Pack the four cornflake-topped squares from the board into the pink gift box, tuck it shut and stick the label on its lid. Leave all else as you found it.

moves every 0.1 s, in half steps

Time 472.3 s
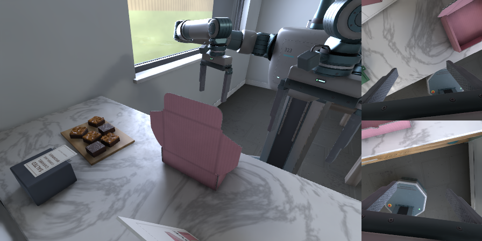C531 R540582438500600500444500583128e510525517 L576569338500600500443500582128e658513319

R501498502 L501498502
B500496503
B499487511
B499474521
B499462530
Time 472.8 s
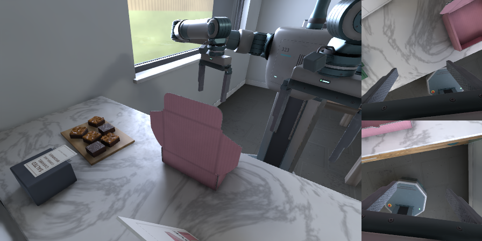C531 R539582439500600501440500580128e505525517 L579569340500600501440499580128e660513323

B499451538
B499444544
B499439549
B499438550
B500439549
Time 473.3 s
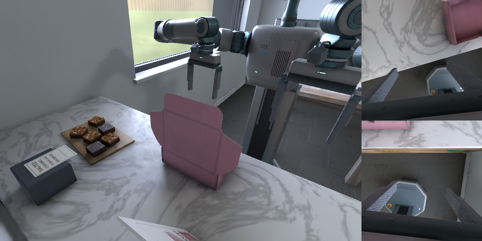C531 R528582444500600500427500568128e483525514 L585569353500600500427500568128e669513350

B500444546
B499451540
B499460532
B499471523
B499484513
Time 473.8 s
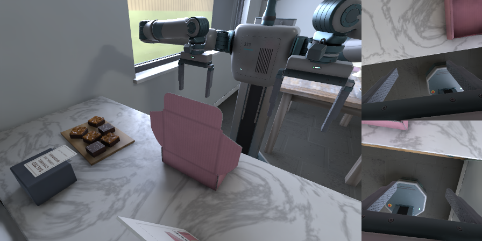C531 R521582445501600500419500559128e466525509 L588568363500600500419500559128e672513372

hold
hold
hold
hold
hold
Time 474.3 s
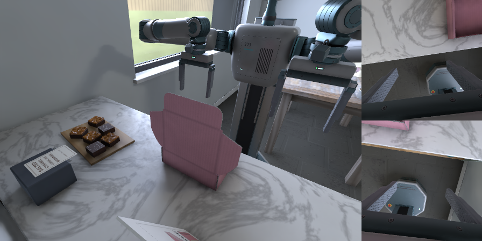C531 R521582445500600500419500558128e465525508 L589569362500600500419500558128e673513373

R489512508506520471485 L502504513525482511483
R478522511511540443469 L504508519552464521466
R466528505511558420500 L498510518572446534500
R458522493506568412485 L484506512579438541484
R446510480499574414500 L472496503577432545500
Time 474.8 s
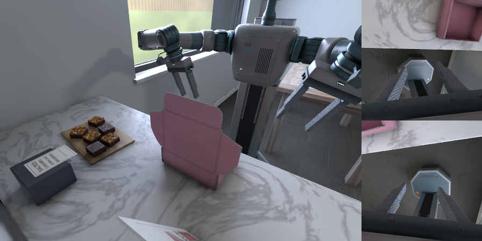C531 R516586445542591499447526581082e460537523 L588571365477591535409467526078e680522372

R435498468495580417484 L464488491576430547483e566574506
R421486456491586423500e490564616 L462480481573426546500
R410476447490590428500e496552611 L459474470573424543500
R396466442491594433500e501540608 L461472464573422539500
R385460440492594434500e505534595 L465470461575422535500
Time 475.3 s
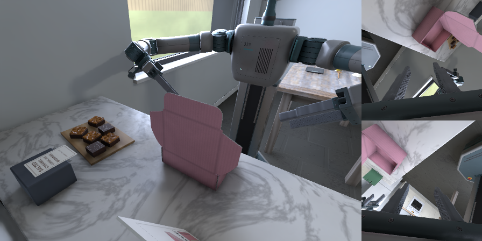C531 R501583437569562463512541590066e458550547 L580567362436559550423446465060e695536374

R375454440493596436500 L471472459577424531500
R369448442493596436500 L476474460579426527500
R369446445496594434500 L480474462582428525500
R369446449497592431500 L485476469586432519500
R374446453497588428500 L488478474589436517500
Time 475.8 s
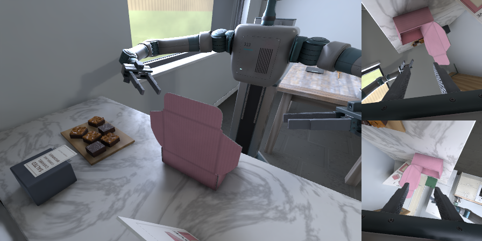C531 R473573424547529417583518553066e460554562 L574562353406519527469478408060e709546380

R378450457500586426500 L492482479591440513500
R389452462500582421500 L495486484593442512500
R398458468499578420500 L498488487593446509500
R417466474498570422500 L502492489586450507500
R433474479497560428500 L503496490578456505500
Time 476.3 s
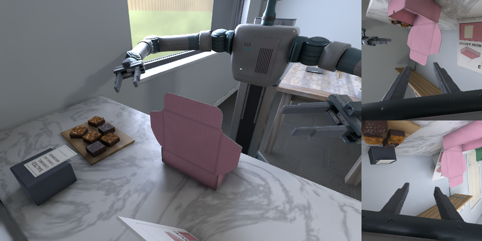C531 R451565417507514401594467502066e460550568 L573559350400506496506538408060e718549386

R443478482497554431500 L504500492575460505500
R445486485497556428500e492418469 L506504488581458506500e505492504
R445492488498560422500e495424462 L508512484588454506500e503482500
R445502493499564417500e496440454 L511522477593450502500e498482497
R450510496501566416500 L514528472594446501500e485480489
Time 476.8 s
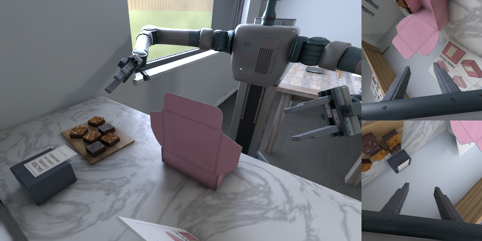C531 R439563414475516404558424472066e459535563 L574561346406513469528583451060e721546387

R456518500499566417500 L517538465596444500500
R460522502499566420500 L519548462596442497500
R464524504498566425500 L521556458597440494500
R464522509497566428500 L523560456596438492500
R465522513498568432500 L524560458595436488500
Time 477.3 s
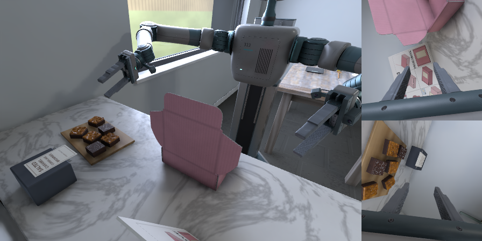C531 R431567414449535422494408462066e458529552 L578572337424544453535590527060e715542383

R463520517498570435500e502472424 L523554464595436485500
R464518519498570440500e505466422 L520542476598438481500
R462516520499570441500e507470418 L515526489598440478500
R464512521501572443500e510472419 L507500507597442474500
R465510523501572443500e512478417 L499470523597446474500
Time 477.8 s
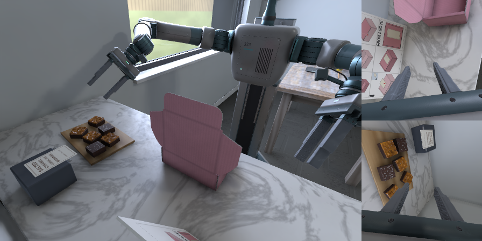C531 R423571417437557447446419477066e459524538 L581579332448578465521551583060e698535376

R468508523499570441500e515476418 L489430540594452474500
R471508521499570441500 L485408548585460478500
R477506516497568438500 L487422539558474485500
R484506512496566436500 L493452525
R489506508492562431500
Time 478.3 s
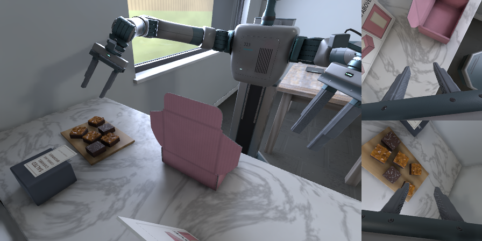C531 R417573421451584477413454517066e461520523 L579566339466594500501501600060e679524372

R495506504490558428500
R496506498483556426500
R498506494482548431500
R499506496485532452500
hold
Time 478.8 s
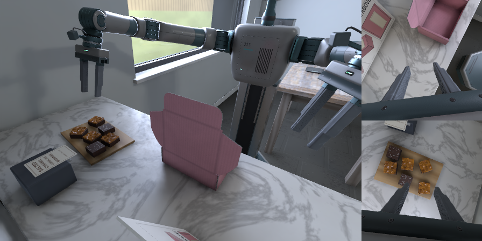C531 R416575420486597478413498549066e465523510 L579566339466594500501500600060e678523372

hold
L502498503
hold
hold
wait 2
R502496503500502500500 L502496503
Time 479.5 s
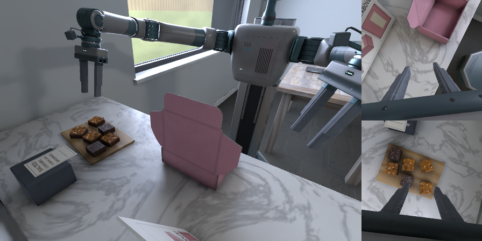C531 R416575420487597477413500550066e465523510 L579566339466594500501500600060e678523372

hold
hold
hold
R494508492496514505500
R485520483493528510500
R481530477491538514500e501510484
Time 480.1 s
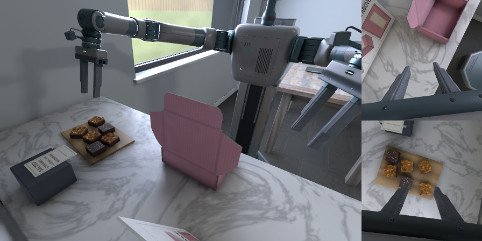C531 R415575420485596477416500554066e465524510 L579565339466594500501500600060e678523372

R477532475492544516500
R478532474490544517500
R478532474490546517500
R478534474490546517500
R477534475490546517500
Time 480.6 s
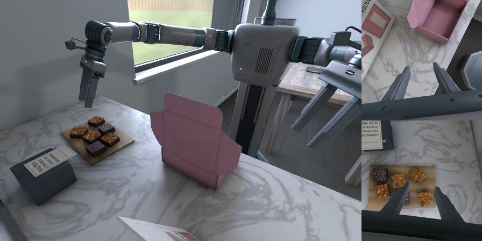C531 R410583414466592479439495579066e466526507 L579565339466594500501500600060e678523372

R475534476490546517500
R476532478490544517500
R478532476490544517500
R478532476490544517500
R478532476490546517500
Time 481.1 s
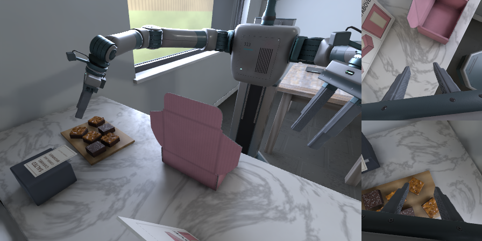C531 R405590408451586487467495594066e470530497 L579565339466594500501500600060e678523372

R479532478490546517500
R479532478490546517500
R480530482490542517500
R487522489492530513500
R495510496496518508500 L502498503
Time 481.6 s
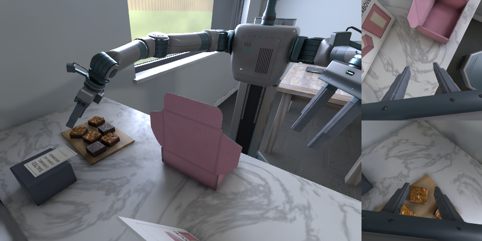C531 R400597404441580498495499600066e479537482 L579565339466594500501500600060e678523372

hold
hold
hold
hold
R502526503
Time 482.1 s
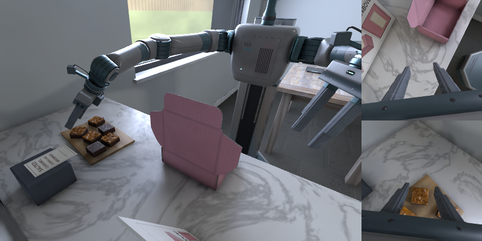C531 R400598403439579500500500600066e480538480 L579565339466594500501500600060e679523372

R504550502500498500500e507526490
R505562504 Le492500499
R502554503498498501497
R502544503498498501496
R504540505500500500497
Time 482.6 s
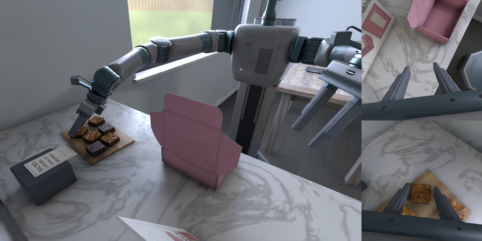C531 R400607403438579499500500600062e481541479 L579565339466594500501500600060e679523372

R504528505500500500500
R502512503500500500497
hold
R502500506500500500497
hold
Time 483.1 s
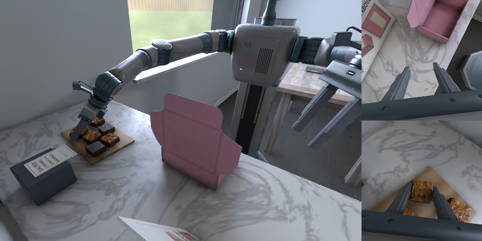C531 R400611403438579499499500600053e482544478 L579565339466594500501500600060e679523372

R504500505500500500497
hold
R504500505500500500497
hold
hold
R501496504
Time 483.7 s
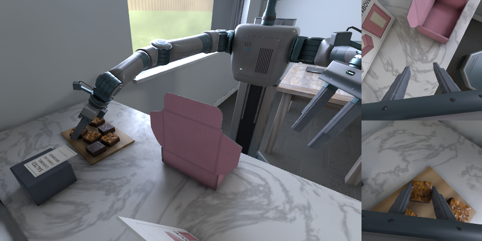C531 R400611403438578500499500600048e482544478 L579565339466594500501500600060e679523372

R501490504500500500497
R501468504500500500496
R504438505500500500508
R509406506
R522388504499496498508
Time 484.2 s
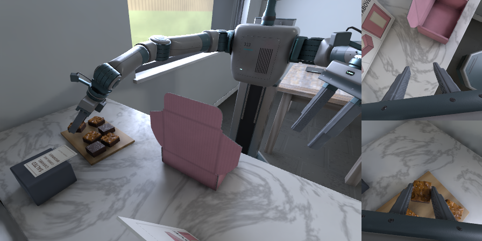C531 R400604403438578500499500600046e480539480 L579565339466594500501500600060e679523372

R552404500500492500500
R585432498500486500500
R615462496500482500500
R634482494500478500500
R647494492500476497500
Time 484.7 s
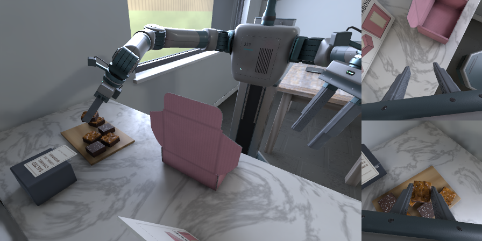C531 R419590401438578492488500599045e473529491 L579565339466594500501500600060e679523372

R652498491500474497500e488486521
R655500492500474497500e495484511
R656500491502474499500e501488502
R656502491502474499500e507488490
R656502491502474499500e512492482
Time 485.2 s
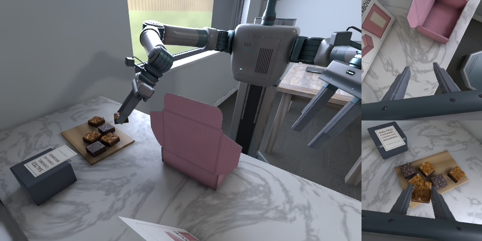C531 R447590399440578482472500596045e472525494 L579565339466594500501500600060e679523372

R655504486502474499500e517494473
R655504479502472499500e523496464
R653502466500470497500e530496453
R648502452500468497500e539498442
R642502437500468500500e546502434
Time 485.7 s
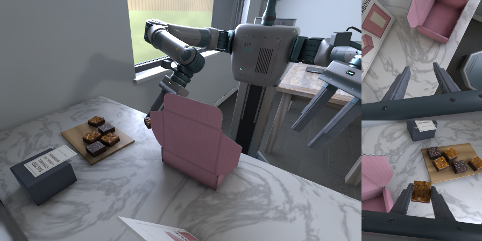C531 R477591393445578471454500589045e476523488 L579565339466594500501500600060e678523372

R634502423500466500500e555506426
R628502410500464500500e559508425
R622500402499464498500e565510423 L500498503
R619500399499462498500e568510426
R618500397499462498500e572516426
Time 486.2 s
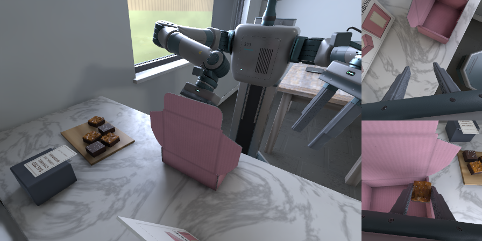C531 R505592373455579458432500573045e488524473 L579566339466594500501500600060e678523372

R617500396498462501500e578516427
R617500396498462501500e580518430
R592500419497470500500
R555498453
hold
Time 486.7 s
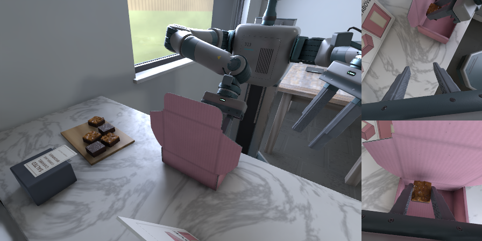C531 R524592356464579450419500558045e501526461 L579566339466594500501500600060e678523372

hold
hold
R501498502
R501506502
R500532500
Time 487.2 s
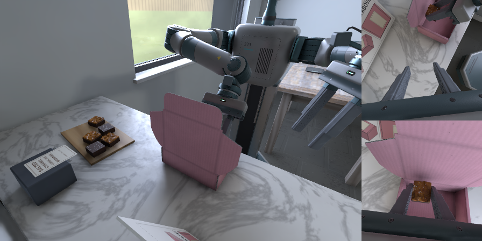C531 R524593355465579449418500557045e501527460 L579565339466594500501500600060e678523372

R497560500
R497576500
R497574500e511548487
R498562501e510536490
R500548503e510528490
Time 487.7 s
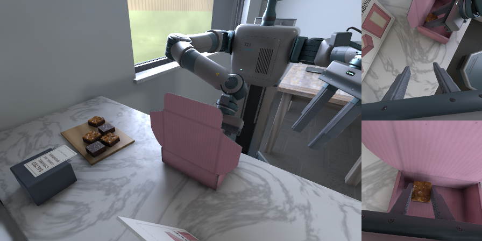C531 R524607354464579449418500557045e502535459 L579566339466594500501500600060e678523372

R500540503501500502500e508530494
R500532503500500500516e507528493
R500522503
hold
hold
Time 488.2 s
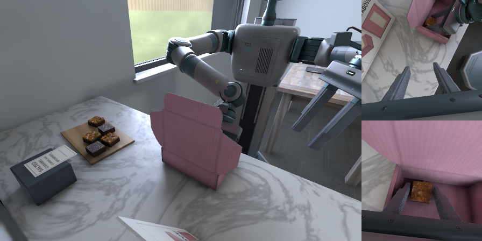C531 R524612354464579450418500557061e503539458 L579565339466594500501500600060e678523372

R501486504
R501444504
R496400505e496442505
R491372511
R479376525502500499500
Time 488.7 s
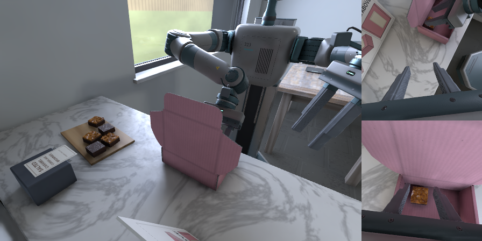C531 R523598355464579449418500557061e502531460 L579566339466594500501500600060e678523372

R450412554504498499500
R423450578506496498500e423464571
R402482596508494497500e407482587
R395494603508494494500e402490600
R393502607508494494500e407498604
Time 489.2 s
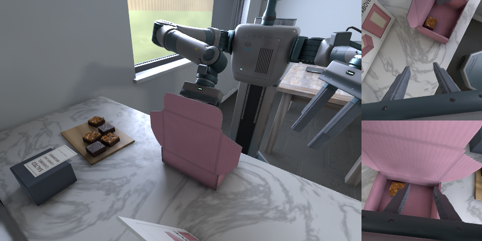C531 R507589371468581452416499555061e487523474 L579565339466594500501500600060e678523372

R393502605508494494500e414502607
R392504603509494496500e423502608
R387504599509494496500e428508612
R383506594e437510607
R378506588506496495500e445512604
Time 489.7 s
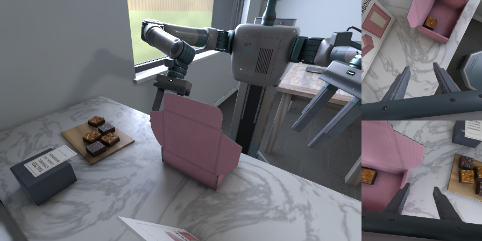C531 R487590389472584454414499551061e470524497 L579565339466594500501500600060e679523372

R373508580506496495500e454510597
R370508572506496495503
R366510567508496497500
R364510561506496498500
R363510560506496498500
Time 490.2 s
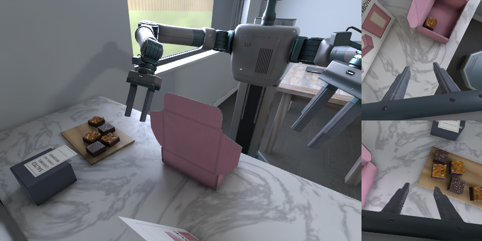C531 R458593405476587458412499548064e462526516 L579565339466594500501500600060e678523372

R365510558505496496500e484514556
R365512558505496496500
R362510558505496496500
R362510558504496499500
R363510557504496499503
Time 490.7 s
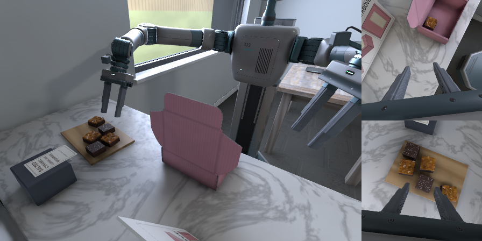C531 R430595416479589460411500545064e460530527 L579565339466594500501500600060e678523372

R365510558504496499500e496520505
R378510553504496499500e499514491
R417506538
R456500522
hold
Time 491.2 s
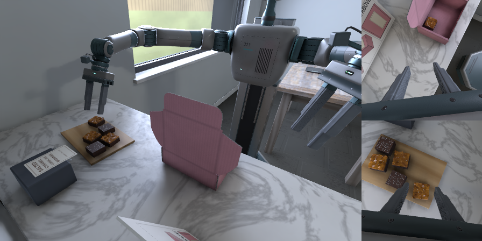C531 R411597424481590462410500543067e459532528 L579565339466594500501500600060e678523372

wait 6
R503496500
hold
hold
hold
R503526500500500497500
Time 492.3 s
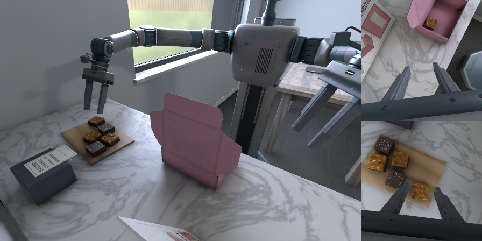C531 R411597424481590462410499544067e459532528 L579565339466594500501500600060e678523372

R504552499
R504564499
R502558499500500500497
R503546500500500500496
R502538503500500500497
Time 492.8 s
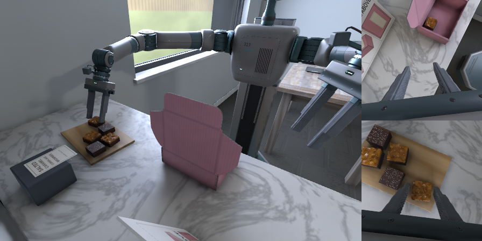C531 R411608424482591462410500544061e459537527 L579565339466594500501500600060e678523372

R502526503
R501514502500500500497
hold
R503498500500500500497
hold
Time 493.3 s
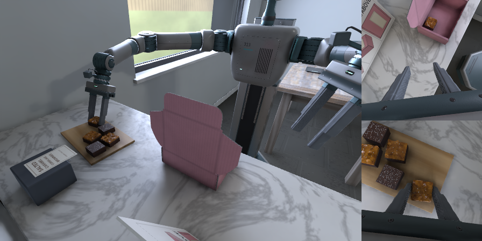C531 R411611424482591462410500544055e459539527 L579565339466594500501500600060e678523372

R504498502500500500497
R501498502
R501498502500500500497
hold
R501498502500500500497
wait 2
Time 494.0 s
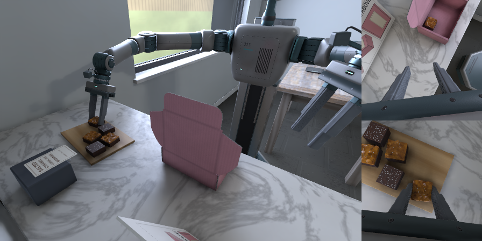C531 R411611424482591462410500544048e459539526 L579565339466594500501500600060e678523372

R501494502
R501488502500500500497
R501468502498500501496
R504444502498500501508e500472497
R507414500
R516396495500500500508
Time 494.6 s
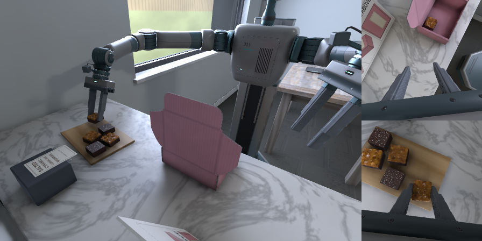C531 R411604424482591462410500543045e459536527 L579565339466594500501500600060e678523372

R547404483
R579428470502502499500
R608458459500504500500e506468478
R625478454500504500500
R632490451500504500500
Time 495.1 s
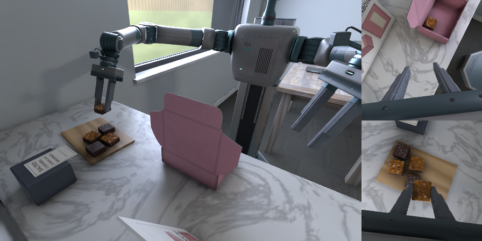C531 R426591417481591462411500545044e460528526 L579565339466594500501500600060e678523372

R635496452
R635498452499504498500e514484448
R635498452500504500500
R635498452500504500500
R635500452502504499500
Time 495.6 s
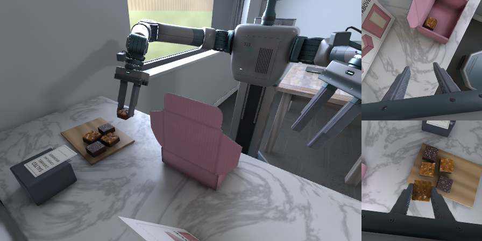C531 R450591408480591463412500548044e462524517 L579565339466594500501500600060e678523372

R633500448500504497500e528490423
R632500444499504498500e533490417
R629498439500506500500e542486408
R626498431500506500500e551490396
R620498423500506500500e559494391
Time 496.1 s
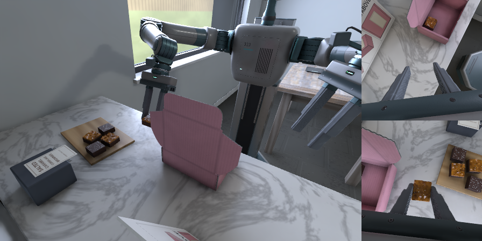C531 R479591395479591464414500551044e469522500 L579565339466594500501500600060e678523372

R611500415500506500500e567498388
R605500407499508498500e576504383
R599502401497508500500e585508382
R597502398498508501500e594508385
R590502403498508501500
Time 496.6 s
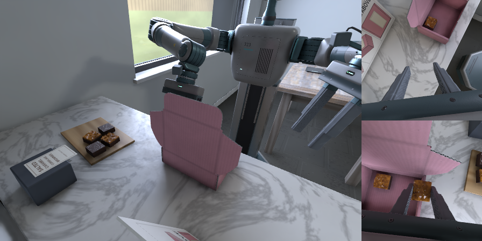C531 R500592375477591466417500556044e484521478 L579566339466594500501500600060e678523372

R566500430
R537498463
hold
hold
hold
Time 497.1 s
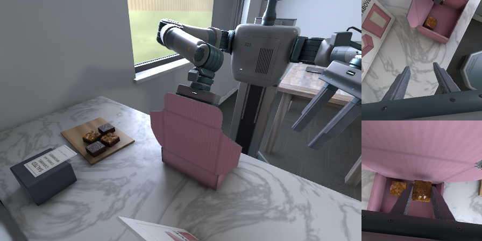C531 R508592366476591466418500558044e493522468 L579565339466594500501500600060e678523372

hold
hold
hold
R498498504
hold
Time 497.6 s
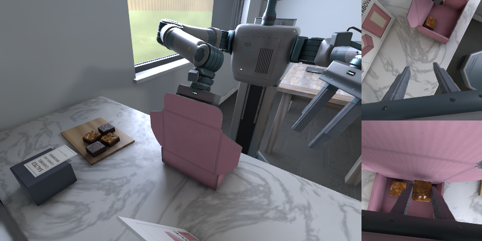C531 R508592366476591466418500558044e493522468 L579566339466594500501500600060e678523372

hold
hold
hold
R498528504
R496556505
R496578505
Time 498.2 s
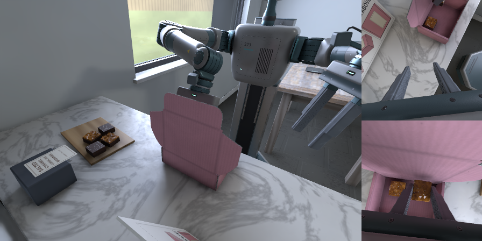C531 R508594366476591466418500558044e492524468 L579565339466594500501500600060e678523372

R496578505
R498566504e505538489
R500552503
R500542503
R501536504500500500517
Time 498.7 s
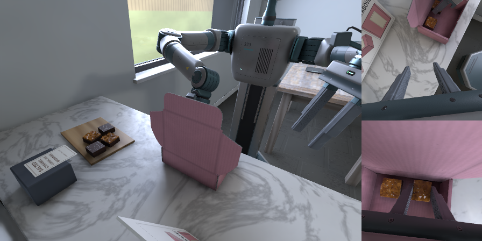C531 R507609366476591466418500558044e492532467 L579565339466594500501500600060e678523372

R501524504
hold
R500504503
R500494503
R500456503
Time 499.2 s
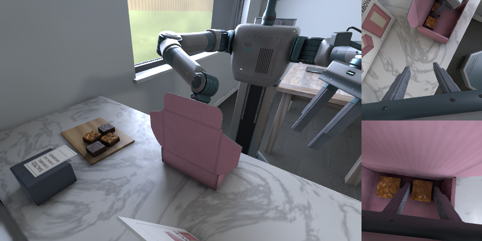C531 R507612366476591466418500558061e492534467 L579565339466594500501500600060e678523372

R500414503
R496382508e500436507
R487376519
R462404547
R438442575500498500500
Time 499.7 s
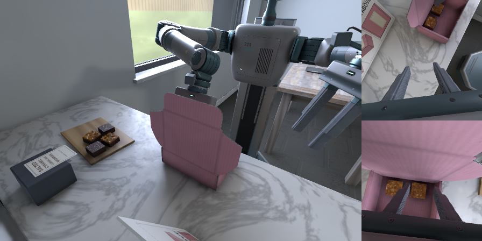C531 R506593369476591466418500558061e490523471 L579565339466594500501500600060e678523372

R418476594500496500500e422486591
R406494602500496500500e419496600
R398504598500494500500e425502601
R393508587
R383510567500496500500
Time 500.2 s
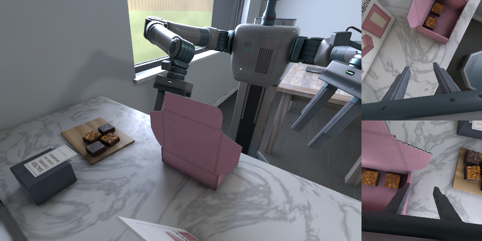C531 R487591387477591464416500555061e474521491 L579565339466594500501500600060e678523372

R373512550500496500500
R368516529500496500500
R363516512500496500500e481526528
R361516499500496500500e491526511
R360516495500496500500e498528497
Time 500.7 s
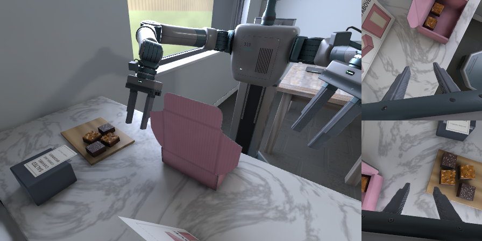C531 R464594393478591464415500553061e468526502 L579565339466594500501500600060e678523372

R361518492e503534488
R368516492500496503500e508534477
R405510495e508526474
R447506499e507516483
hold
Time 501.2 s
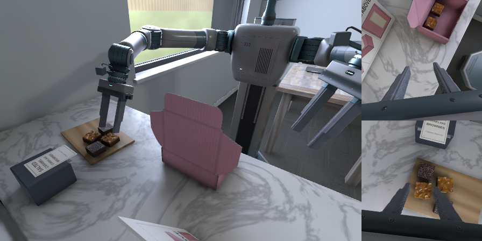C531 R438598391479591464413500550061e468531500 L579565339466594500501500600060e679523372

hold
hold
hold
R501524502
R501548502
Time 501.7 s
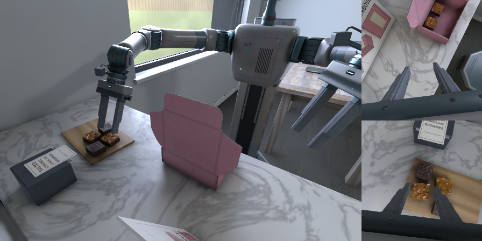C531 R437599391478591464414500550061e468531500 L579565339466594500501500600060e678523372

R501560502500498500500
R501554502499498498497
R501544502
R502536503
R502524503
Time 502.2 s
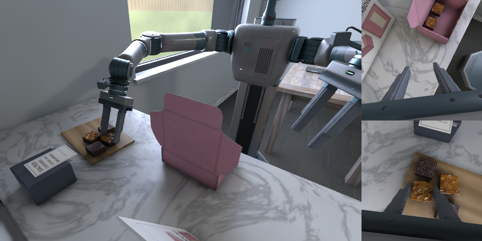C531 R437610391480591463413500549058e468537499 L579565339466594500501500600060e678523372

hold
hold
R501500502498500501497
R501498502498500501496
R500498503500500500497
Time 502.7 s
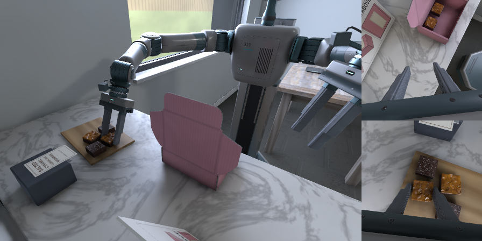C531 R437611391479590463413500549052e468538500 L579565339466594500501500600060e678523372

hold
R501498502500500500497
R502498503
R502498503500500500497
hold
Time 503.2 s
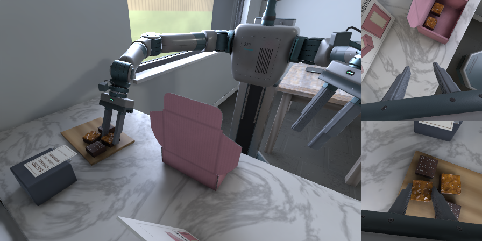C531 R437611391479591463413500549048e468538500 L579565339466594500501500600060e678523372

hold
R501494502
R501488502500500500497
R501466502500500500496e504482492 Le492500499
R502438503498500501508e502466496
R510408503
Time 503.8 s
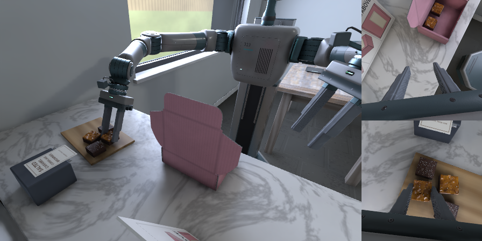C531 R437607391479591463413500549045e468536500 L579566339466594500501500600060e678523372

R524392505500500500508
R559406507502502499500
R597436508
R629466508500504500500e503468498
R646486503500504500500e509470489
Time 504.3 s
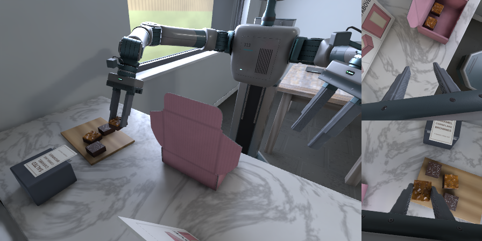C531 R447592392479590463414500550045e468526502 L579565339466594500501500600060e678523372

R651496494500504500500
R651500484502504499500
R649500474502504499500
R646500463502504499500e545490426
R645502455500504500500e555488416
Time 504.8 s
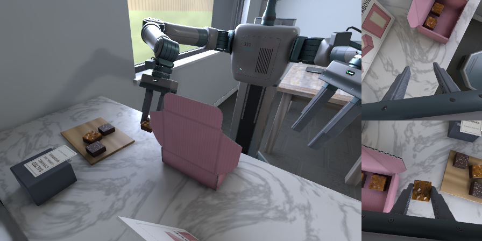C531 R480591387477591464415500553044e473522494 L579565339466594500501500600060e678523372

R643500448500504500500
R642500447499504498500
R641500445499504498500
R641500445e582500406
R641500445500504500500e592498406
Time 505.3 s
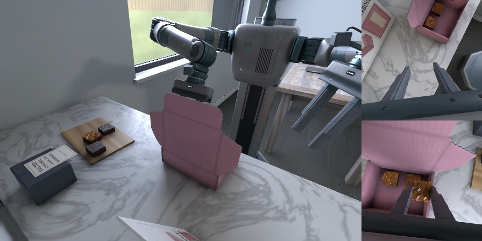C531 R508592376476591465417500556044e486520475 L579565339466594500501500600060e678523372

R641500445498504501500e599498409
R633500448e598502417
R597500464497502500500
hold
R519498496
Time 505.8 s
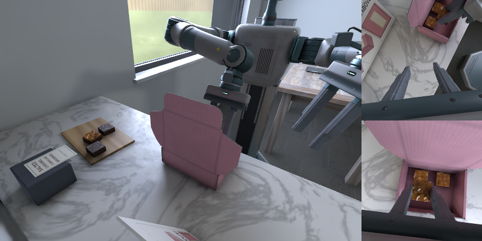C531 R531592366475590465418500558044e502520461 L580566339466594500501500600060e678523372

hold
R502498503500500500500
hold
hold
R499526506
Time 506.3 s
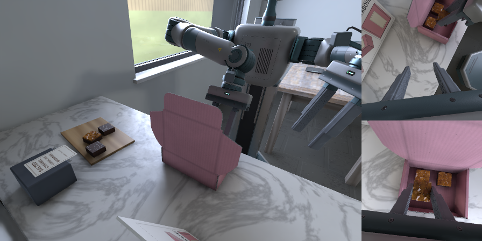C531 R532592366475590465418500558044e503520461 L579565339466594500501500600060e678523372

R497556507
R499576508
R500576507
R502564506
R501552504500500500500
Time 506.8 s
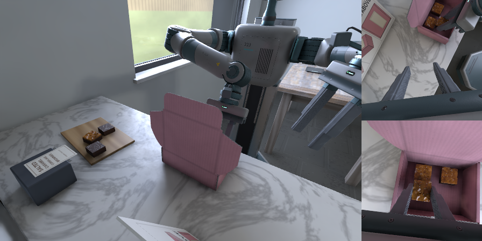C531 R532605367475590465418500558044e502528460 L579566339466594500501500600060e678523372

R501544504e507524493
R500536503500502500517e510520490
R500524503
R500512503500500500500
hold
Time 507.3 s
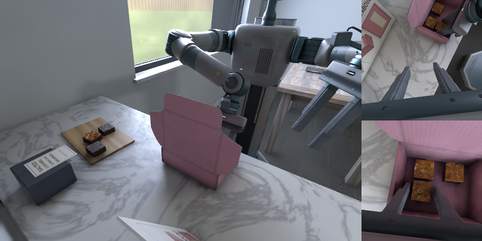C531 R532612367475591466419500558061e502531459 L579565339466594500501500600060e678523372

R501492504
R500454503
R498412504
R490380507
R477374512e486432522
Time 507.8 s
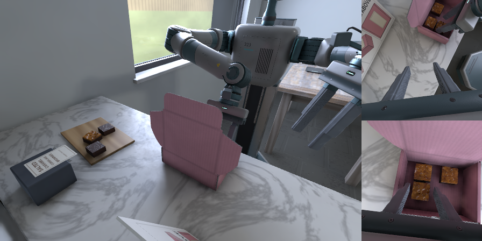C531 R532602367475590465419500558061e502526460 L579566339466594500501500600060e678523372

R444406525500498500500e464448539
R409442538500496500500e439470556
R382476548500494500500e423492568
R368492553502494499500e417504577
R365498556502494499500e420510580
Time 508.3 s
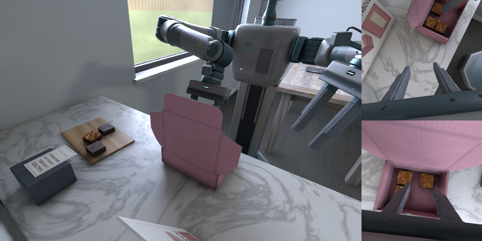C531 R515590374476590465417500556061e490519472 L579565339466594500501500600060e678523372

R366500557500494500500e424512582
R368502556500494500500e429516583
R365502556500494500500e437514580
R364502551500494500500
R361504546
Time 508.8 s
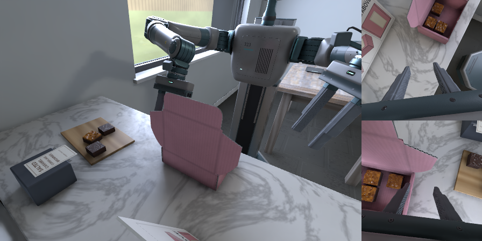C531 R488591384478591464415500552061e475521490 L579565339466594500501500600060e679523372

R362506541500496500500
R360508535500496500500
R358510529500496500500e475524540
R358512522e483524527
R357512517501496502500e491526514
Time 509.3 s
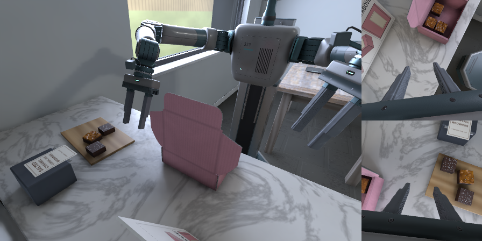C531 R459592391480591464413500549061e468525501 L579565339466594500501500600060e679523372

R357514514e497528502
R356514513
R357512510498498501500
R358514512498498501500
R365514511
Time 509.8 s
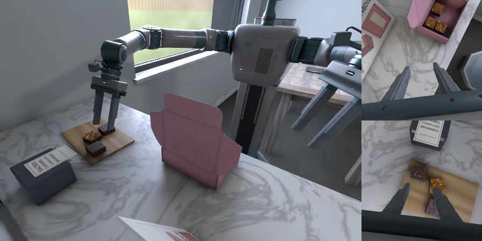C531 R430596393481591464412500547061e468531500 L579565339466594500501500600060e679523372

R401510510500498503500
hold
hold
hold
hold
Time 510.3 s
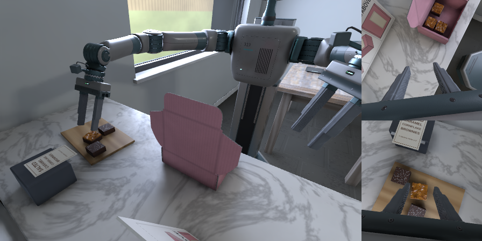C531 R418597394480591463411500546061e470534495 L579565339466594500501500600060e679523372

hold
R504524502497500500500
R506548505497498500500
R506562505e500534500
R505556504498498501497
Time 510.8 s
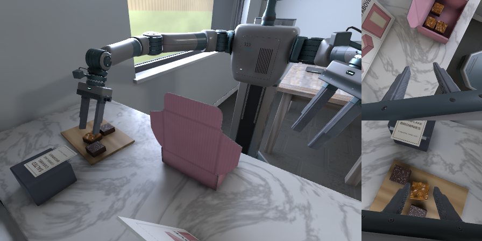C531 R418603394481591462411500546061e470538496 L579565339466594500501500600060e679523372

R502546503
R502538503
R502526503
hold
hold
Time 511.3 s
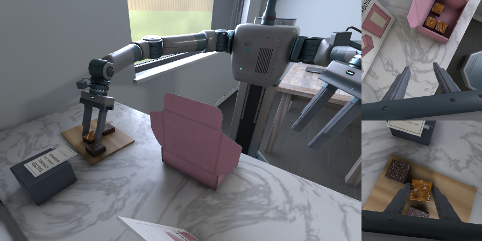C531 R418611394480590462411500545058e470541497 L579565339466594500501500600060e679523372

R502498503500500500497
hold
hold
R502498503500500500497
hold
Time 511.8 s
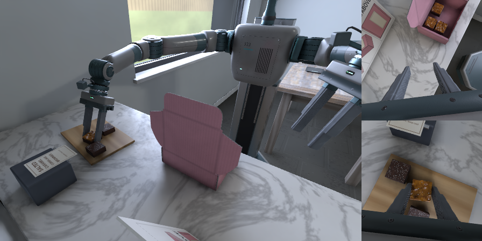C531 R418611394480590462411500545052e470541496 L579565339466594500501500600060e679523372

R502498503500500500497
hold
R501498502500500500497
hold
hold
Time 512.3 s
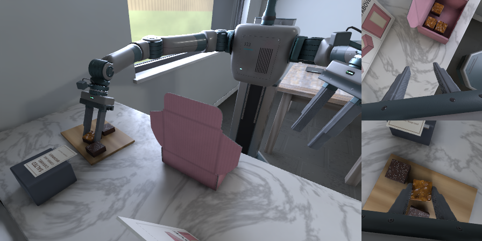C531 R418611394481591462411500545048e470541496 L579565339466594500501500600060e679523372

hold
R502494503
R502488503498500501497
R502466503498500501496
R502438503500500500508
R510406503
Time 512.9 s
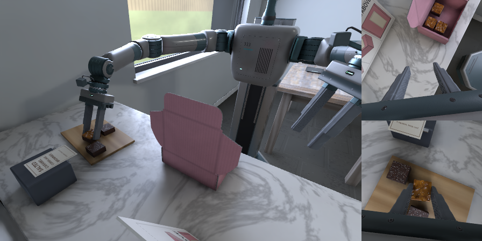C531 R418607394480590462411500545045e469539497 L579565339466594500501500600060e679523372

R524392502499500498508e501440502
R562406500e493442515
R599434497500502500500
R631466494
R646486493502504499500
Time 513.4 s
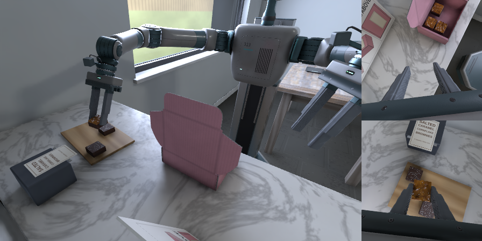C531 R428592393480590462411500546044e467529502 L579565339466594500501500600060e679523372

R652496491
R653500490e509478489
R655500489499504498500
R654500487
R654500485502506499500
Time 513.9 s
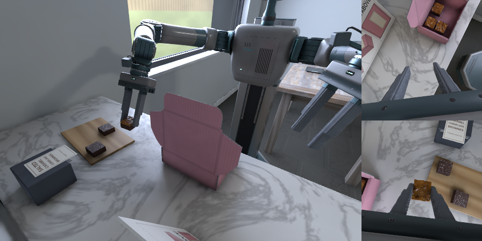C531 R462591390479590462413500549044e468524501 L579565339466594500501500600060e678523372

R651500480502506499500
R652500474502506499500e541486431
R649502471499508498500e548486423
R647502468499508498500e556486417
R647502465499510498500
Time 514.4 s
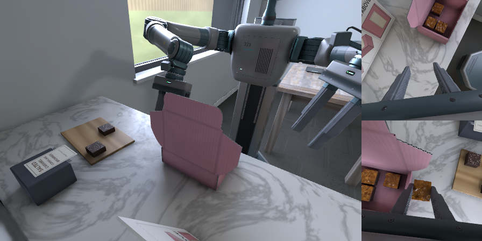C531 R492591384477590464415500553044e476521488 L579565339466594500501500600060e678523372

R646502463500510500500
R640500465500510500500
R601500476
R556498489
hold
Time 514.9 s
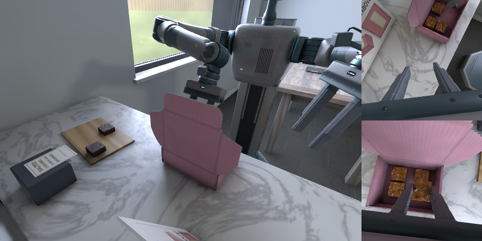C531 R515592378475590465418500558044e488520474 L579566339466594500501500600060e678523372

hold
hold
hold
R501528502e504514492
R501558504e500532493
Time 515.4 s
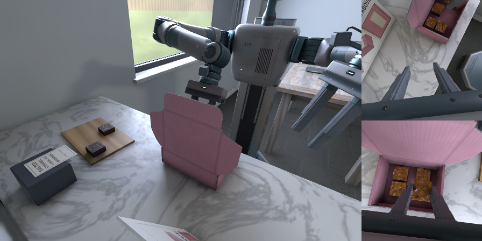C531 R516593378475590465418500558044e488520473 L579565339466594500501500600060e678523372

R499578506e500544490
R499578506
R500566503
R500552503
R501542502
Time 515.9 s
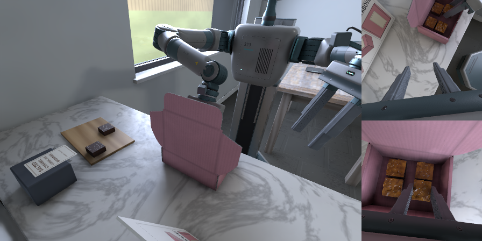C531 R516606378475590465419500558044e488528472 L579566339466594500501500600060e678523372

R501538504500500500517
R501526504
hold
hold
R500494503
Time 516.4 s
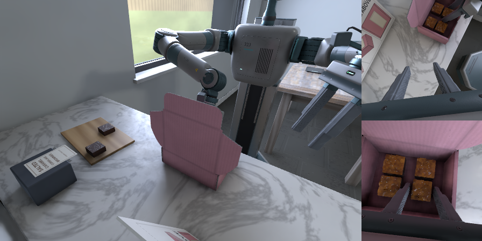C531 R516613378475591465419500558061e488531471 L579565339466594500501500600060e678523372

R500460503
R500422503e502456503
R500392503e503436508
R500380503e504432509
R500378503e505434511
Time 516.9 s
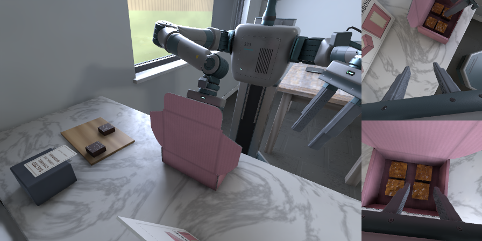C531 R516599378475590465418500558061e488523473 L579565339466594500501500600060e678523372

R500384503500500500500e507440510
R500416503
R501450504
hold
R500492503
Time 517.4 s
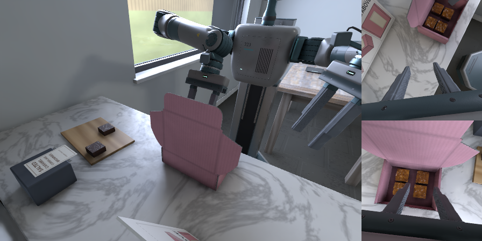C531 R516583378475590465418500558061e489514474 L579565339466594500501500600060e678523372

hold
hold
R480490507492482496497 L458500496502514513496
R461480511486462491494 L416504489506530525493
R443476517481448487500 L381508482507540534500
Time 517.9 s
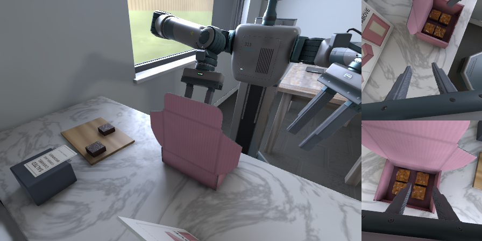C531 R513581379482589459412505548055e485515479 L572566337459591506510498599053e675525371

R437476519479442488497 L366508481507544540497
R440476519480440492500 L366508481506546543500
R442474519480442497500e440538588 L376506481505544541500
R442472519481444501500e452534577 L412504487504532529500
R440474519482444503500e461534565
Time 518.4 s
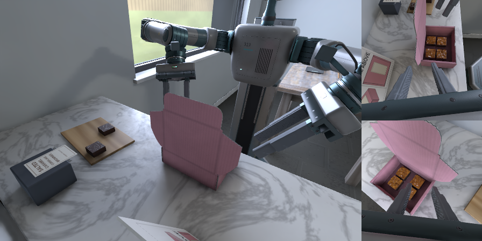C531 R501577382506583445401512508052e470522498 L548568334443578525538499592050e653534370

R438476517486446505500
R439478515487446507497
R439482512491446509500 L500498503500500503500
R441484508493448507500
R446486504493448507500
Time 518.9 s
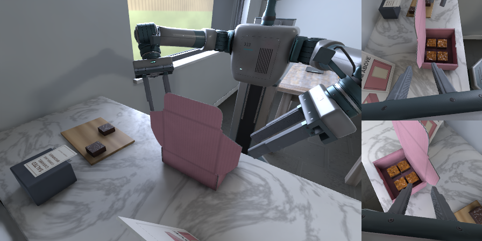C531 R488573384523580445405507471049e466529506 L547568334441577526540500592050e651535370

R454486501494448505500 L501498502
R460484497492448503500
R467480492490450503500
R475476486487454502500
R480476482487458502500
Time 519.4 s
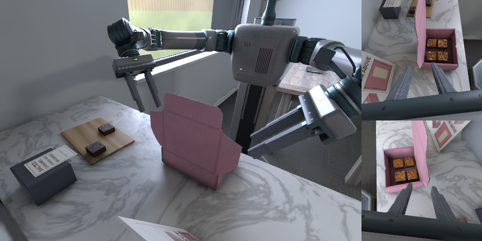C531 R481571383538578451419503442049e468533500 L547568334441577525540500592050e651535370

R488480487491472501500
hold
hold
R501496502498498501500
hold
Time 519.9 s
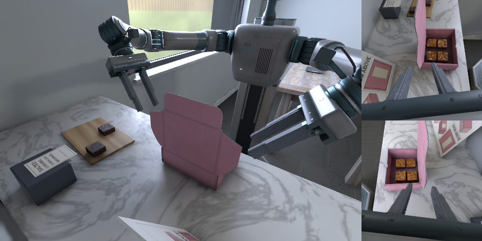C531 R479568381544576453427500432049e471533495 L547568334441577526540500592050e651535370

hold
hold
R515518489e509504486 L487518507
R528538477 L475540513
R538556467 L461558518
R537560463 L455564520e469528505
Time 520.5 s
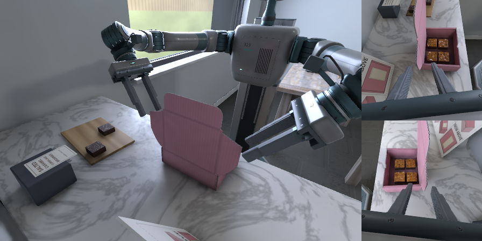C531 R482573378544576453427500432049e472535492 L544573335441577526540500592050e649538370

R534554468 L458554520e466524505
R527542476500500500460 L467542519500498500460
R518524487500500500460 L481524514500498500460
R511512495500500500460 L491512509500498500460
R504502499500500500485 L498502504500500500478
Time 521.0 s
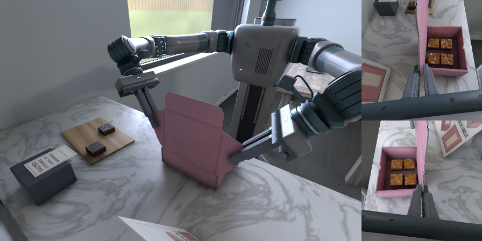C531 R487581373544577453427500432004e474539488 L537581338441577525539500592011e646541370

hold
hold
hold
hold
R504502502498504501500 L501498502500498500500
R505502504500516503500 L502498506500484500500
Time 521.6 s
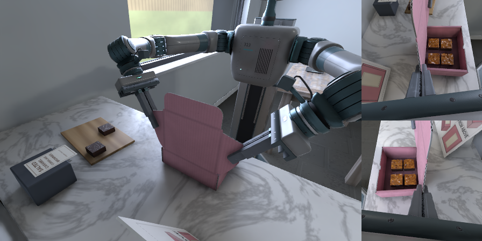C531 R487581373544577453427500432002e474539488 L537581338441577525539500592002e646541370

R509502506501532502500 L504498509499468498500
R513502508501550502500 L505498514499448498500
R517502510501564502500 L504498519500436500500
R521502512500570500500e475460548 L504498522500430500500
R523502511500572500500 L502498523500430500500
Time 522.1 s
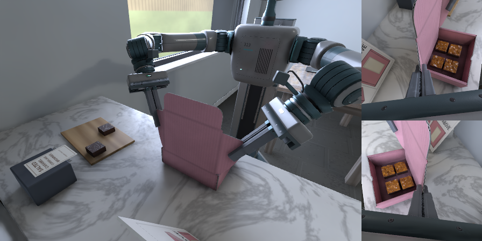C531 R489581374525577441408499460002e468536499 L538581340436577503506501600002e660540369

R523502508500572500500 L499498523502428499500
R522502506500572500500e507478490 L496498522503428500500e498486497
R522502504502574499500e517490468 L494498522503426500500e474496502
R523502501502576499500 L492498520503424500500e448494500
R523502498502576499500 L490498520502424499500
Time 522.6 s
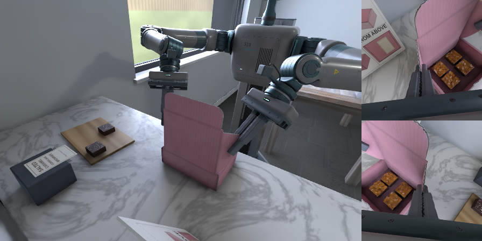C531 R493581375492576436401499511002e469529498 L537581344442576471456501590002e661536369

R522502496502576499500 L488498518502424499500
R521502495502570499500 L488498514502428499500
R518502494502564499500 L487498512501436502500
R516504501495548504500 L492502513496452505500
R516508508484528509500 L501504514485470511500e471510504
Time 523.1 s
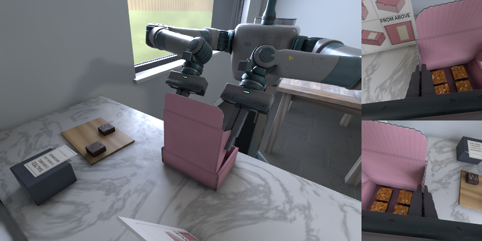C531 R496581373465576445415500553002e478527483 L535581347460576449421500562002e645534371

R515514517473512517500e500522497 L508510519474486519500e505526496
R516518523466504525500e497518502 L515514524465496523500e522540496
R517522527461502528500e490546507 L518518524460498527500e526554496
R517524527458500530500e494566502 L519520526457500529500
R516528525458500530500e496578498 L516524525455500530500
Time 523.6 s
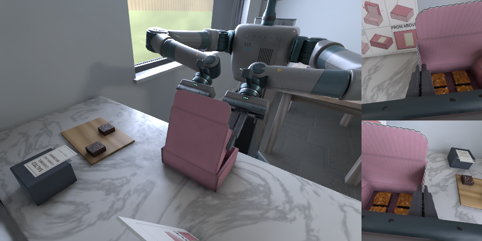C531 R500584377450554432420501560002e477533484 L537585351454554430416499555002e648542370

R515530524455500530500e504582495 L515526524455500530500e507558503
R514530522457502529500e509582491 L514526522457500529500e504586509
R512528521460502527500e512578489 L511524519460500527514e504588512
R510522517471502521500 L509518516471500521500e501574512
R507514513482502513500 L505508511482500513500
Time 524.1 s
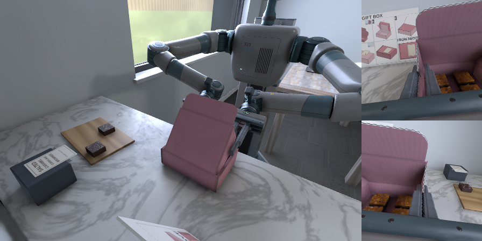C531 R502590380442521421420502560002e478548483 L540590354446522419417498555016e650558372

hold
R502502506498500501500 L501498504
hold
hold
L510496517
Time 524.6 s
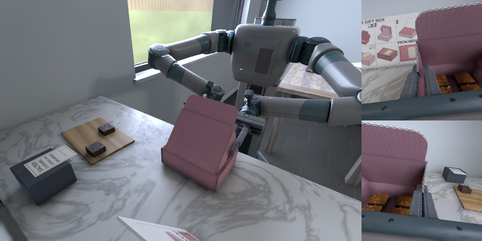C531 R503590381441517421420502560002e479550483 L540590355445517418417498555016e650560372

L525490541
L544484567e506504501
L556480588e501504502
L554462582501508487500
L542434561500524466500
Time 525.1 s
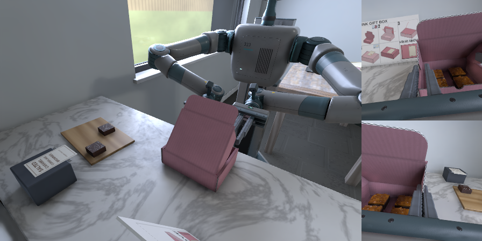C531 R503590381442517421420502560002e479550483 L548588367444519419417499556016e652560372

L528410539500536448500e565366480
Re502500499 L521396529500544438500e577330487
L519394526499548434500e582316497
L522392526501550433500
L519394526501550433500
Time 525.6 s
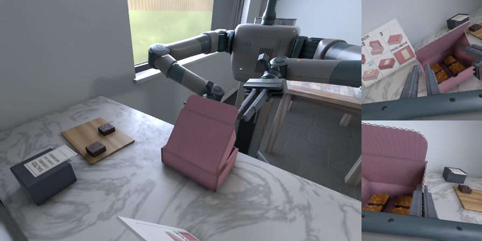C531 R503590381441517421420502560002e479550483 L552571372436539434439526574016e665529370

L514398522501550433505
L503410518502550432500
L488422511504550433511
L467438502504550433500
L445456493502550434511
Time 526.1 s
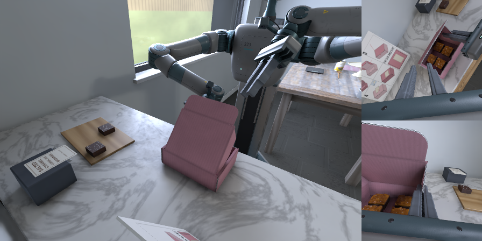C531 R503590381441517421420502560002e479550483 L552552374445571457490546588029e670502376

L423478482501550433500
L403496472501550433511
L392506467500548436500
L393512464501546440500
L405512468500540448500
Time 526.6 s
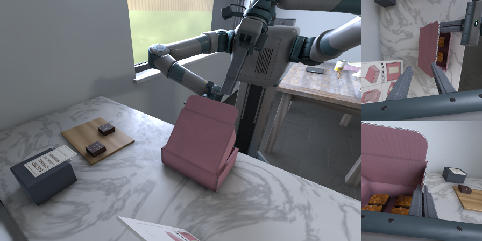C531 R503590381441517421420502560002e479550483 L536550369468590471535539585050e638494382

L436510480499528464500
hold
hold
hold
hold
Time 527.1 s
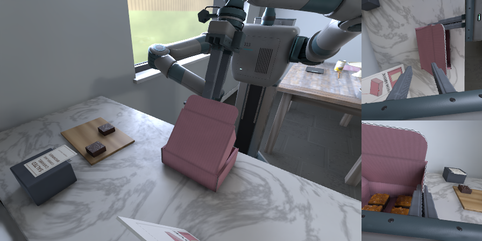C531 R503590381442517421420502560002e479550483 L526552366483595475555530578050e622495387

L500504500
L498532494498502501500e500516493
L500560490498504501500e504530485
L509560499498504501500e513528483
L518542514
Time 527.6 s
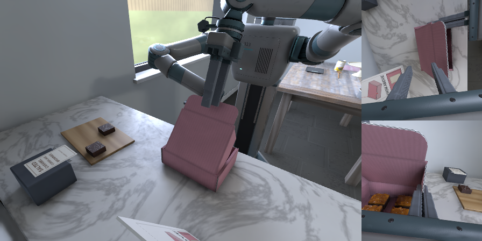C531 R503590381442517421420502560002e479550483 L525559364482595474556531577050e623498385

L522528526
L523524532
L521530529
L518536524
L513544518
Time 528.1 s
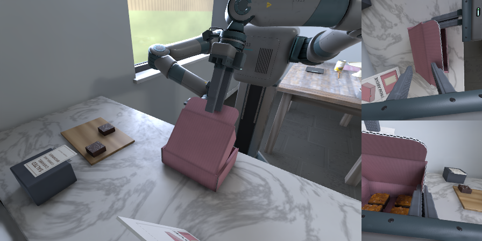C531 R503591381442516420420502559002e479550483 L529564369481595474556532576049e627499383

L508550511
L502552503
L496550495e493526493
L492546489
L489542485500500500493
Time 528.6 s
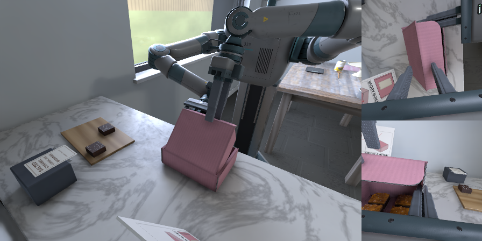C531 R503591381442517420420502559002e479550483 L529573370481595474556532577050e627503382

L492542489503500498500
L494540492503500498489
L500534497500500500500
L503522500495500504500
L504514502494500505500
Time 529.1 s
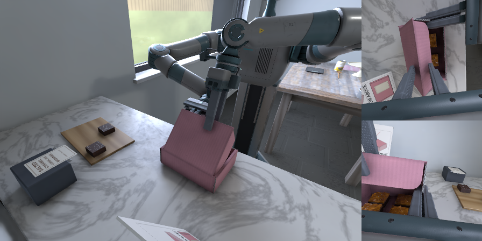C531 R502591381441517421420501560002e479550482 L528579368482595475556531577035e626507381

R506494501499498498514
R506494501 L504510502
hold
L501508502
hold
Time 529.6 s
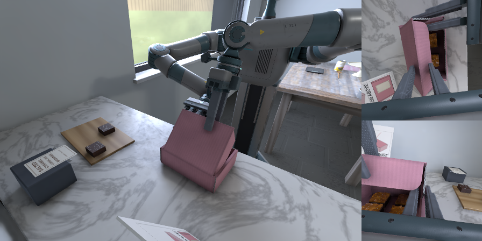C531 R502591381441517421420502560016e479550483 L528579368480594473556533576036e627507380

hold
R506496505
R522492526
R541486554e502502499
R558480577e503506498
R564478589e504504495 L503506500498500501500
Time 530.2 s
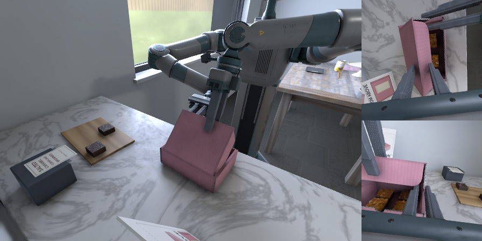C531 R509589389442517421420502559016e479550483 L529580369480594473556533576037e626507380

R560480583e507508493 L505514504492500506500
R544482574502500503503e502502496 L509522509484500512500
R496488570515496521500e479472522 L512532513474498519500
R444488570530492542500e459438552 L515540517468498523500
R404486572541488557503e439410583 L516546518463500527500e517512490
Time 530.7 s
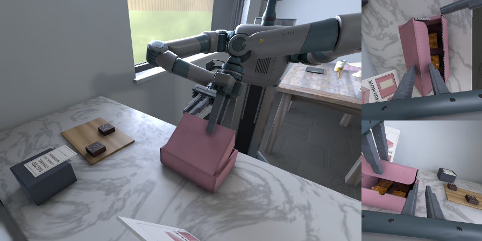C531 R512586403442517420419491557019e477547485 L530584370472588462552547571035e630507379

R384488569546486563506 L513546518461500528500
R372488555550486565500e433424625 L512546516463500527500
R367490537550486565500e436454637 L509542516472500523500
R367494507545486559500e448476626 L510532517503500500500e502552486
R372496479539488551500e464486600 L514518519536500474500e507564483
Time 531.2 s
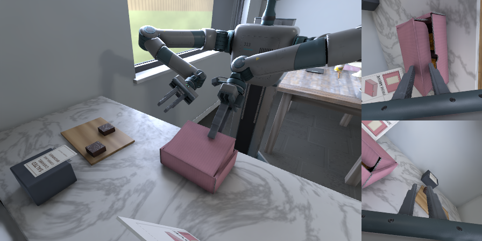C531 R487584412443518420429440537025e464533509 L532593373460573445543568559036e631513377

R374496455533488545504e478484565 L516510523560500457508e496568488
R371500431530490542500e488492538 L520510525571500451500
R365502415529490541500 L518510524570502454503
R360502406530490538500 L514514522564502459500
R361500403530490538503e506500481 L510516520556502462500
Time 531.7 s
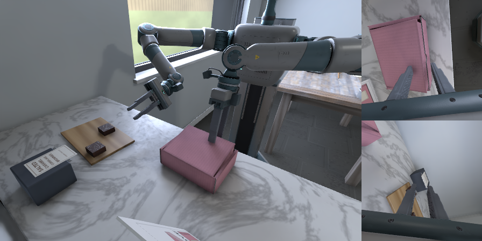C531 R457585397443519420451414514032e462530517 L535596377490598485558518579048e628522376

R364500404530490538500e512502462 L506518515550500466500
R369502405528490539500e515512452 L504518512542500472500
R379504407527490537500e520518439 L503516508529500482500
R390512409527492537500 L504514505516500488500
R408520411528490539500e532534418 L504508505508500494500
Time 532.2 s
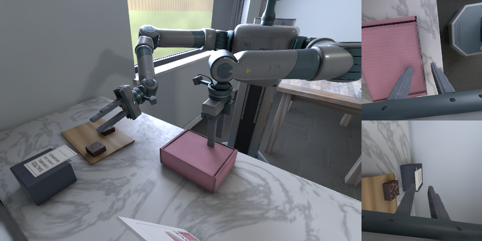C531 R431586378443520420476403493032e464532509 L536599378506599508559490580048e618528380

R432524423525492534500e531540423 Le486512505
R461518449e523538446
R484508475508498511500
hold
hold
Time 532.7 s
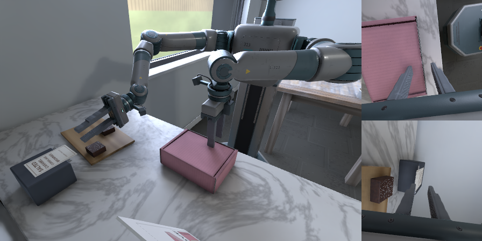C531 R423589370443520420488402483032e468537500 L536599379506599509559489580048e617529380

hold
R492522481 L504478502
R480544462499500498500 L503452500500500500494e492474506
R469546443 L495432489497500502500e487462509
R464530440499500498494 L485426476494500505490e485458513
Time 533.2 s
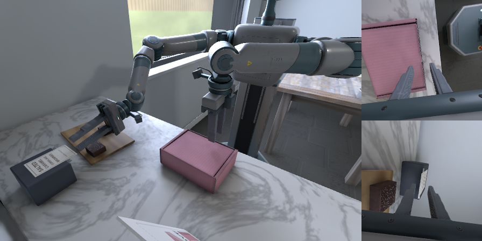C531 R419595364443521420488402483032e470542495 L535592378506599508559490580032e617525380

R470514452 L476436463490500507500
R482504471500500500471 L466444450487500509489
R493498487 L461452442485500511500
R498494497 L457456437484502512490
R499490498 L455460434482502513500
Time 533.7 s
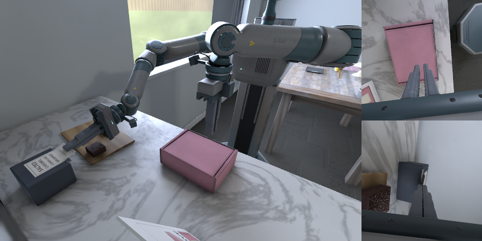C531 R416595359443520420488402484000e475547488 L528582367499600500560500580011e612520383

R500470500502502499500 L454464432482500513489
R505442506 L454462432482500513500
R515416514 L458462439482500513500e459484525
R543410526 L471470457
R573416533e485418531 L486480478
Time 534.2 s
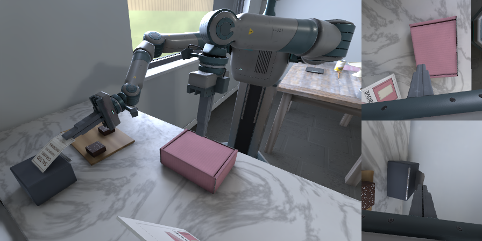C531 R420584361443521421488402484000e472537492 L519575355492599490559513580000e606516388

R607444531e492430523
R629472528e499454508
R645494523e505474496 L502500499498500501500
R650502523e509486486 L503500500
R652506523e515488477
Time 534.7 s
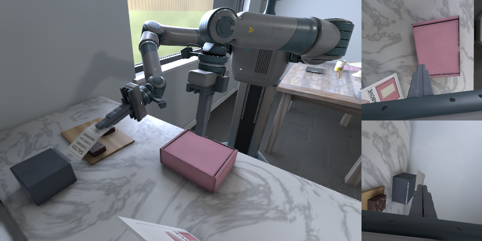C531 R445579366443521421487402483000e471526495 L518575355491599489559514579000e606516388

R654504522e519492469
R654506522e527496456
R654506522500502500500
R654508522
R654508522e543508437
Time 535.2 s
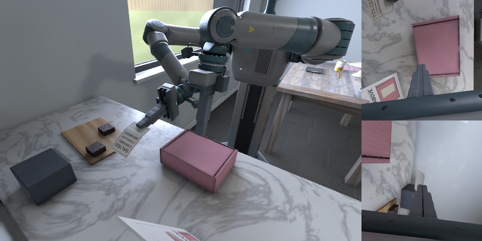C531 R475581370442521421487402483000e475525488 L518575355491599489559514579000e606516388

R654508522e546512434
R654506522e554512429
R654506522e561516424
R654506522e569520421
R652506523e574520422
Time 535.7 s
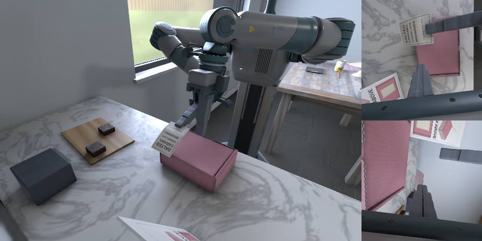C531 R506582374442521421487402483000e486526475 L519575355491599489559514579000e606516388

R644508522500502500500e578524424
R603504517
R559500509
hold
hold
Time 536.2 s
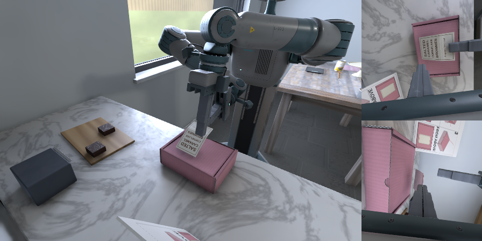C531 R522583376441521422487402484000e496529465 L519575355491599489559514579000e606516388

hold
hold
R502518506 L496522518
R503538510 L487546534
R502550513 L481564546
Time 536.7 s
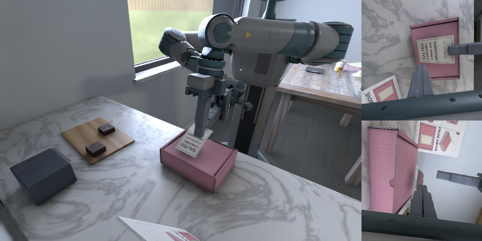C531 R522587377441521422487402483000e496531464 L517579357491599489559514579000e606518388

R503548510 L480568547
R503540508 L484568546
R505534506e505522494 L490566541
R505524506e506516495 L496562535
R504518505 L500558527e496528498
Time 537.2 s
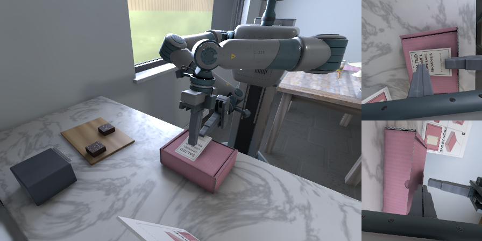C531 R523594378441521422487402484000e497537463 L515593365491599488559515579000e605525387

L501550519e494526499
L503536510
R502500503 L501526504
L498516497
L491514487
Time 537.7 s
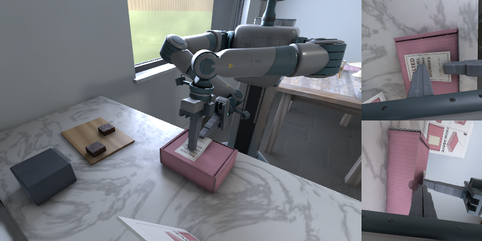C531 R523596378441521422487402483000e497537463 L515598367491599489559514579000e605528386

L482512476
L475510466
L475508462
L474506464
R504498505498500501512 L477506468498500501500
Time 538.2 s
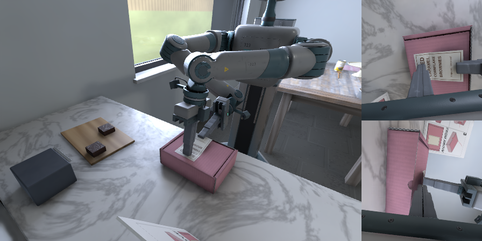C531 R523596378441521422487402483001e497537463 L510599361492599490559513580000e598530391

L485506479
hold
L496506491
R504498502
R501492502
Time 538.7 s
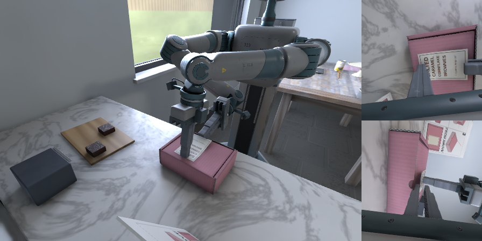C531 R523596378441520422488402484012e498538462 L509599359492599490559513579000e595531394

R502488503502500499500
R515486521506500495500
R527486537513500491500
R525480534519500486500
R509472513523500484500
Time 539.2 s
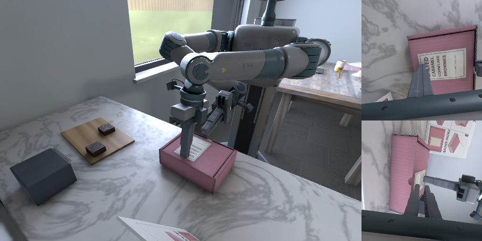C531 R527593383443529423482404477012e496535464 L508599359492599489559513579000e595531394

R481478474523500484500
R458492442521500485500e481468521
R444506422515500489500
R443512421
R452518434
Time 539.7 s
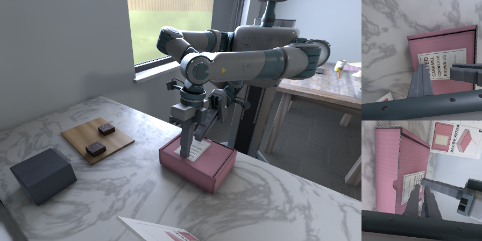C531 R519592372445542428475409467012e493530467 L508599359492599489559513579000e595532394

R462522451
R479522471
R493520490
R509514513
R523508532e502502499
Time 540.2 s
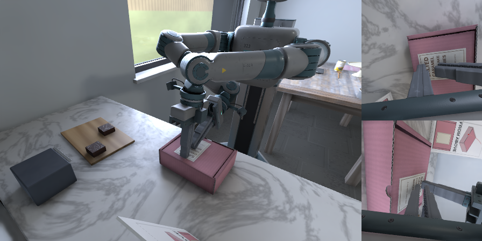C531 R515595367445542427475409467011e493533467 L508599359492599489559513579000e595532393

R534510547
R541508554
R543508556
R540506552
R533496543
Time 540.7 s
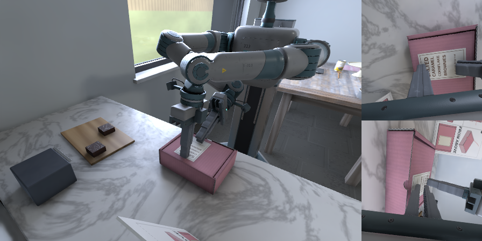C531 R521596375445541427475409467010e493533467 L508599359492599489559513579000e595532394

R523480535502500499517 L502500499498500501510
R506446543502500499500e486458518 L504468499e498478501
R484412556500500500533e468430541 L513434498498500501531
R460404574 L539404496
R434408587500500500517 L570396494500500500524
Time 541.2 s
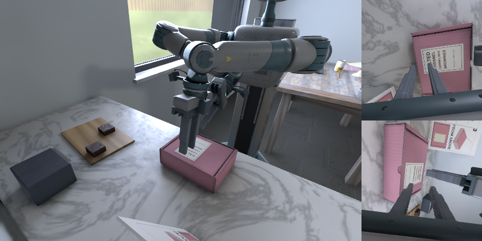C531 R520584387446542427475409466058e489524472 L511589358491599488559514579045e597526392

R418420591 L593402489500500500500
R408428591500502500518e417452621 L607412484502500499523
R404434592e421450633 L614416484
R408438588 L614422484
R435454567 L585442491
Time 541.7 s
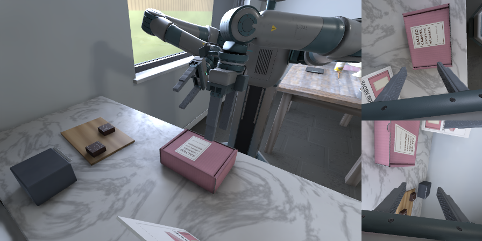C531 R501570405446542427474409467080e473514496 L532572354491599488559514579080e619515382

L549466496
R486490515
hold
hold
hold
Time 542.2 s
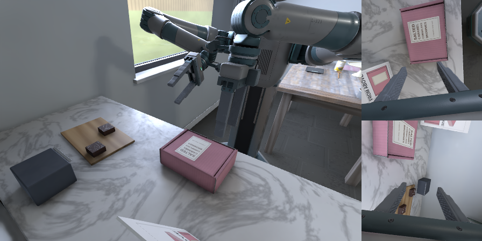C531 R498568408446542427474409466080e470512504 L536570353492599489559514579080e624514380

hold
hold
R504498502 L504496502
Le495492504
hold
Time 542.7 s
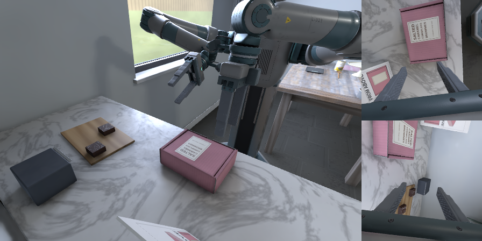C531 R499568408446542427474409467080e470512504 L536570354492599489559514579080e624513380

hold
hold
R501498502
hold
hold
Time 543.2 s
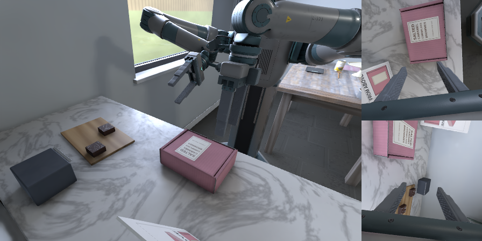C531 R499568408446542427474409467080e470512504 L536570354492599489559514579080e624512380

hold
hold
hold
hold
hold
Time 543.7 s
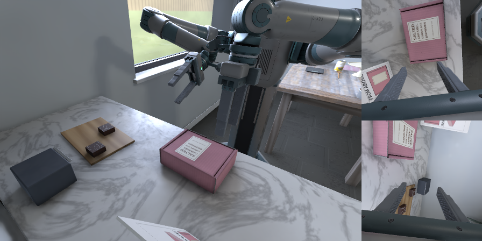C531 R499568408446542427474409467080e470512504 L536570354492599489559514579080e624512380

done
